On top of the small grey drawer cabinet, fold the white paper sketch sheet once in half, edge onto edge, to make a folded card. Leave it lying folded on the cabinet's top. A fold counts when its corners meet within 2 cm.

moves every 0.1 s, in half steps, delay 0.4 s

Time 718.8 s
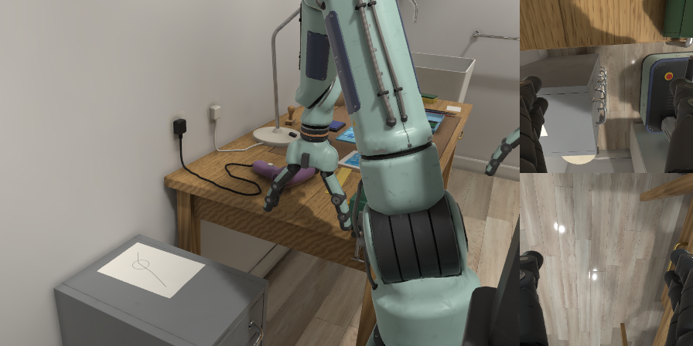C523 R658598490500600500412500547152t500408677i515590678m485590678e671509404 L530624482500600500588500453152t500592677i515409678m485409678e525491421

hold
L485500496t500499501i500501501m500501501
L458500491t500495502i500504502m500504502
L428500486500498500500t500498500i500502500m500502500
L410500487t500498500i500500499m500500499
L398500490500498500500t500498500i500502500m500502500
L397502494t500500499i500500499m500500499
L395504498t500497499i500504500m500504500
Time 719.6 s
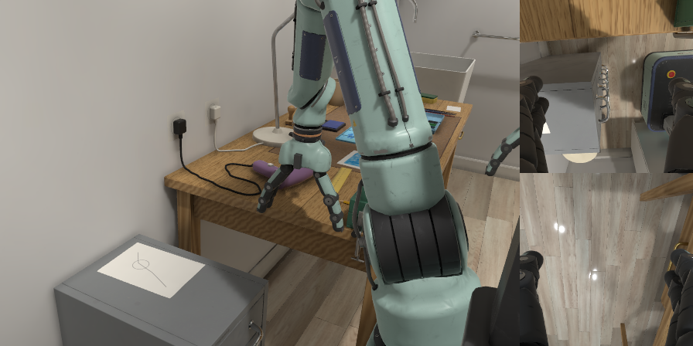C523 R658598490500600500412500547152t500408677i515590678m485590678e671509404 L525624481500600500588500453152t500590678i515411679m485411679e525491420

L394506503500498500500t500497499i500504499m500504499
L395508504t500496500i500504500m500504500
L395510507500498503500t500496500i500504500m500504500
L397512508t500497500i500505500m500505500
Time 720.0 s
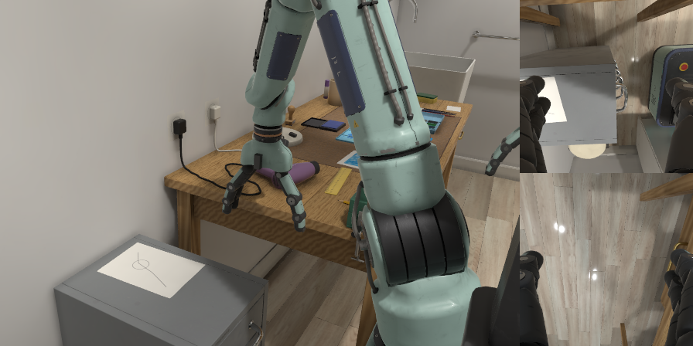C523 R658598490500600500412500547152t500408677i515590678m485590678e671509404 L503624479501600500589499454152t500588677i515413679m485413679e522491419

L398514510501498501500t500497500
L398518510t500497500i500503500m500503500
L398520510t500501500i500501500m500501500
L401526510t500497501i500504501m500504501
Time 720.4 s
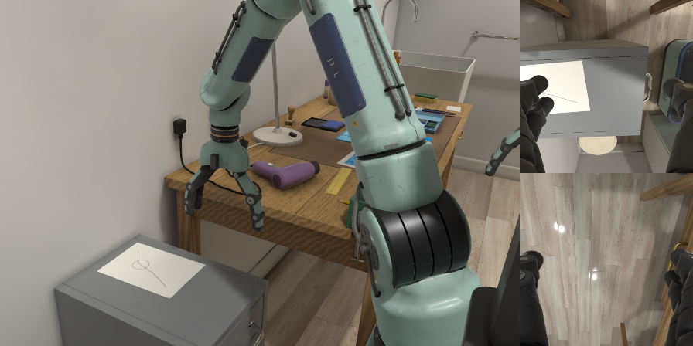C523 R658598490500600500412500547152t500408677i515590678m485590678e671509404 L481626480500600499589499455142t500583677i515418678m485418678e519495426

L402532511501498501500t500500499i500501500m500501500
L414536509t500498500i500501500m500501500
L432536505501498501500t500493501i500505501m500505501
L458526502t500499500i500499500m500499500
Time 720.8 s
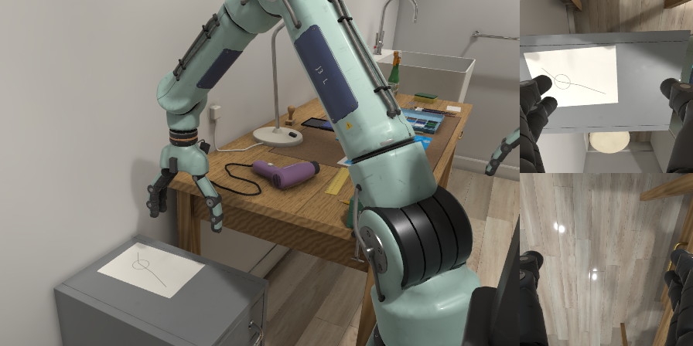C523 R658598490500600500412500547152t500408677i515590678m485590678e671509404 L459630483501600500590499456136t500581677i515422678m485422678e512504436

L482512501t500501499i500498499m500498499
hold
hold
hold
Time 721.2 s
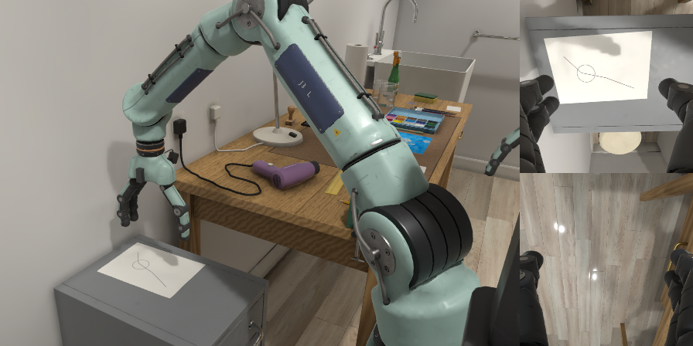C523 R658598490500600500412500547152t500408677i515590678m485590678e671509404 L442638484501600500590499457128t500576678i515426679m485426679e503516444

hold
L499518499
L494540497
L494558497
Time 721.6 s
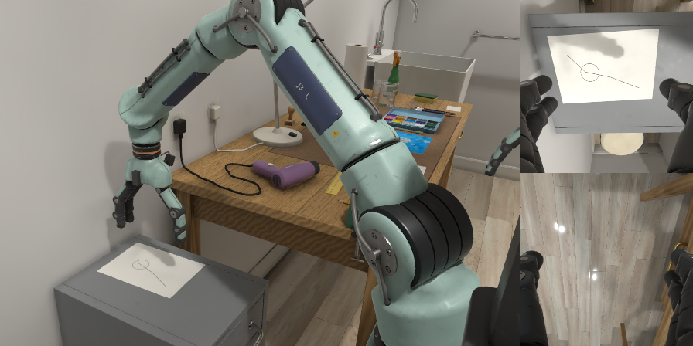C523 R658598490500600500412500547152t500408677i515590678m485590678e671509404 L441639484500600500590500457134t500579676i515423678m485423678e502517445

L496562499
L499564499
L497562497
L499552499
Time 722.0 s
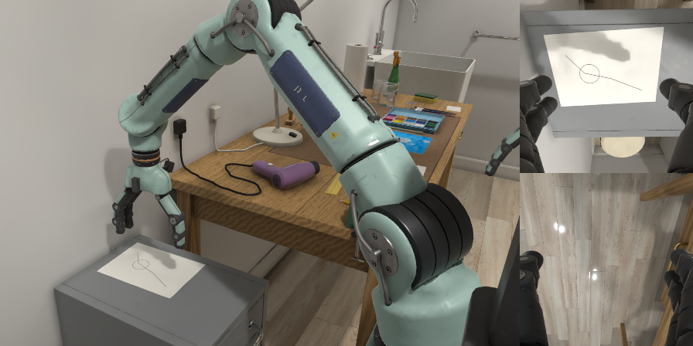C523 R658598490500600500412500547152t500408677i515590678m485590678e671509404 L440644484500600500590500457134t500579676i515422678m485422678e501520446

L500536500
L500524500
L500520500
L500514500
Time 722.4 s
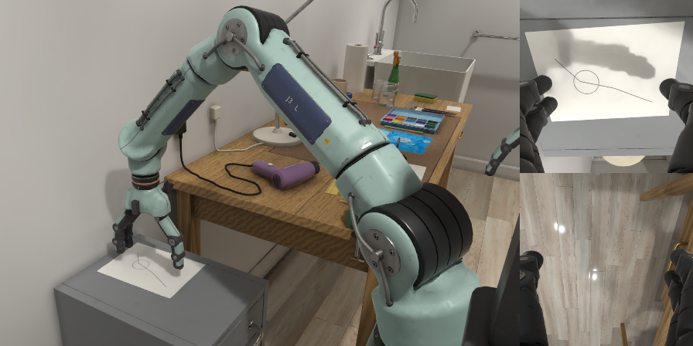C523 R658598490500600500412500547152t500408677i515590678m485590678e671509404 L440658483501600500590500457134t500579676i515422678m485422678e497527450

L501510499
L501510499500500500500
Lt500500501m500501501
hold
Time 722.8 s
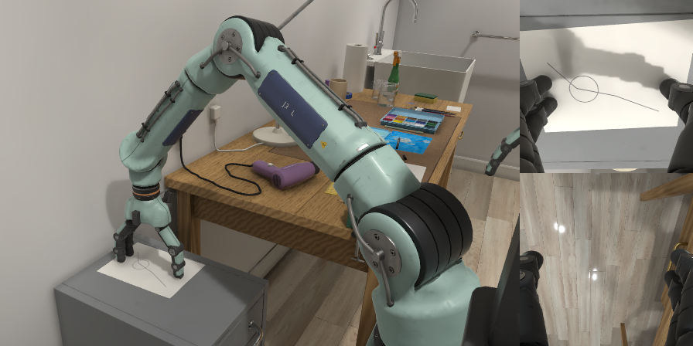C523 R658598490500600500412500547152t500408677i515590678m485590678e671509404 L439663484500600500590500457134t500579676i515422678m485422678e495531452

Li500501501
Lt500497500i500503500m500503500
L506506497t500496501i500504501m500503501
L507504496t500490502i500508502m500507502
L510502496t500485502i500512502m500512502
L511504495t500485502i500512502m500512502
L511506495t500488501m500510501
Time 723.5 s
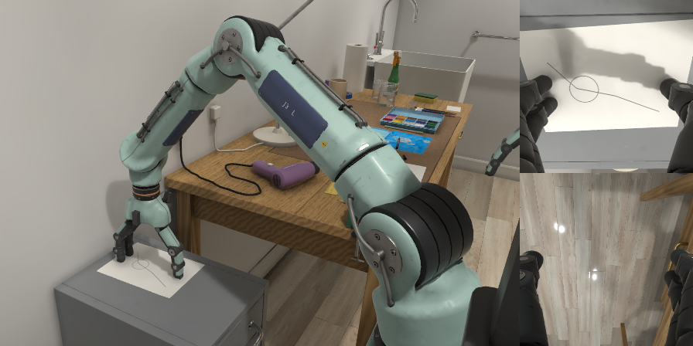C523 R658598490500600500412500547152t500408677i515590678m485590678e671509404 L439663484500600500590501457134t500579676i515423678m485423678e495531452

L511506495t500490500i500507500m500508500
L511508495t500491500i500507500m500507500
L511508495t500491500i500507500m500507500
L511506495t500491500i500509500m500508500
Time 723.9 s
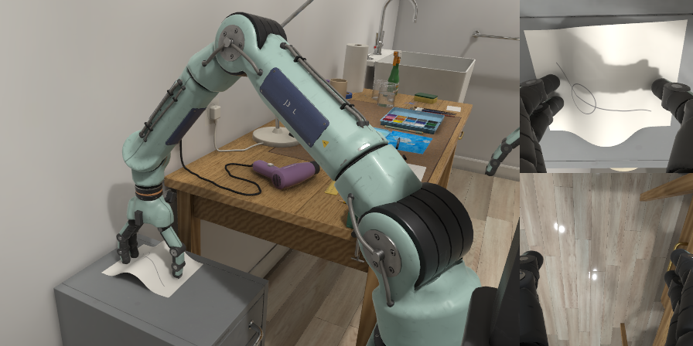C523 R658598490500600500412500547152t500408677i515590678m485590678e671509404 L441662483500600501590500457113t500568678i515433680m485432680e496530451

L511506495t500491499i500509499m500509499
L511506495t500491499i500509499m500509499
L513506493t500490499i500509499m500509499
L511506495t500492499i500508499m500508499
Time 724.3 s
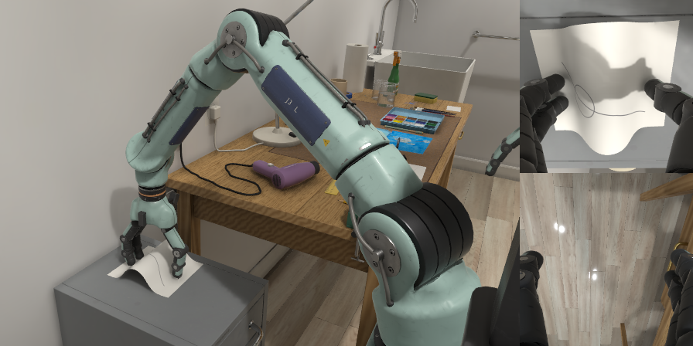C523 R658598490500600500412500547152t500408677i515590678m485590678e671509404 L443662482500600501590501457098t500559678i515439680m485438679e497528451

L510504493t500493499i500509499m500508499
L510504493t500498500i500503500m500503500
L511504495t500502500
L511504495t500509501i500494501m500495501
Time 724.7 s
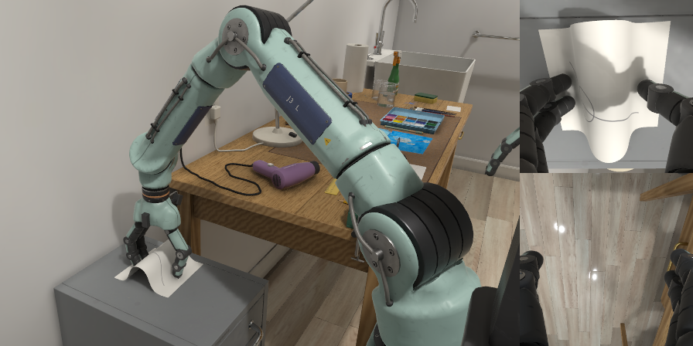C523 R658598490500600500412500547152t500408677i515590678m485590678e671509404 L446662481500600501590501457079t500549677i515449678m485448678e498527451

L511504495t500504500i500499500m500500501
L513504493t500505500i500498500m500498500
L511504495i500499500
L507504496t500503500
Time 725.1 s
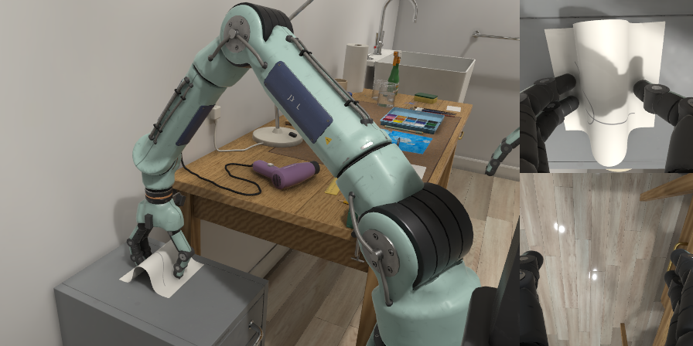C523 R658598490500600500412500547152t500408677i515590678m485590678e671509404 L448662480499600501590501457072t500546676i515453678m485452678e498526450

Lm500501500
hold
hold
L506496497t500497500i500503500m500504500
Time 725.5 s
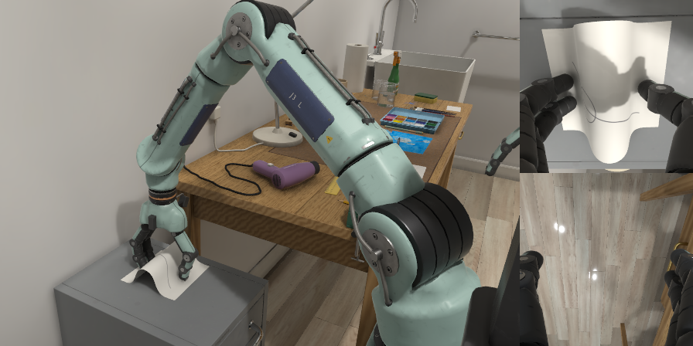C523 R658598490500600500412500547152t500408677i515590678m485590678e671509404 L449662479499600501590501457080t500552676i515450678m485449678e499525450

L510488496t500495500i500504500
L510482496499500499500t500489500i500508500m500508500
L507482496t500484498i500512499m500511499
L506486497t500485498i500512499m500512499
L504486499t500487498i500512499m500512499
L504486499t500490499i500511499m500511499
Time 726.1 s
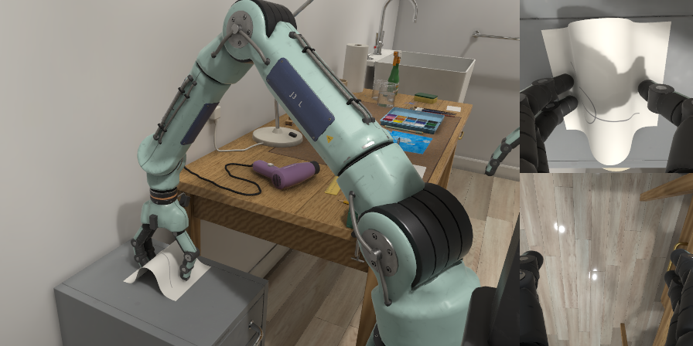C523 R658598490500600500412500547152t500408677i515590678m485590678e671509404 L450661478500600501590501457077t500551676i515451678m485451678e500523449

L506488497
L506490497m500505500
L503490497t500499501
L503492497503500506500t500502501i500500501m500500501
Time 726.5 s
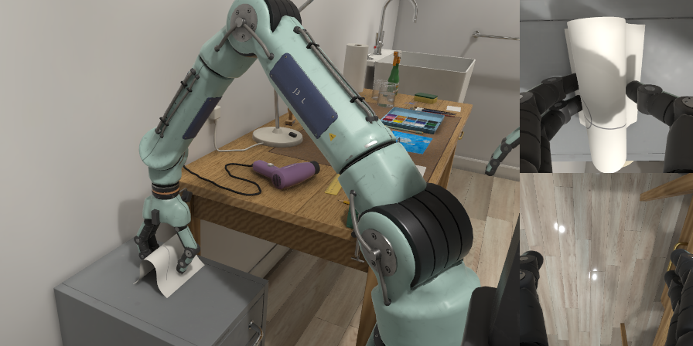C523 R658598490500600500412500547152t500408677i515590678m485590678e671509404 L452658478500600500590500457048t500534675i515464677m485464677e501521448

L506496497505500511500t500504502i500499501m500499501
L509500497505500511500t500505501i500498501m500498501
L509500497505500511500t500501502i500500501m500500501
L506500497505500514500t500498500i500501500m500501500
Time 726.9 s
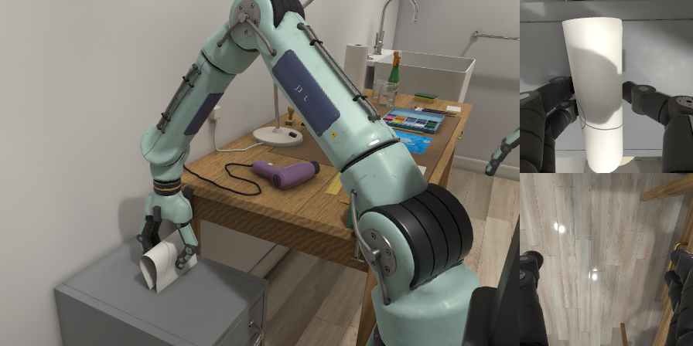C523 R658598490500600500412500547152t500408677i515590678m485590678e671509404 L453656477500600500590500457034t500527674i515471677m485471677e502519447

L507498496505500514500t500492498i500505499m500505499
L506500497507500516500t500487496i500510497m500510497
L503502497510500519500t500488497i500510498m500510498
L504504499510500519500t500491497i500508498m500508498
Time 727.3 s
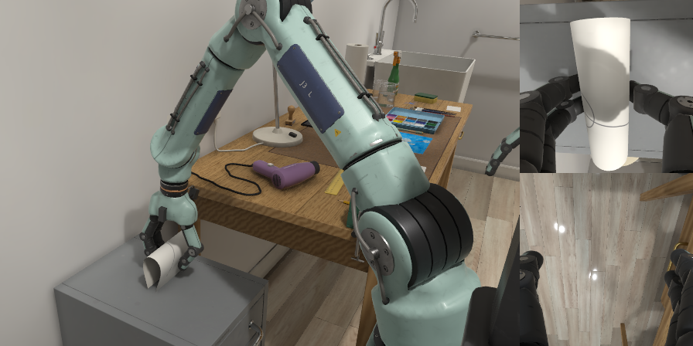C523 R658598490500600500412500547152t500408677i515590678m485590678e671509404 L454655477492600504590509457039t500532676i515470678m485470678e505515446

L504504499510500519500t500494499i500506499m500506499
L501504499508500520500t500495499i500505499m500505499
L501504499508500520500t500496500i500505500m500505500
L504504499508500520500t500496500i500504500m500504500
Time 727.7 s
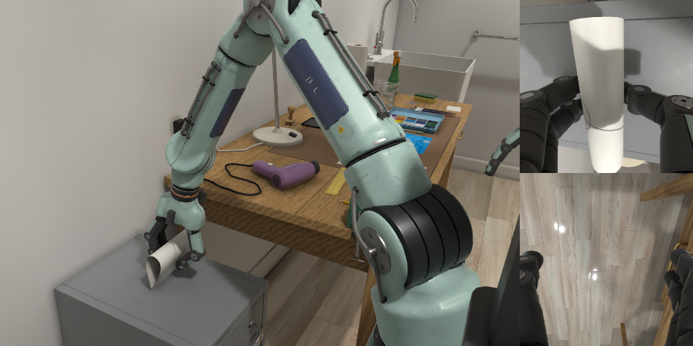C523 R658598490500600500412500547152t500408677i515590678m485590678e671509404 L455655477480598509588522458020t500520673i515478676m485478676e508512445

L504504499510500519500t500496500i500504500m500504500
L503502497510500519500t500496500i500504500m500504500
L501502499508500520500t500496500i500504500m500504500
L503502500510500521500t500496499i500504499m500504499
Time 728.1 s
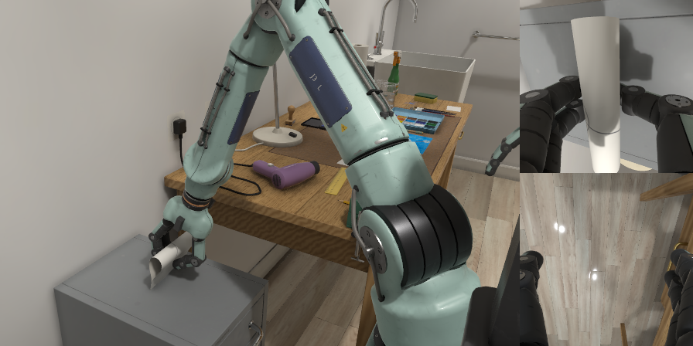C523 R658598490500600500412500547152t500408677i515590678m485590678e671509404 L455656476467593516584537460007t500513672i515484675m485484675e511512446

L504504499510500519500t500496499i500504499m500504499
L503508497505500511500t500496499i500504499m500505499
L501514499
L501518499t500496499i500504499
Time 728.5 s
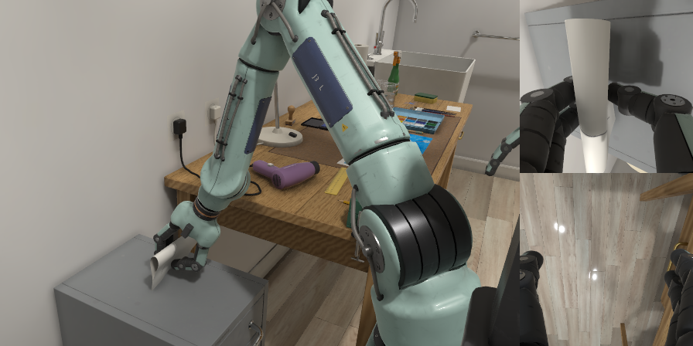C523 R658598490500600500412500547152t500408677i515590678m485590678e671509404 L455657476454586522578550463000t500509672i515489675m485489675e513513449

L501516499499500499500i500505499m500504499
L503510500496500490500
L503506500490500479500t500497499i500504499
L501502499489500474500t500498500i500503500m500502500
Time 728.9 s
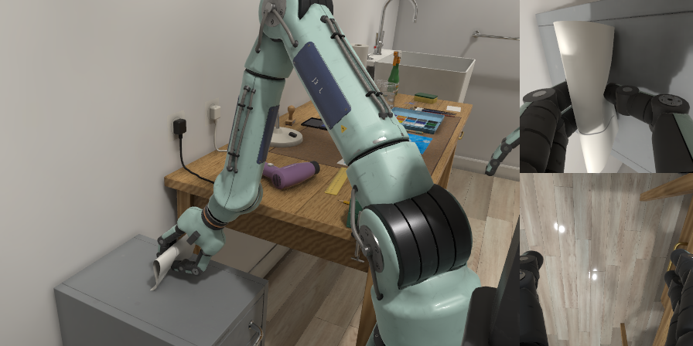C523 R658598490500600500412500547152t500408677i515590678m485590678e671509404 L455658476447581525573559465000t500508673i515490675m485491675e514516453

L501500499488500473500t500499500i500501500m500501500
L501502499486500472500t500501501
L500502500485500470500i500501500m500500501
L501502499485500470500t500502502i500499501m500499501
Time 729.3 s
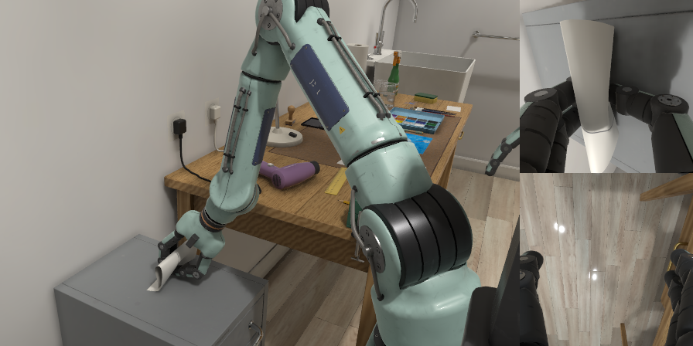C523 R658598490500600500412500547152t500408677i515590678m485590678e671509404 L456661476453585522577552464000t500508673i515491676m485491676e512516452

L503502500486500469500t500505502i500497501m500497501
L501502499489500472500t500507502i500495501m500495501
L501502499489500474500t500505502i500497501m500497501
L504504499488500476500t500507502i500496501m500496501
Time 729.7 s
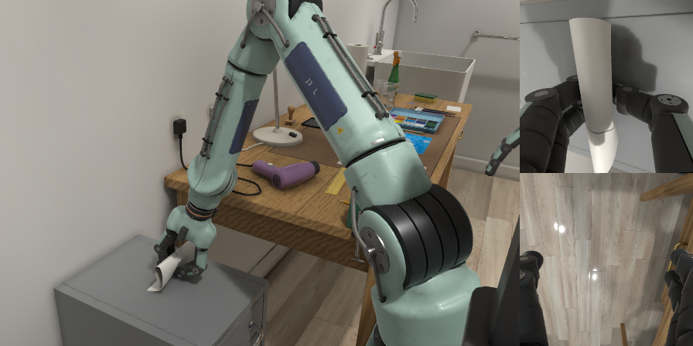C523 R658598490500600500412500547152t500408677i515590678m485590678e671509404 L457662475471595513586532459000t500509674i515490676m485490676e508515448

L503504500489500477500t500507501
L501504499493500484500t500507501i500498500m500498500
hold
Lt500499500
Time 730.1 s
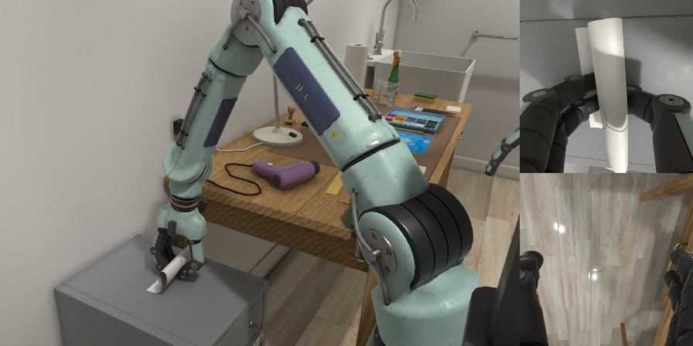C523 R658598490500600500412500547152t500408677i515590678m485590678e671509404 L457662475491599505590510457004t500513676i515487678m485486678e502517445

Li500499500m500499500
L503504500t500500499i500496500m500496500
L509504497t500505499i500491500m500491500
L514504495t500509500i500487501m500487501
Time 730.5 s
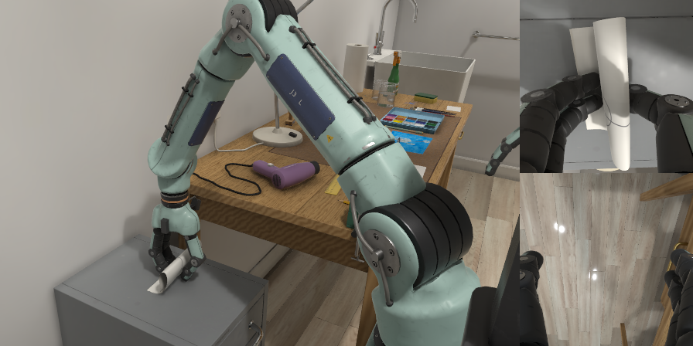C523 R658598490500600500412500547152t500408677i515590678m485590678e671509404 L458662475502600499590498457013t500520677i515485678m485485678e499520446

L516502493t500511500i500483500m500483500
L516502493t500511500i500481500m500481500
L516504493499500499500t500511500i500480499m500480499
L516502493t500511500i500480499m500480499
L517502492t500511500i500481499m500480499
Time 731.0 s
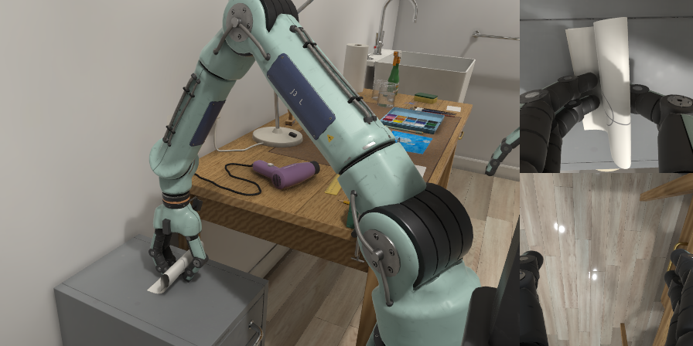C523 R658598490500600500412500547152t500408677i515590678m485590678e671509404 L459662474502600499590498457022t500523676i515479677m485479677e500520446

L514502492500498497500t500511500i500482499m500482499
L513500493497498494500t500510500i500484499m500485499
L511498495496500490500i500490500m500491500
L504494499490502481500t500504500i500496501m500496501
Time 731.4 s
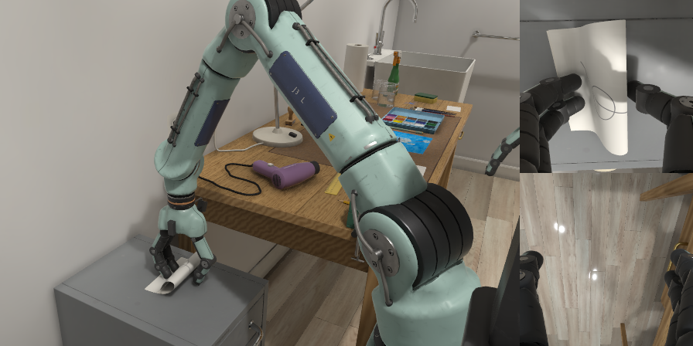C523 R658598490500600500412500547152t500408677i515590678m485590678e671509404 L462662473502600499590497457057t500537676i515457677m485457677e501519445

L496490501485500470500i500502502m500501502
L491490506482500464500i500506502m500505502
L491494506484500463500t500498500i500502502m500502502
L491498506484500463500t500496500i500507501m500507501e447574512
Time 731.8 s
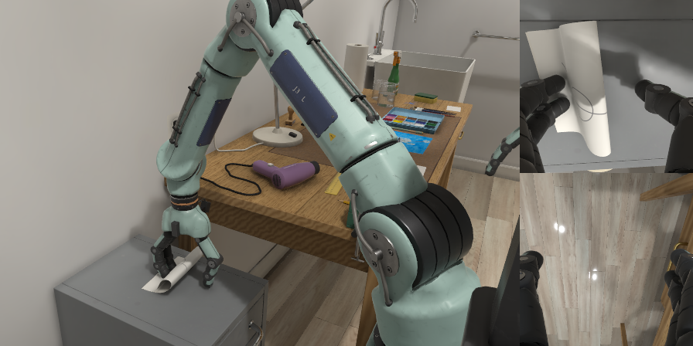C523 R658598490500600500412500547152t500408677i515590678m485590678e671509404 L465662471506600498590494458087t500549676i515439676m485439676e501518445

L489502505484500463500t500496500i500509501m500509501e440584508
L487508504484500466500t500496500i500512501m500512501e448588509
L490510504486500472500t500495500i500511501m500511501
L493512504490500481500i500510500m500510500
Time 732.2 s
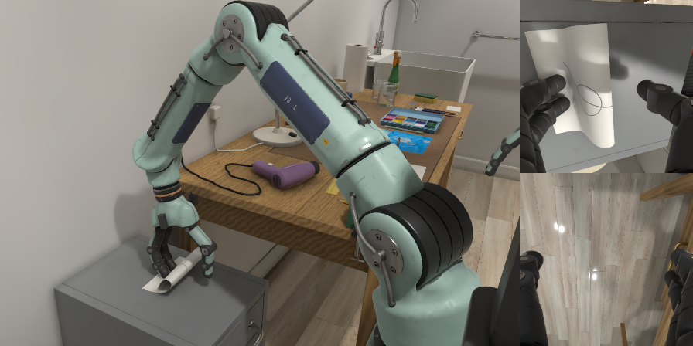C523 R658598490500600500412500547152t500408677i515590678m485590678e671509404 L464658472526596488586471459086t500550676i515441677m485441677e495526447

L491512503493500487500t500495500i500510500m500510500
L491512503t500493500i500510500m500510500
L493510504t500495500i500504501m500504501
Lt500495500i500504501m500504501
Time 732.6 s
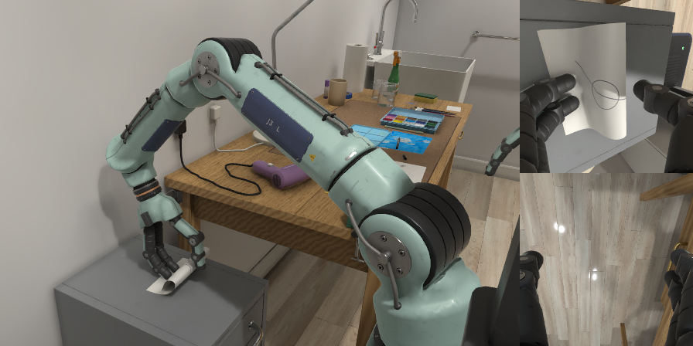C523 R658598490500600500412500547152t500408677i515590678m485590678e671510404 L461657473546586478578450463068t500545676i515455678m485455678e486541449

L500504500t500495500
Lt500499500
Lt500497500i500502500m500502500
Lt500497499i500502499m500502499
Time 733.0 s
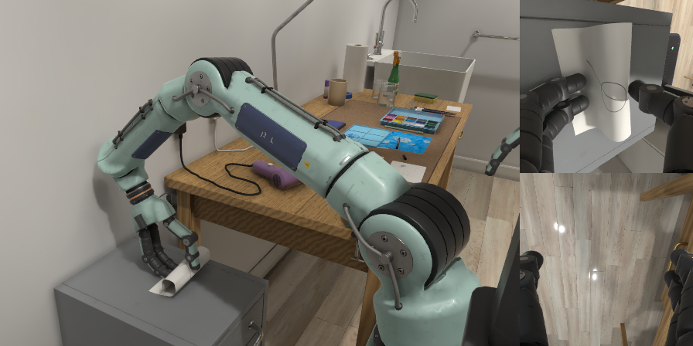C523 R658598490500600500412500547152t500408677i515590678m485590678e671510404 L459659474550583476575445464049t500538677i515467677m485467677e483548450

hold
L503502500t500501500i500497500m500497500
L504498499t500510501i500488501m500488501
L507496496t500515501i500482501m500483501
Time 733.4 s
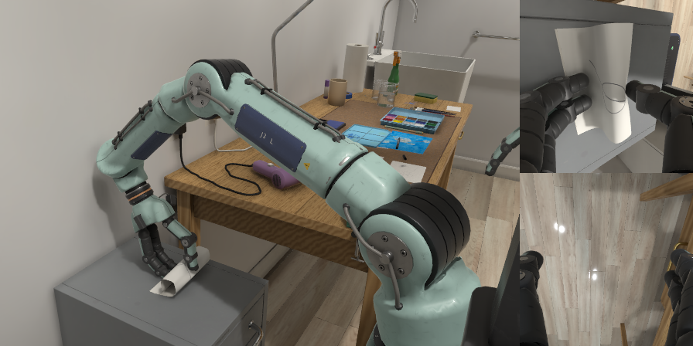C523 R658598490500600500412500547152t500408677i515590678m485590678e671510404 L459659474550583476575444464042t500535677i515470678m485470678e483548450

L509496494t500514501i500482501m500483501
L507496496t500508500i500483501m500483501
L507498496i500485500m500485500
L507498496i500486500m500486500
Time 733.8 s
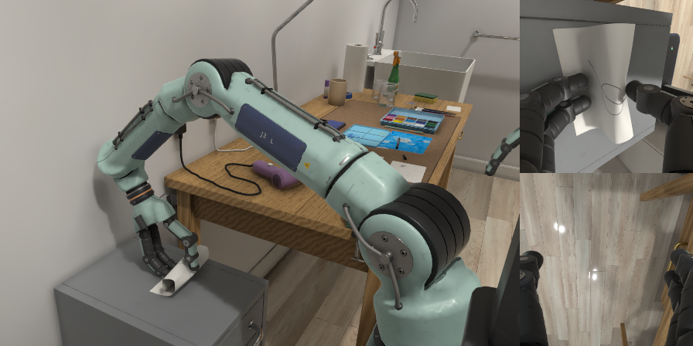C523 R658598490500600500412500547152t500408677i515590678m485590678e671510404 L460659474550583476575444465049t500538677i515467677m485467677e483548450

L509500494i500487500m500487500
L506502497
Li500491501
hold
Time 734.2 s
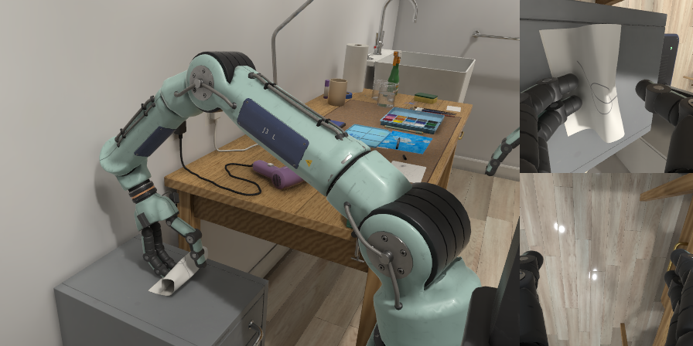C523 R658598490500600500412500547152t500408677i515590678m485590678e671510404 L461657473550583476575445464071t500549677i515455677m485455677e484545450

Li500493501m500493501
Lt500499500i500496501m500497501
L496508501499500496500t500496500i500504501m500504501
L493508501t500495500i500505501m500505501
L491510503497500494500t500495499i500505500m500505500
L494510503497500494500t500495500i500505500m500505500
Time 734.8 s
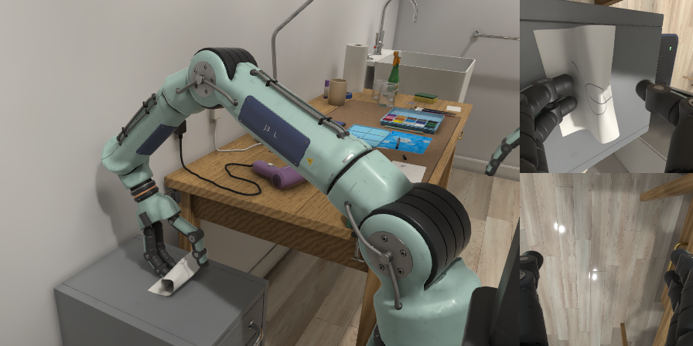C523 R658598490500600500412500547152t500408677i515590678m485590678e671510404 L462656473550583476575445464076t500549677i515450677m485450677e485543449

L494510503t500495500i500505500m500505500
L496508501t500495500i500504500m500504500
L497506500t500499500i500500501m500500501
Lt500497499i500502500m500502500
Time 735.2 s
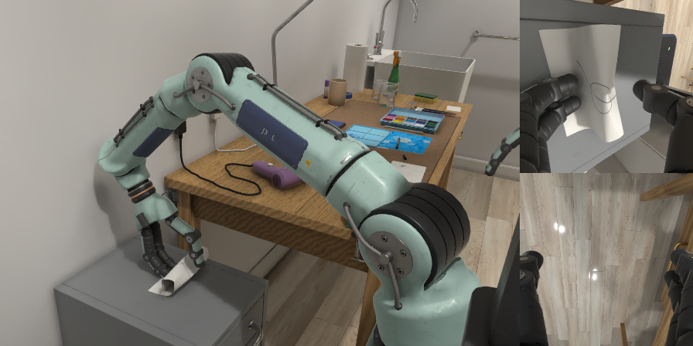C523 R658598490500600500412500547152t500408677i515590678m485590678e671510404 L461657473552582476574443465066t500545677i515457678m485456678e483546450

Lt500497499
Li500501500
Lt500497500i500501500m500501500
Lt500503501i500496501m500497501
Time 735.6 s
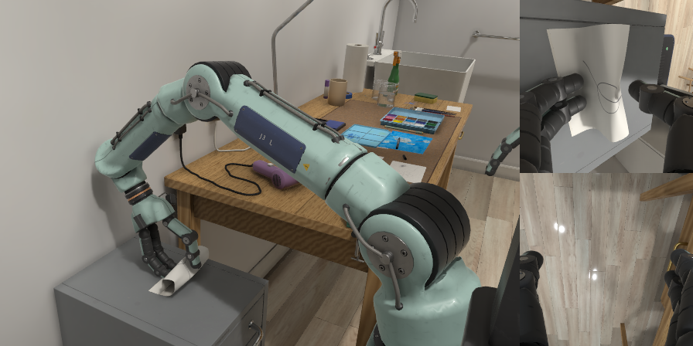C523 R658598490500600500412500547152t500408677i515590678m485590678e671510404 L460658474553581475573442465054t500539677i515463677m485463677e482549450

L504500499t500507501i500492501m500492501
L509498497501500504500t500510501i500486501m500487501
L514498495504500510500t500511500i500481500m500482500
L519498490505500514500t500512500i500477500m500478500
L523500489508500517500t500512500i500474499m500475500
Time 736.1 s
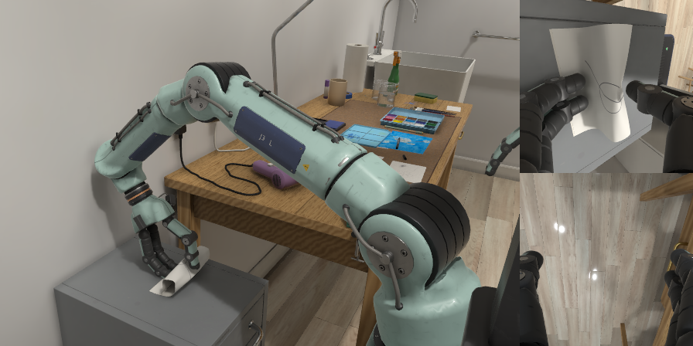C523 R658598490500600500412500547152t500408677i515590678m485590678e671510404 L460658474553581475573442465049t500537676i515465677m485465677e482550450

L524504488510500519500t500512500i500472499m500472499
L524508488510500521500t500511500i500470498m500470498
L524510488510500521500t500511500i500469497m500469497
L524514488508500520500t500512499i500469495m500469495
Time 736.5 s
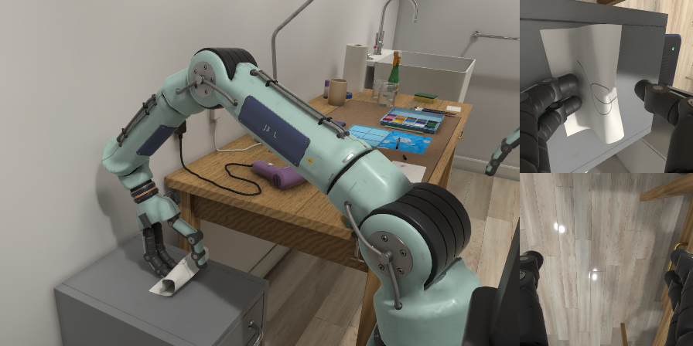C523 R658598490500600500412500547152t500408677i515590678m485590678e671510404 L462657473548585478577447464072t500549677i515454677m485454677e485542449

L526518486507500518500t500513500i500472495m500472495
L527520488508500517500t500511500i500477495m500476495
L526518486508500517500t500510501i500483496m500483496
L524516488507500516500t500508500i500489497m500489497
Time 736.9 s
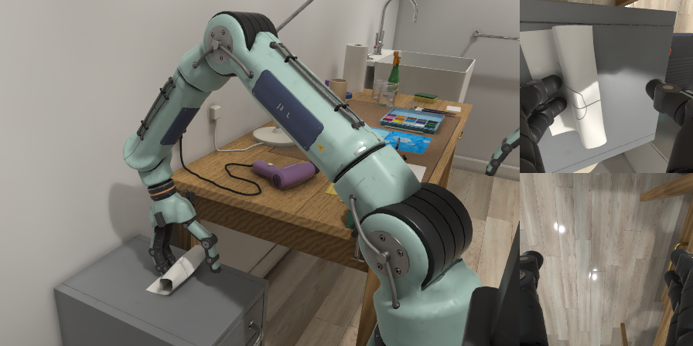C523 R658598489500600500412500547152t500408677i515590678m485590678e671510404 L467656471533593485584464460109t500563677i515432677m485432677e493527445

L526512489507500516500t500510500i500493499m500493499
L523510489507500516500t500508501i500505505m500506505
L521508490505500514500t500509500i500512508m500513508
L520506489504500510500i500514507m500514507
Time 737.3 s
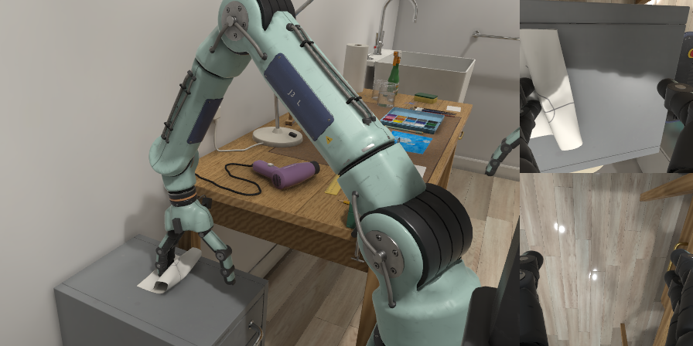C523 R658598490500600500412500547152t500408677i515590678m485590678e671510404 L472659468518598492589480458152t500577677i515401672m485401672e499518442

L520506492504500507500t500503499i500510504
L513504493503500506500i500508503m500507503
Lm500505502
Li500504502
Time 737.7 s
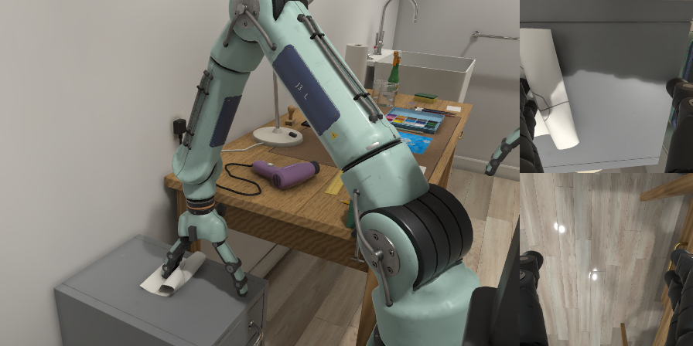C523 R658598490500600500412500547152t500408677i515590678m485590678e671510404 L476662466506600497590493458152t500589677i515400674m485401674e503514441

Lm500503501
L503502500i500503501
hold
hold
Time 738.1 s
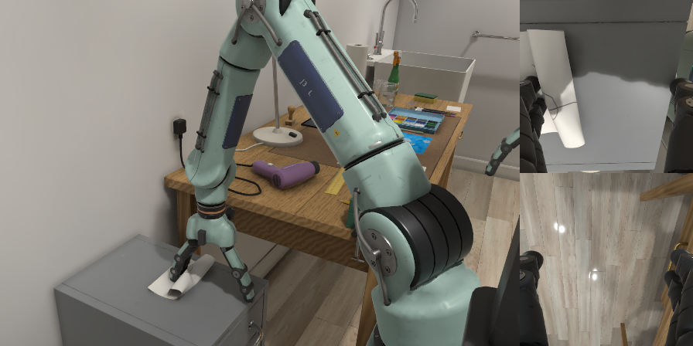C523 R658598490500600500412500547152t500408677i515590678m485590678e671510404 L479662465501600500591499458152t500592677i515409678m485409678e505512441

hold
Li500501500m500501500
L500500500t500497500i500503500m500503500
L499494501t500496502i500502501m500502501
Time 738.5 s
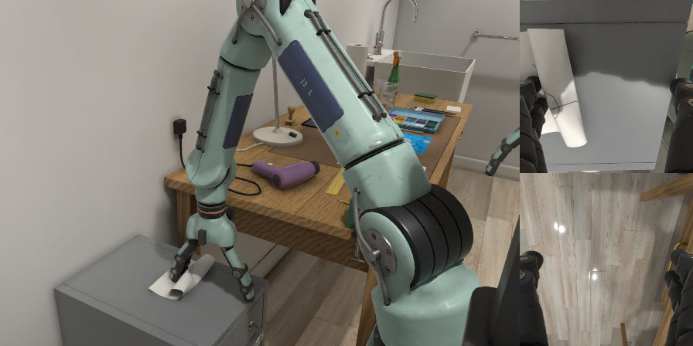C523 R658598490500600500412500547152t500408677i515590678m485590678e671510404 L479662465501600500591499458152t500592677i515411678m485411678e505512441

L496490501t500499500i500501500m500500499
L494486503t500497500i500503500m500503500
L496482501t500494499i500506499m500506499
L496480501t500491499i500503499m500504499
L496482501t500496499i500504499m500505499
L496484501t500495500i500505500m500505500
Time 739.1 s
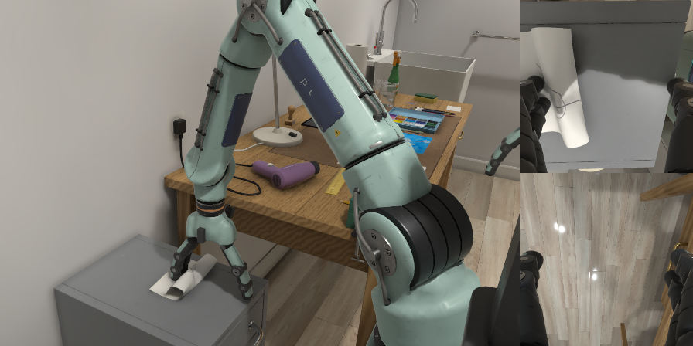C523 R658598490500600500412500547152t500408677i515590678m485590678e671510404 L478661465502600499591498458152t500589677i515413679m485413678e505511441

L497488503t500499500m500506500
L499492501t500498500i500505500m500505500
Lt500498500i500504500
Lt500497500
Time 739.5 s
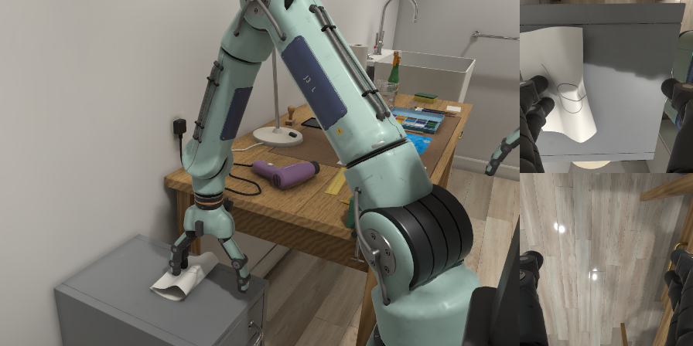C523 R658598490500600500412500547152t500408677i515590678m485590678e671510404 L477657466502600499591498458140t500581677i515419678m485419678e506509439

Lt500499500i500501500m500502500
L500496500t500497501i500504501m500505501
L499490501t500499500i500503500m500503500
L496482501t500496500i500505500m500505500
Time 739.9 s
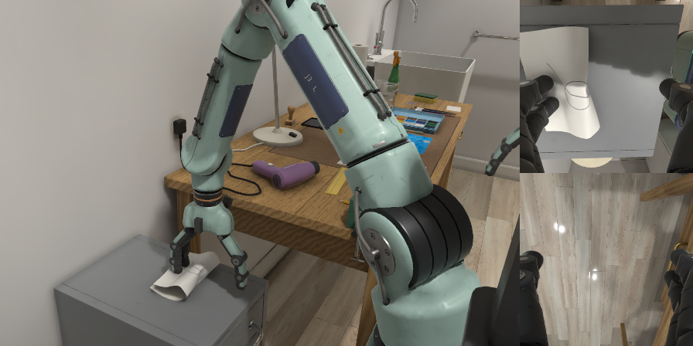C523 R658598490500600500412500547152t500408677i515590678m485590678e671510404 L477656466502600499591498458131t500578677i515425678m485425678e507508438

L496478501t500496500m500504500
L496478501t500494500i500504500m500505500
L496478501t500492500i500504500m500505500
L496478501t500490499i500507500m500505500
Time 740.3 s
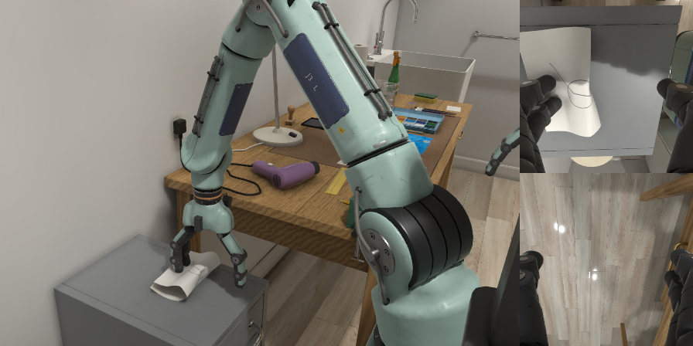C523 R658598490500600500412500547152t500408677i515590678m485590678e671510404 L477654466502600499591498458125t500576677i515428678m485429678e507508437

L497478500t500492500i500505500m500505500
L499484501t500498500i500505500m500505500
L499492501t500501500i500504500
Lt500500499
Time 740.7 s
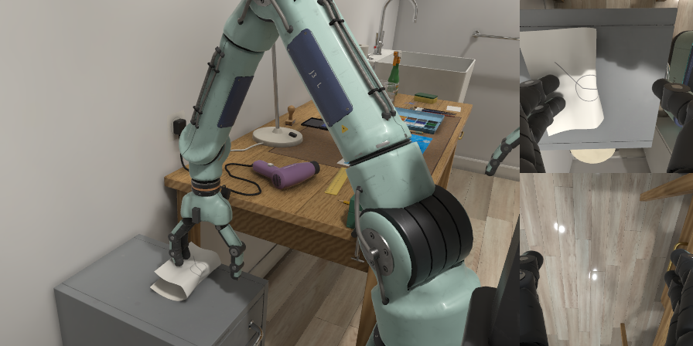C523 R658598490500600500412500547152t500408677i515590678m485590678e671510404 L476650466502600499591498458112t500568677i515433678m485434678e509505435

Lt500498500
Li500502500m500503500
Lt500493500i500506500m500507500
L499500501t500498500i500503500m500503500
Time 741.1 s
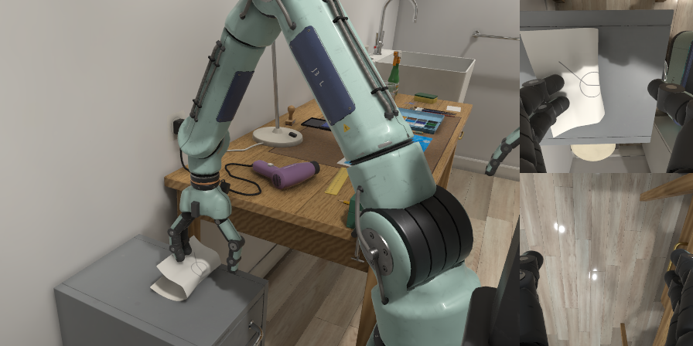C523 R658598490500600500412500547152t500408677i515590678m485590678e671510404 L475647467502600499591498458103t500564677i515439678m485439678e510503433

L494502503501500501500t500497500i500505500m500504500
L490502504501500504500t500496500i500505500m500505500
L489502505503500506500t500492500
L489502505503500506500t500490500i500506500m500507500
L489502505503500506500t500490500i500508500
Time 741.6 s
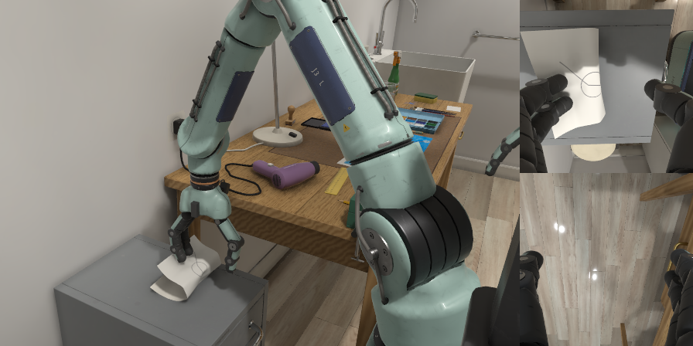C523 R658598490500600500412500547152t500408677i515590678m485590678e671510404 L475647467502600499591498458093t500559677i515443678m485444678e510504433

L489502505504500507500t500490500i500511500m500507500
L490504504505500511500t500490500i500511500m500509500
L491504503507500516500t500495500i500511500m500511500
L494506503507500516500t500495500i500505500m500511500
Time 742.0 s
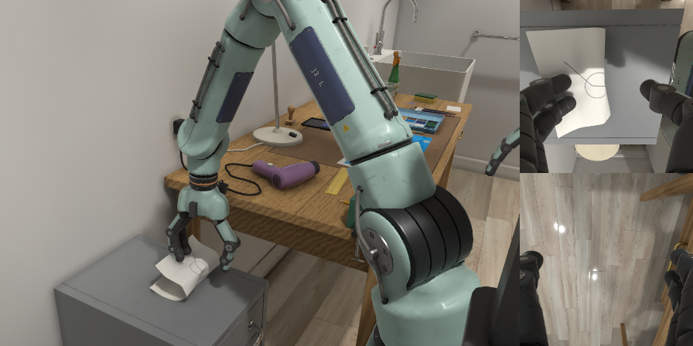C523 R658598490500600500412500547152t500408677i515590678m485590678e671510404 L473647468499600501591501458081t500552677i515448678m485449678e510504434

L491504503508500517500t500494500i500506500m500511500
L491504503508500517500t500491500i500505500m500505500
L494506503508500517500t500495500i500505500m500505500
L496512501508500520500t500495500i500505500m500504500
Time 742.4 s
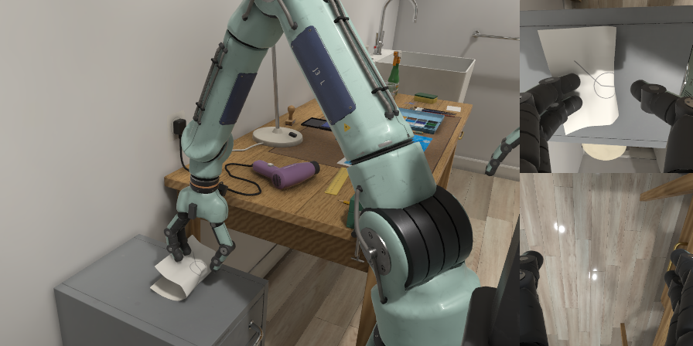C523 R658598490500600500412500547152t500408677i515590678m485590678e671510404 L470648469491600504590510458060t500541677i515460678m485458678e511503434

L494516503507500516500t500495500i500505500m500505500
L491518506501500504500t500498500i500501500m500501500
L486518505497500494500t500496499i500503499m500502499
L486520505495500489500t500498500i500503500m500502500
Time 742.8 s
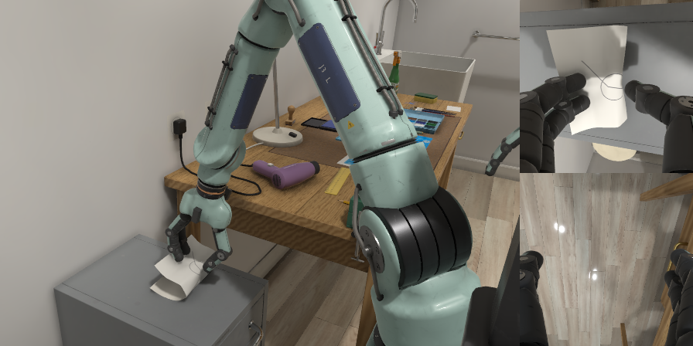C523 R658598490500600500412500547152t500408677i515590678m485590678e671510404 L469649470479597510588523459044t500534677i515466678m485468678e515503437

L489516505495500489500i500502500m500501500
L494508503497500491500t500498500m500501500
L499500501t500497500i500502500m500502500
hold
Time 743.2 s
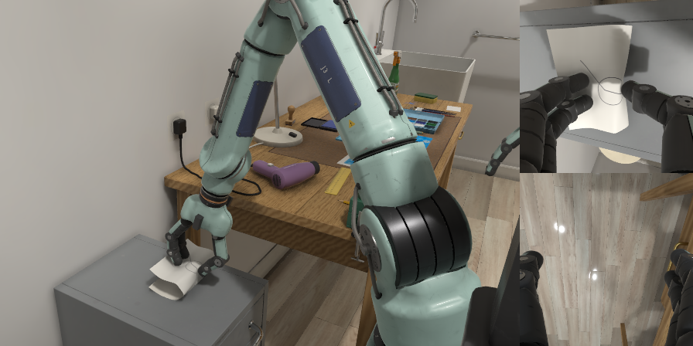C523 R658598490500600500412500547152t500408677i515590678m485590678e671510404 L466653471475596512587528459037t500530677i515470678m485471678e515506441

Lm500502500
Lt500499500i500502500m500502500
hold
hold
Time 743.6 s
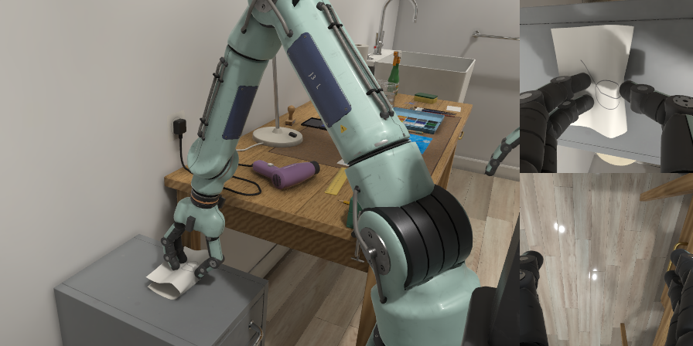C523 R658598490500600500412500547152t500408677i515590678m485590678e671510404 L465655471481598509588522459032t500527676i515472678m485473678e509508440

hold
L504498499494500491500
L507494496489500480500t500502500i500497500m500497500
L509488494486500472500t500509500i500492500m500492500
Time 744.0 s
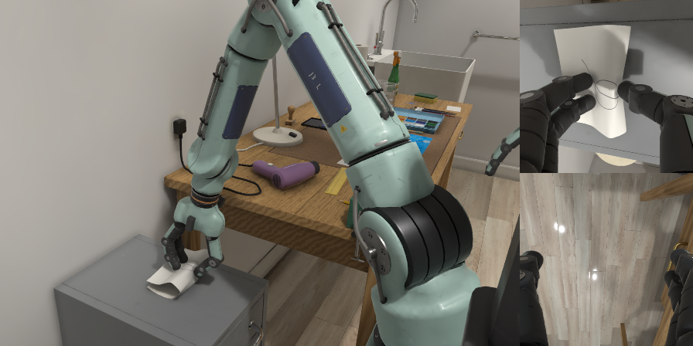C523 R658598490500600500412500547152t500408677i515590678m485590678e671510404 L465655471481598510588522459028t500525676i515474678m485475678e509508440

L507482496485500467500t500502500i500499500m500498500e459512478
L504480499485500464500t500504500i500497500m500497500
L500482500484500463500t500502500m500498500
L496484504484500463500t500506500i500495500m500495500
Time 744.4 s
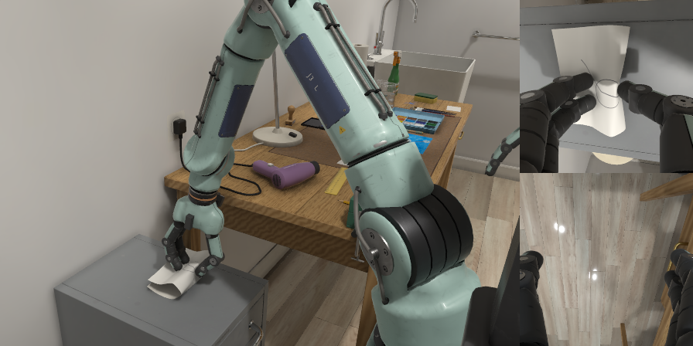C523 R658598490500600500412500547152t500408677i515590678m485590678e671510404 L466655471487599506590514458028t500526676i515475678m485475678e507508438

L491486506485500467500
L494492503490500479500t500503500
hold
hold
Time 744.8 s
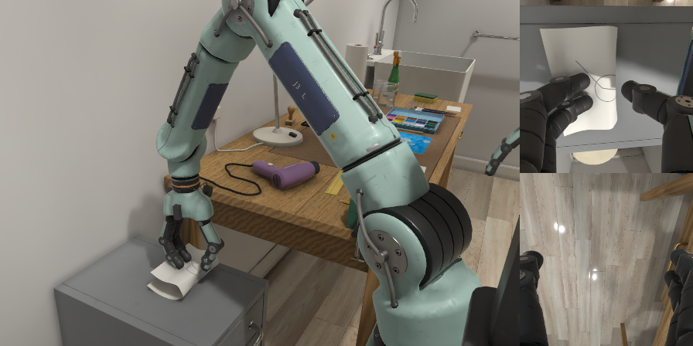C523 R658598490500600500412500547152t500408677i515590678m485590678e671509404 L468651470512599494590487458038t500531677i515470678m485470678e499512436

hold
hold
hold
L496500501499500499500t500498500i500502500m500501500
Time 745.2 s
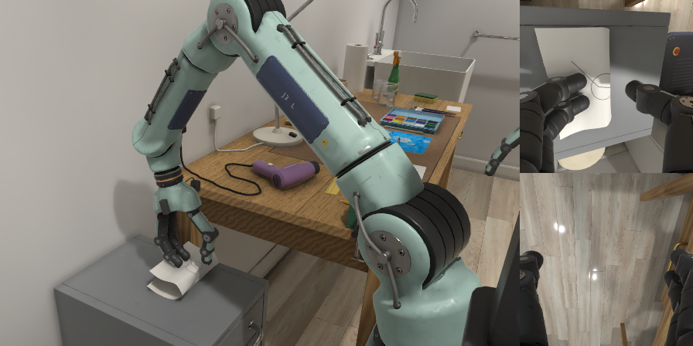C523 R658598490500600500412500547152t500408677i515590678m485590678e671509404 L467649471527595487586470459047t500536677i515466678m485467678e494519439

L491502503499500496500t500495500i500505500m500504500
L490504504
L491504503499500499500t500495500i500505500m500504500
L494504503500500500500t500495500i500505500m500504500
L494504503500500503500t500495500i500505500m500505500
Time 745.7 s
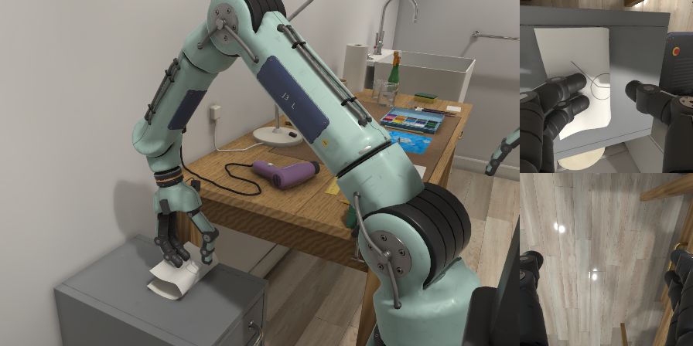C523 R658598490500600500412500547152t500408677i515590678m485590678e671509404 L467649471527595487586470459046t500535677i515466678m485466678e494519439

L494502503501500504500t500495500i500505500
L494502503501500504500t500495500i500505500m500504500
L496500501503500503500t500496500i500504500m500504500
Lm500504500
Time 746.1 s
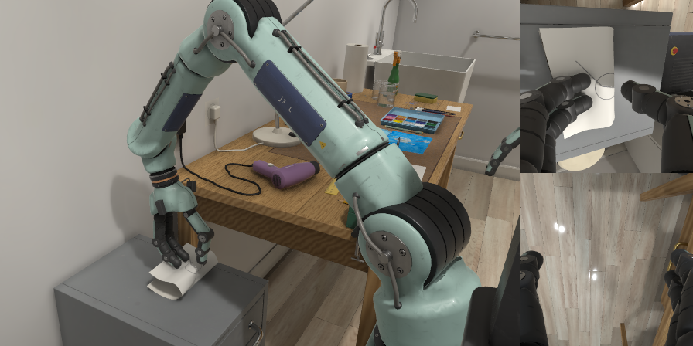C523 R658598490500600500412500547152t500408677i515590678m485590678e671509404 L465650472529595486586468460035t500529676i515472678m485471678e493521440

Li500501500m500499500
Lt500497500i500502500m500501500
Lt500499500i500501500
L500502500501500507500t500497500i500504500m500504500
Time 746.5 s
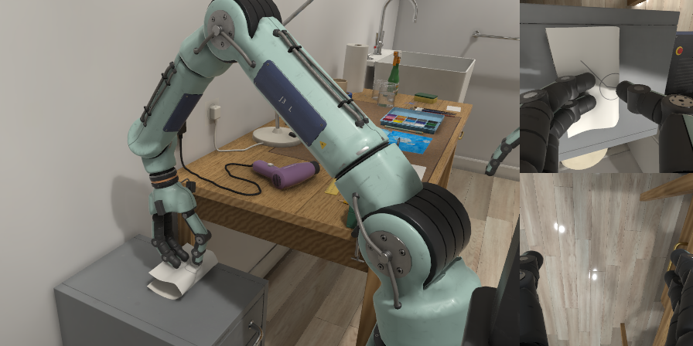C523 R658598490500600500412500547152t500408677i515590678m485590678e671509404 L464650472527596487586470459024t500523676i515478678m485476678e493521440

L500504500505500514500
L501502499508500517500m500504500
L503500500510500519500i500501500m500499500
L504502499510500519500t500499500m500499500
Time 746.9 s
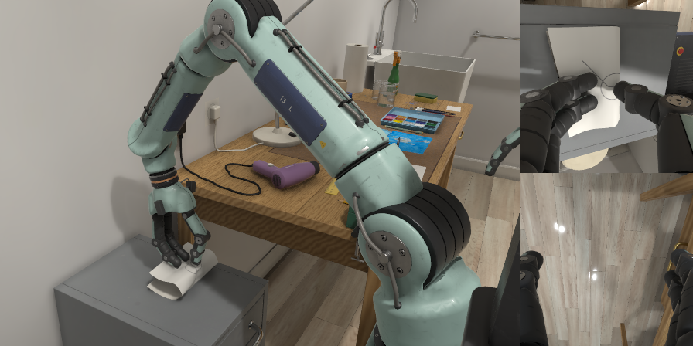C523 R658598490500600500412500547152t500408677i515590678m485590678e671509404 L464650472526596488587471459019t500521676i515480678m485478678e493521440

L506504497510500521500m500502500
L506506497510500521500m500501500
L506508497510500521500
L503512497508500517500m500502500
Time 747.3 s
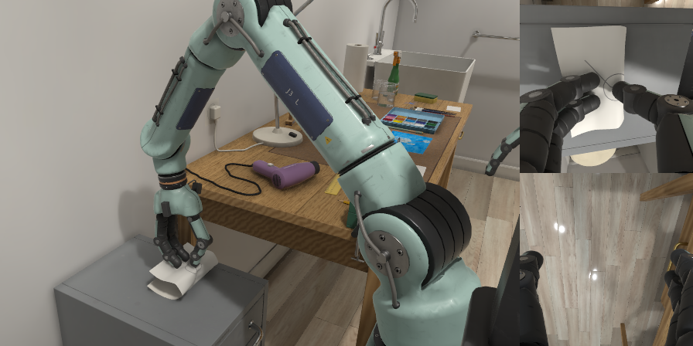C523 R658598490500600500412500547152t500408677i515590678m485590678e671509404 L464651472514599494589485458015t500519676i515483678m485480678e496516438

L501514499508500514500t500501500
L501516499
L503516500
hold
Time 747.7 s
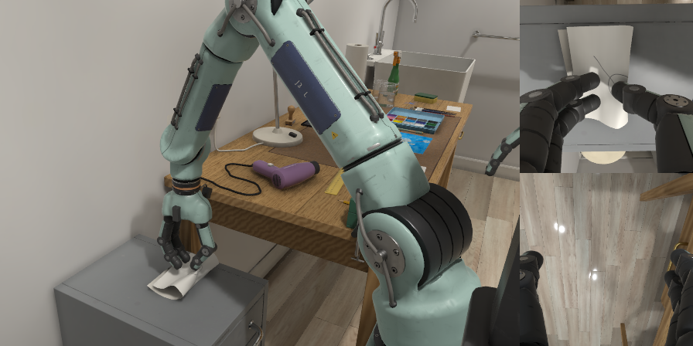C523 R658598490500600500412500547152t500408677i515590678m485590678e671509404 L464653472499600500590501457013t500518676i515483678m485481678e501511436

L500504500
hold
hold
hold
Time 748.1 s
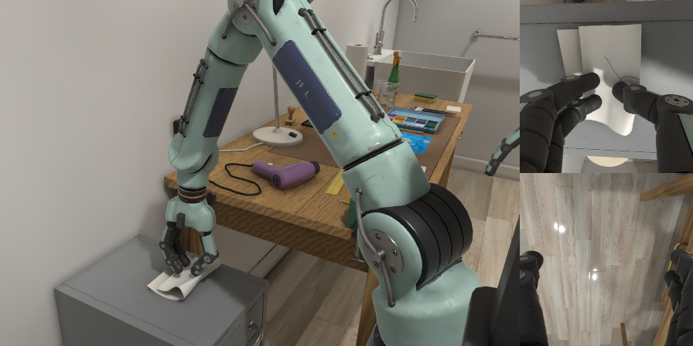C523 R658598490500600500412500547152t500408677i515590678m485590678e671509404 L464656472494600503590507458013t500519676i515483678m485483678e502511437

hold
L500498500499500499500m500499500
L496498501493500490500t500497500i500503500m500503500
L491498503489500477500t500498500i500502500m500501500
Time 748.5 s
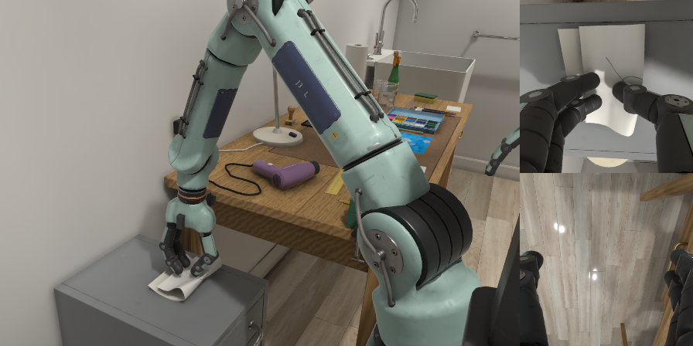C523 R658598490500600500412500547152t500408677i515590678m485590678e671509404 L464656472494600503590507458013t500519676i515483678m485483678e502511437

L487498507486500469500t500499500i500501500m500500501
L487498507484500466500
L486498508484500466500t500498499i500502499m500502499
L484498507485500464500t500497499
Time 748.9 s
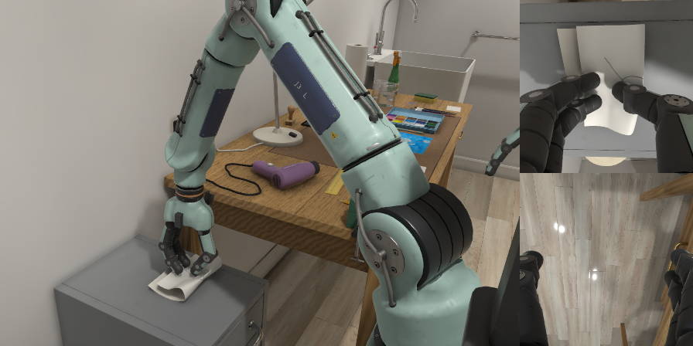C523 R658598490500600500412500547152t500408677i515590678m485590678e671509404 L464656472499600500590501457011t500518676i515484678m485484678e501512438

L484498507485500464500m500502499
L486498505484500466500t500499500i500501500
L493498504485500470500t500502500i500498500m500498500
L499498501488500473500t500508501i500493501m500493501
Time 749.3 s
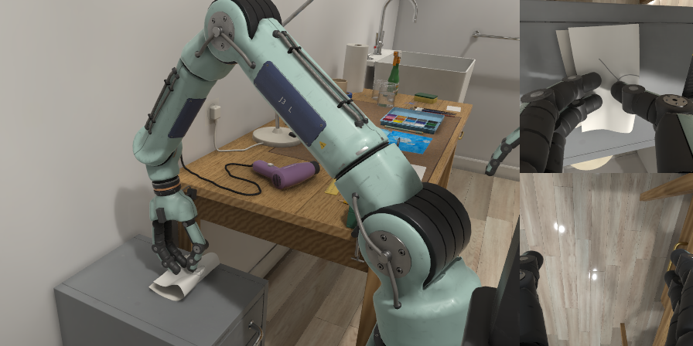C523 R658598490500600500412500547152t500408677i515590678m485590678e671509404 L462655473523597489587474459009t500516676i515485677m485484678e493522441

L503498500490498479500t500511501i500489501m500490501
L503500500493498484500
L501504499496500490500
L500506500
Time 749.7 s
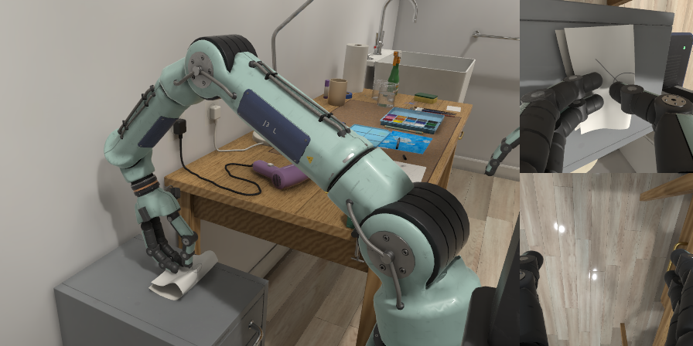C523 R658598490500600500412500547152t500408677i515590678m485590678e671509404 L460655474545587479578450463008t500516676i515486677m485485677e484538445

hold
L500500500
hold
hold
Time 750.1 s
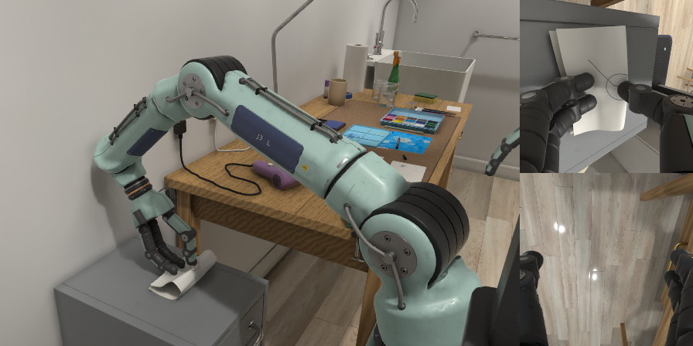C523 R658598490500600500412500547152t500408677i515590678m485590678e671509404 L460655474554581475573441466027t500526677i515476678m485476678e481547447

L500508500500500503500t500502500i500498500m500498500
L499516501501500504500i500499500
L500518500504500507500t500503500i500497500m500497500
L501516499504500510500t500501500i500499500m500499500
L504510499505500511500t500503500i500496500m500497500
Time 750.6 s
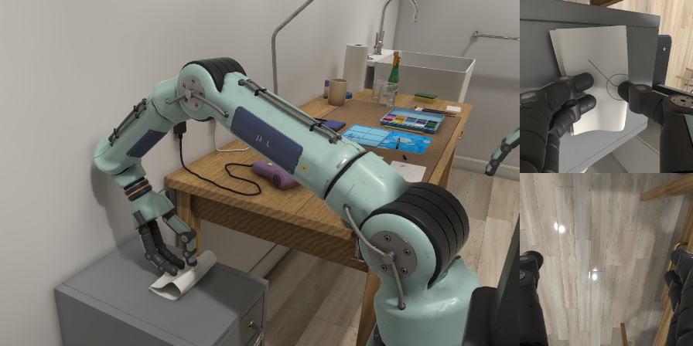C523 R658598490500600500412500547152t500408677i515590678m485590678e671509404 L460655474553581475573441466028t500526677i515475678m485475678e480548447

L506506497505500511500i500497500m500497500
L506504497504500510500
L503502500501500504500m500497500
Lt500502500i500497500m500497500
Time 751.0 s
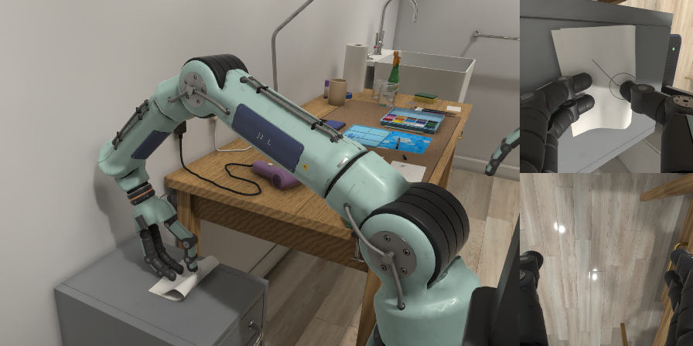C523 R658598490500600500412500547152t500408677i515590678m485590678e671509404 L460659474549584477576446464033t500528677i515473678m485473678e481546447

Lt500501500m500497500
Lt500501500i500495501m500495501
L501500499501500501500t500501500i500494501m500494501
L503500497503500506500t500502500i500494501m500494501
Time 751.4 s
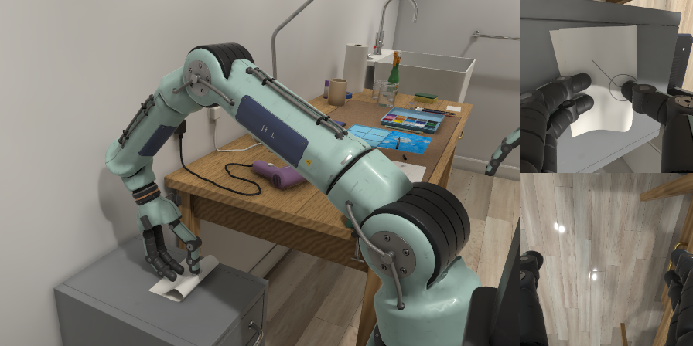C523 R658598490500600500412500547152t500408677i515590678m485590678e671509404 L461660474544587479579451463036t500530677i515472678m485472678e483541447

L504502496504502510500t500503500i500492501m500492501
L507502496507500513500t500502500
L509504494508500517500t500503500i500491501m500491501
L510506493510500521500t500502500
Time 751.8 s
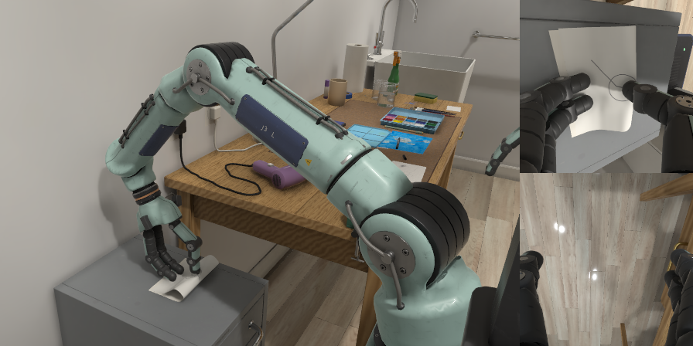C523 R658598490500600500412500547152t500408677i515590678m485590678e671509404 L461660474543588480580452463039t500532677i515471677m485471677e483541446

L510508493511500526500t500503500i500490501m500490501
L509510494512500527500m500490501
L507510496512500527500t500502500i500491501
L507512496511500526500
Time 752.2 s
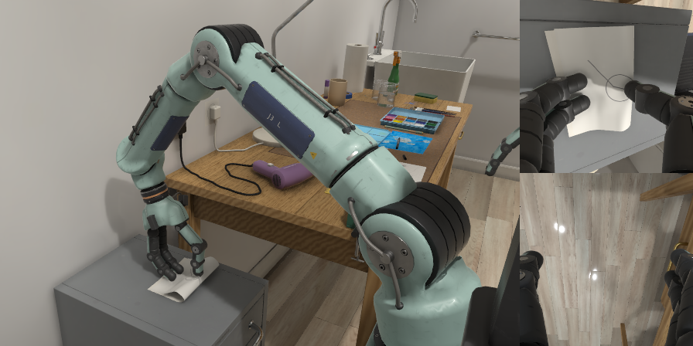C523 R658598490500600500412500547152t500408677i515590678m485590678e671509404 L462660473533593484584463460045t500535677i515467677m485467677e487533445

L506512497511500523500m500494502
L504512496508500520500t500499500i500494501m500494501
L504512496507500516500t500499500i500498501m500498501
L506512497507500513500t500501500i500502500m500501500
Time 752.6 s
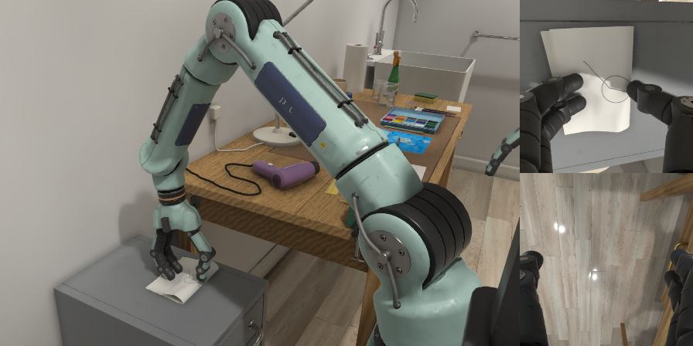C523 R658598490500600500412500547152t500408677i515590678m485590678e671509404 L463661473514599493589484458053t500537677i515461678m485461678e493523442

Lt500502500i500504500m500503500
Lm500503500
L500508500499500501500t500504501m500503500
hold
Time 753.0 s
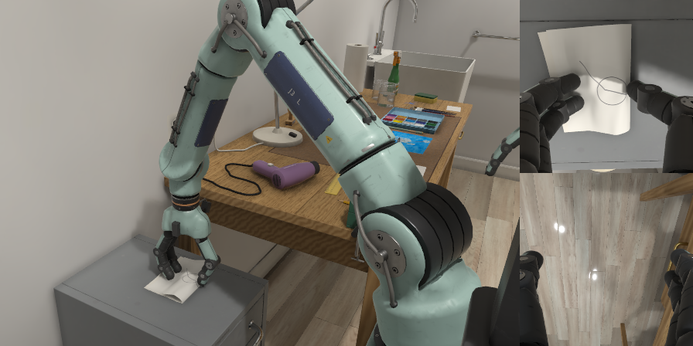C523 R658598490500600500412500547152t500408677i515590678m485590678e671509404 L464662472500600500591500458055t500537677i515459678m485459678e498517441

Lt500504501m500502500
Lm500501500
L500508497499500499500t500505501
L499504499493500487500e477516494
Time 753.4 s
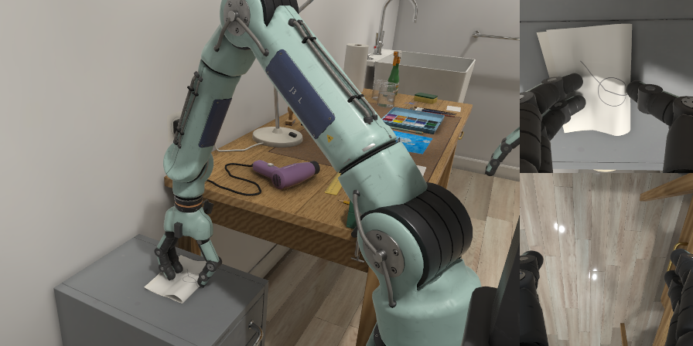C523 R658598490500600500412500547152t500408677i515590678m485590678e671509404 L464662472498600501591502458053t500537676i515462678m485462678e499516441

L497498500488500473500t500502501i500501500m500501500
L493496501484500466500t500499500
L490496504482500464500t500496499i500502500m500502500
L489498505484500466500t500496499i500502500m500502500
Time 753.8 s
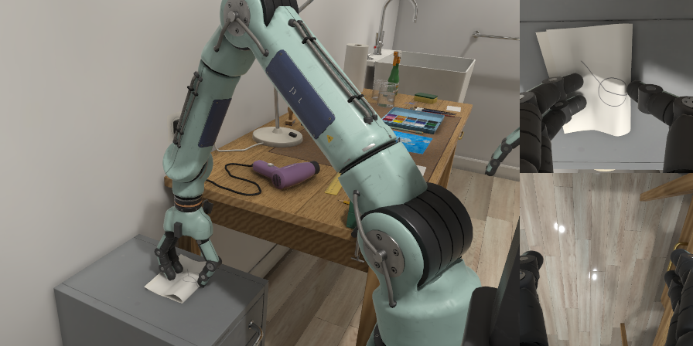C523 R658598490500600500412500547152t500408677i515590678m485590678e671509404 L464662472500600500590500457054t500539676i515462678m485462678e499516441

L486500505486500469500t500499500i500501500m500501500
L489504505490500479500t500497500i500503500m500503500
L490506504495500489500t500496501i500504501m500504501
Li500503501m500503501
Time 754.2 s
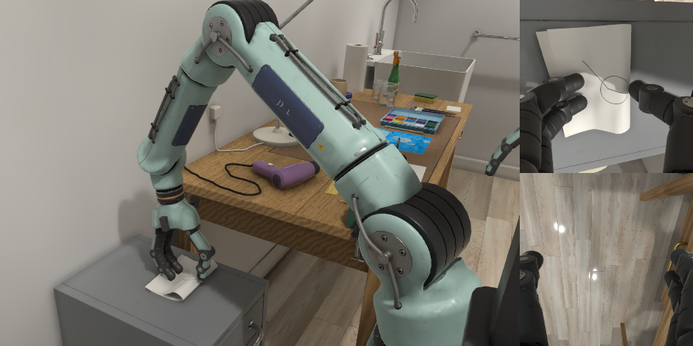C523 R658598490500600500412500547152t500408677i515590678m485590678e671509404 L463660473521597489588476459052t500539676i515464678m485464678e492524441

L500504500500500497500t500495500i500503501m500503501
L501504499t500498500i500499501m500500501
Lt500496499i500501500m500501500
Lt500496499i500501500m500501500
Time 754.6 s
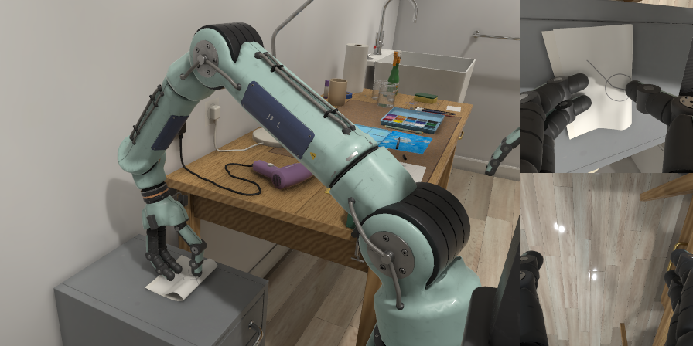C523 R658598490500600500412500547152t500408677i515590678m485590678e671509404 L461660474533593484584463461042t500535677i515470677m485470677e486533444

hold
Li500501500m500501500
Li500501500m500501500
Lt500499500
L501504499504500510500
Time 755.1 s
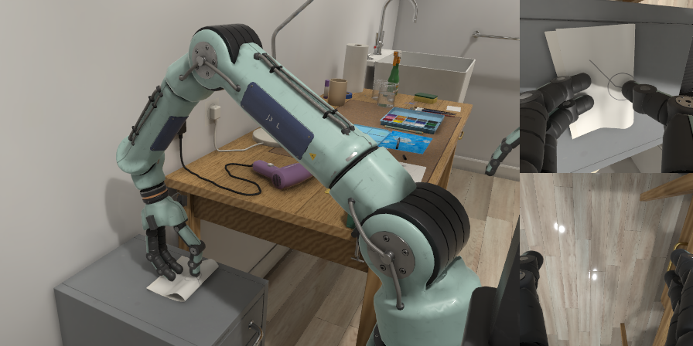C523 R658598490500600500412500547152t500408677i515590678m485590678e671509404 L461660474534593484584463460035t500530676i515472677m485473677e486533444

L506506497510500521500
L509506494514500528500i500499501
L507506496514500528500t500501500
L506506497512500527500
L506506497511500523500i500498501m500498501
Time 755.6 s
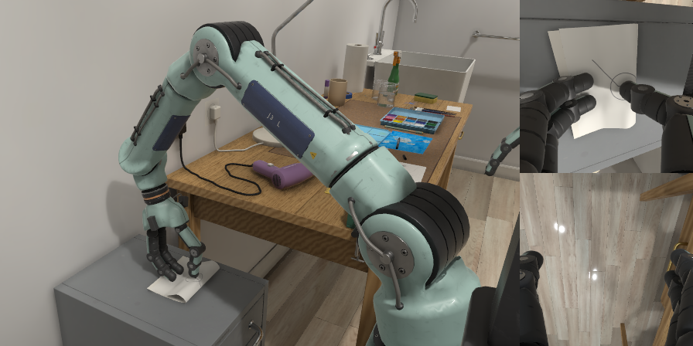C523 R658598490500600500412500547152t500408677i515590678m485590678e671509404 L461661474529595486586468460030t500528676i515475677m485476677e487532444

L506508497510500521500
L506508497508500520500t500502501i500496501m500496501
L504506499505500514500i500495501m500495501
L503506500t500503501i500495501m500495501
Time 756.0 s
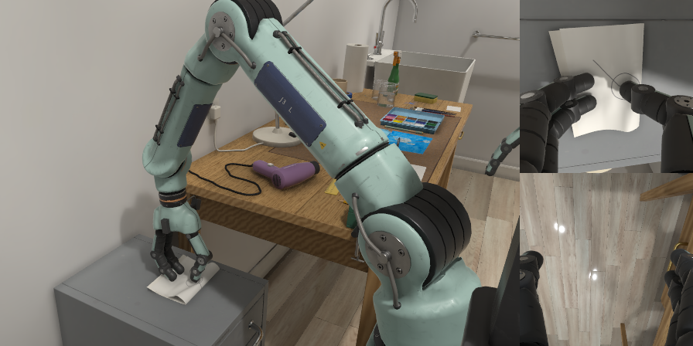C523 R658598490500600500412500547152t500408677i515590678m485590678e671509404 L462662473510599496590489458030t500528676i515476677m485476677e493522441

L500506500500500500500m500496501
Lt500504501
Li500498501
Lt500505502i500497501
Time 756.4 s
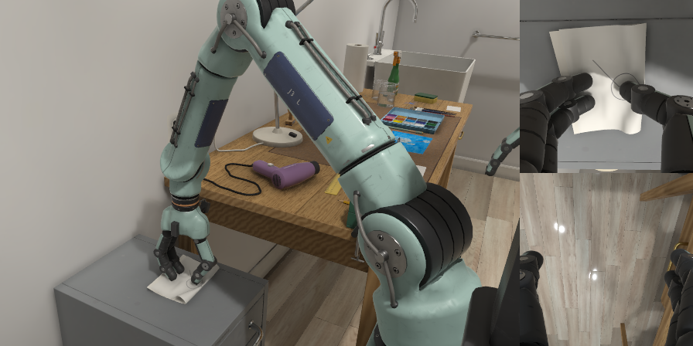C523 R658598490500600500412500547152t500408677i515590678m485590678e671509404 L462662473498600501590502457032t500528676i515473678m485473677e498517441

L500504500494500491500t500507502i500495501m500495501
L497500500489500477500i500496501m500497501
L497498500486500472500t500509501i500493500m500493500
L499498501488500473500i500493500
L503502500495500489500t500501499m500494500
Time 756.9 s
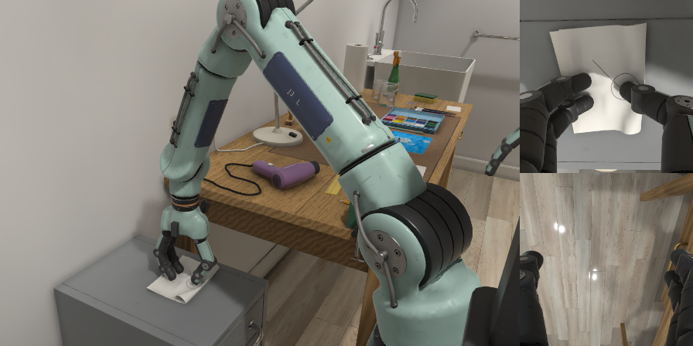C523 R658598490500600500412500547152t500408677i515590678m485590678e671509404 L462662473498600501591502458033t500528676i515472678m485472678e498517440

L504506499504500507500t500497499i500495501m500495501
L506510497508500517500t500497499i500497501m500497501
L504510499510500519500i500499501m500499501
L503510497507500516500i500500501m500500501
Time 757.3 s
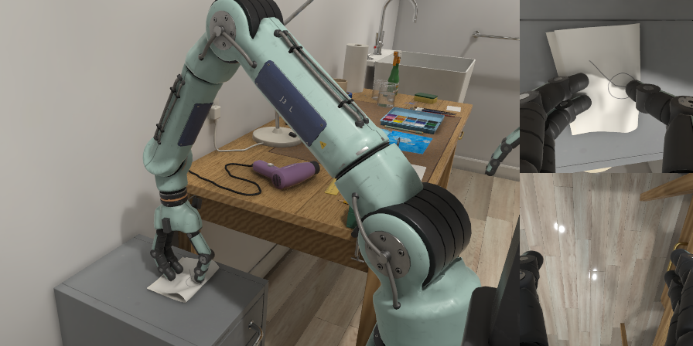C523 R658598490500600500412500547152t500408677i515590678m485590678e671509404 L462661473514599493589484458046t500537677i515468677m485468678e493522441

L506510497505500514500
L504508499504500510500
hold
L500508500
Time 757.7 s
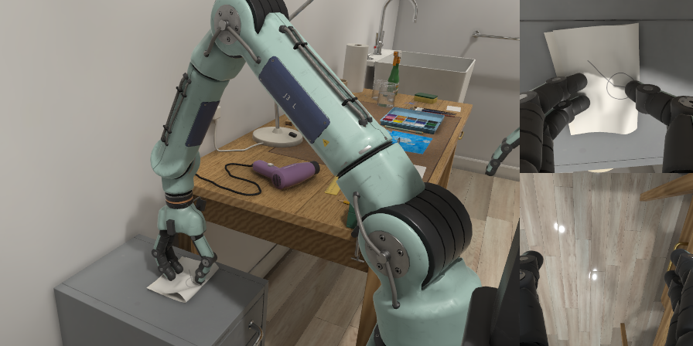C523 R658598490500600500412500547152t500408677i515590678m485590678e671509404 L463662473505600498590495458045t500535676i515467677m485467677e496519440

hold
hold
L500494500499500499500
L501478499497502497500t500503501i500498500m500498500
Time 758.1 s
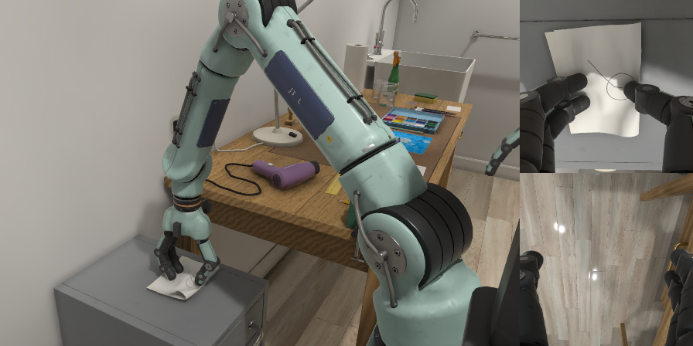C523 R658598490500600500412500547152t500408677i515590678m485590678e671509404 L463662472498600501591502458043t500533676i515467678m485467678e498517440

L511456495499508499500t500509501i500492500m500492500
L523438489500516500500t500514501i500486500m500486500
L528438486500526500500t500513500i500487500m500487500
L524448488499538499500
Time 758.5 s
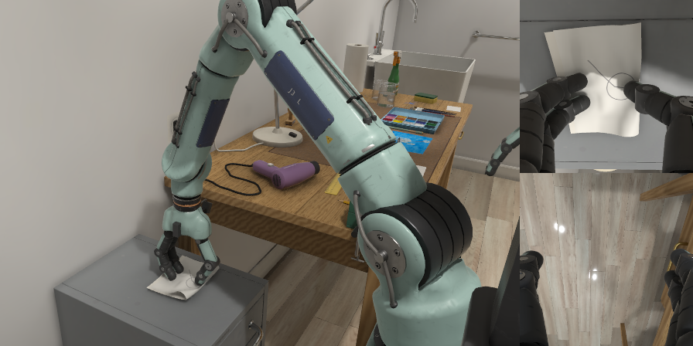C523 R658598490500600500412500547152t500408677i515590678m485590678e671509404 L464662472499600501591501458044t500534676i515467678m485467678e498516440

L516470493499560499500
L506488497499582499500
L500500500499592499500
L497500500500594500500
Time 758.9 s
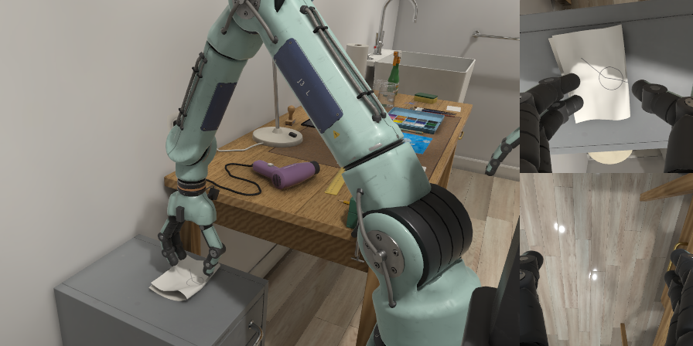C523 R658598490500600500412500547152t500408677i515590678m485590678e671509404 L467651470499600501585501448067t500546677i515456678m485456678e503508434

L500500500500594500500
L500500500500594500500
L500500500500578500500
L500500500500540500500
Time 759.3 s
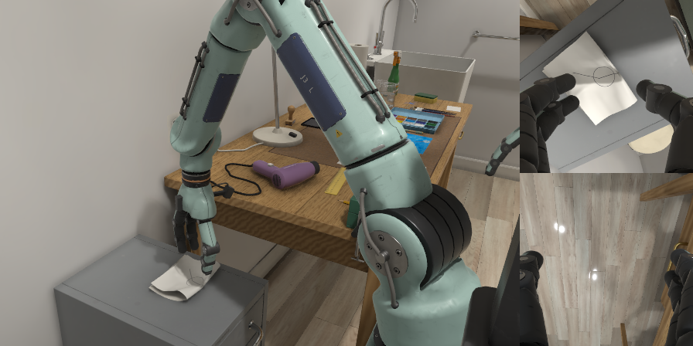C523 R658598490500600500412500547152t500408677i515590678m485590678e671509404 L469647470500600500546500411074t500549677i515453678m485453678e503505430

L500500500500512500500
hold
hold
L503522500500502500500t500503500i500497500m500497500
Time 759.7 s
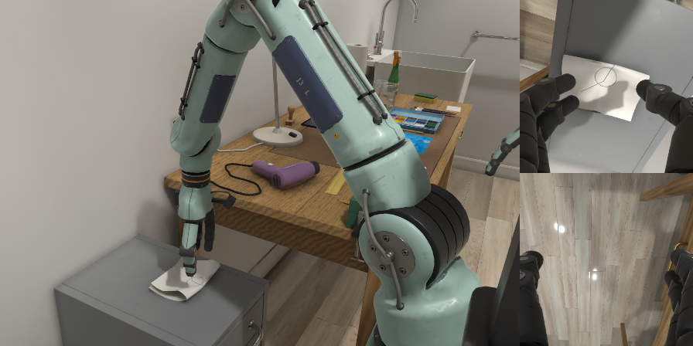C523 R658598490500600500412500547152t500408677i515590678m485590678e671509404 L469647470500600500482500402074t500549677i515453678m485452678e501506428

L504544499500504500500t500504500i500496500m500496500e476526515
L506558500500506500500
L504554499500506500500
L504542499
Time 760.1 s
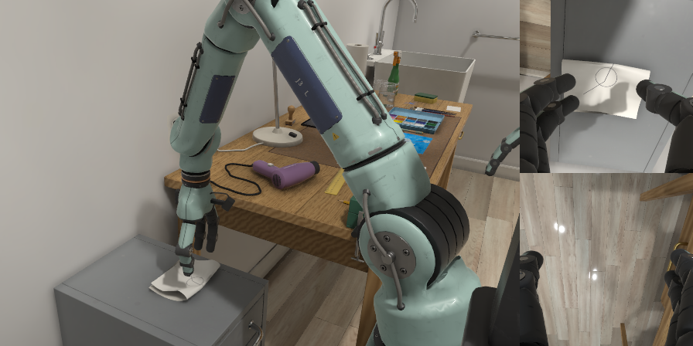C523 R658598490500600500412500547152t500408677i515590678m485590678e671509404 L469647470500600500476500403074t500549677i515453678m485452678e501506428

L501532501
L500522500
L500516500
hold
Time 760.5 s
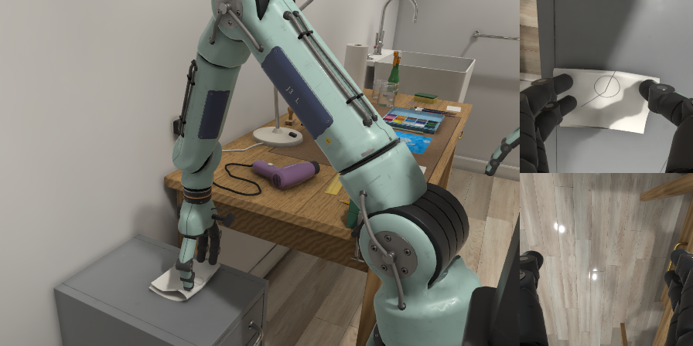C523 R658598490500600500412500547152t500408677i515590678m485590678e671509404 L470658469500600500473500404081t500553677i515449678m485449678e496512432

hold
Li500499500m500499500
Lt500499500
Li500498500
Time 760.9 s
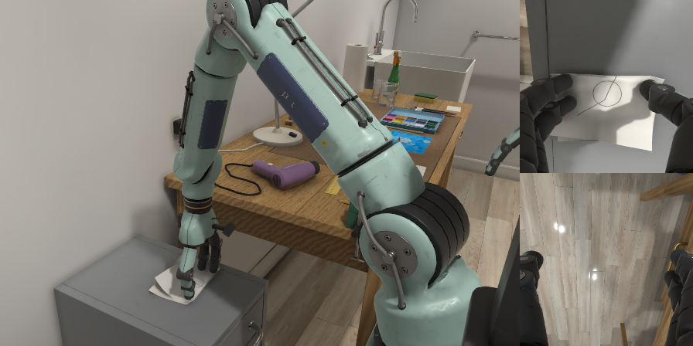C523 R658598490500600500412500547152t500408677i515590678m485590678e671509404 L470662470500600500472500404082t500553677i515449678m485449678e494515434

Lm500498500
L499504499t500501500i500497501m500497501
L500492500t500502500i500496501m500496501
L500476500
L500450500t500503500i500497500m500497500
L501430499t500502500i500499500m500499500
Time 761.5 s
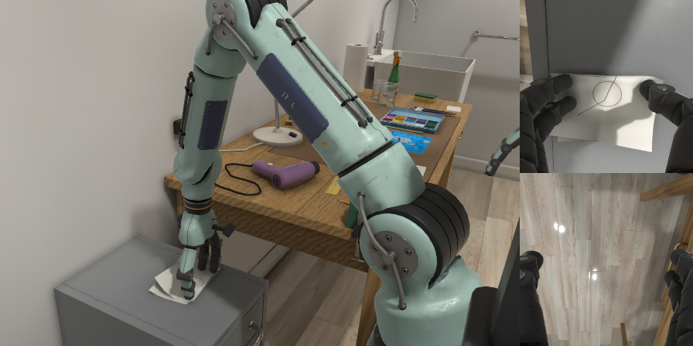C523 R658598490500600500412500547152t500408677i515590678m485590678e671509404 L470662470500600501472501404082t500553677i515449678m485449678e494515434

L506424497
L510428496
L507454496
hold
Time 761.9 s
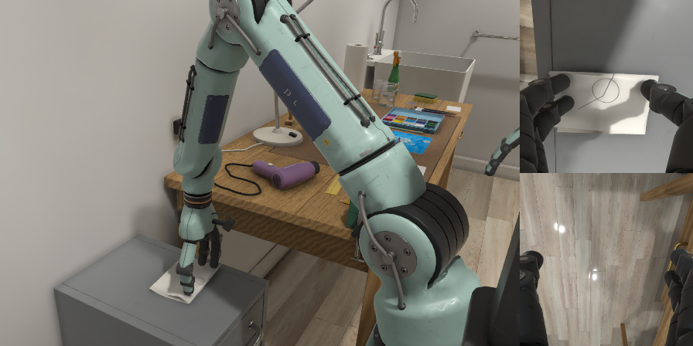C523 R658598490500600500412500547152t500408677i515590678m485590678e671509404 L470657470500600500472500404087t500555677i515445678m485445679e496512432

hold
L500502500
L501494499t500502500i500498500m500498500
L507468496t500506500i500495500m500495500
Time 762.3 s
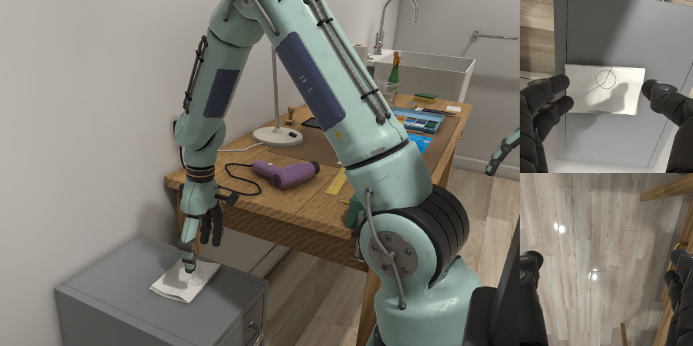C523 R658598490500600500412500547152t500408677i515590678m485590678e671509404 L472643469500600500472500404089t500556677i515445678m485445679e503503425

L514440495t500509500i500491500m500492500
L521424490t500511500i500489500m500489500
L523430489t500511500i500489499m500488499
L521448490t500513500i500489499m500488499
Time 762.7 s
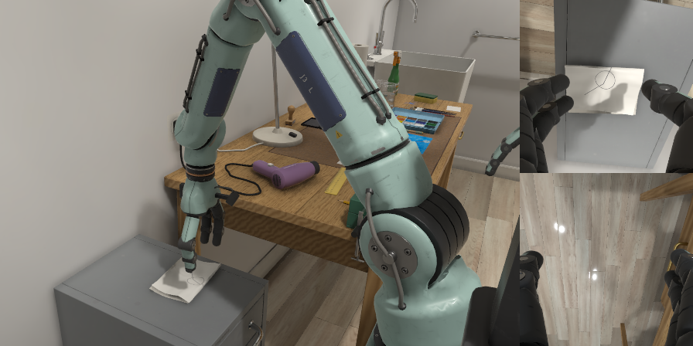C523 R658598490500600500412500547152t500408677i515590678m485590678e671509404 L472643469500600500472500404089t500556677i515445678m485445679e503503425

L516466493t500509500
L509482497i500495500
Lt500501500
hold
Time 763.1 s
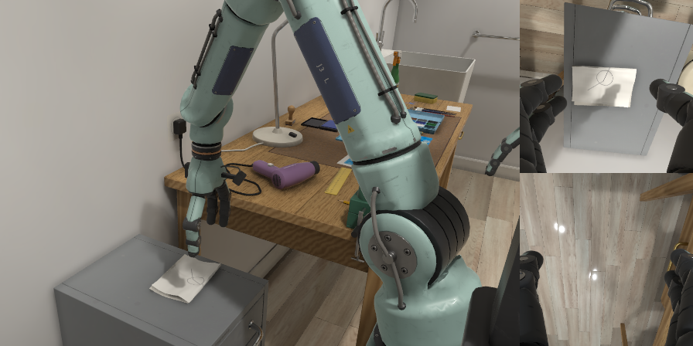C523 R658598490500600500412500547152t500408677i515590678m485590678e671509404 L476629467500600500472500404112t500568677i515434678m485434679e512495418

hold
hold
hold
hold
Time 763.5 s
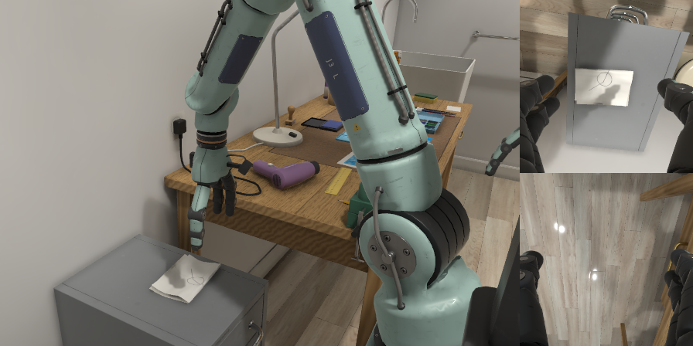C523 R658598490500600500412500547152t500408677i515590678m485590678e671509404 L478624466500600500472500404128t500576677i515426678m485426678e515493415

hold
hold
hold
hold
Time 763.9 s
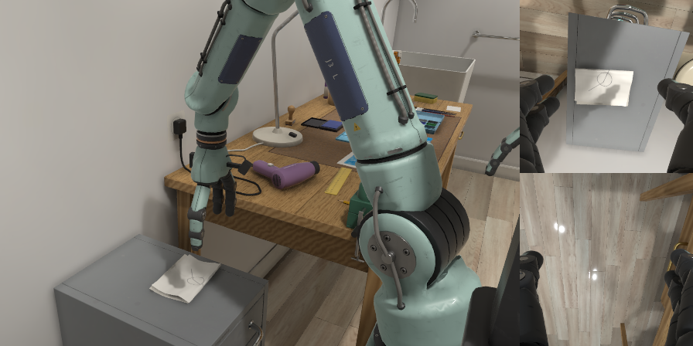C523 R658598490500600500412500547152t500408677i515590678m485590678e671509404 L478624466500600500472500404128t500576677i515425678m485426678e515493415

hold
hold
hold
hold
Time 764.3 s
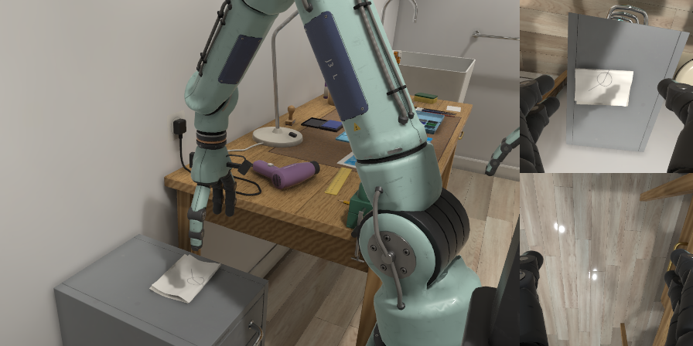C523 R658598490500600500412500547152t500408677i515590678m485590678e671509404 L478624466500600500472500404128t500576677i515425678m485426678e515493415

done
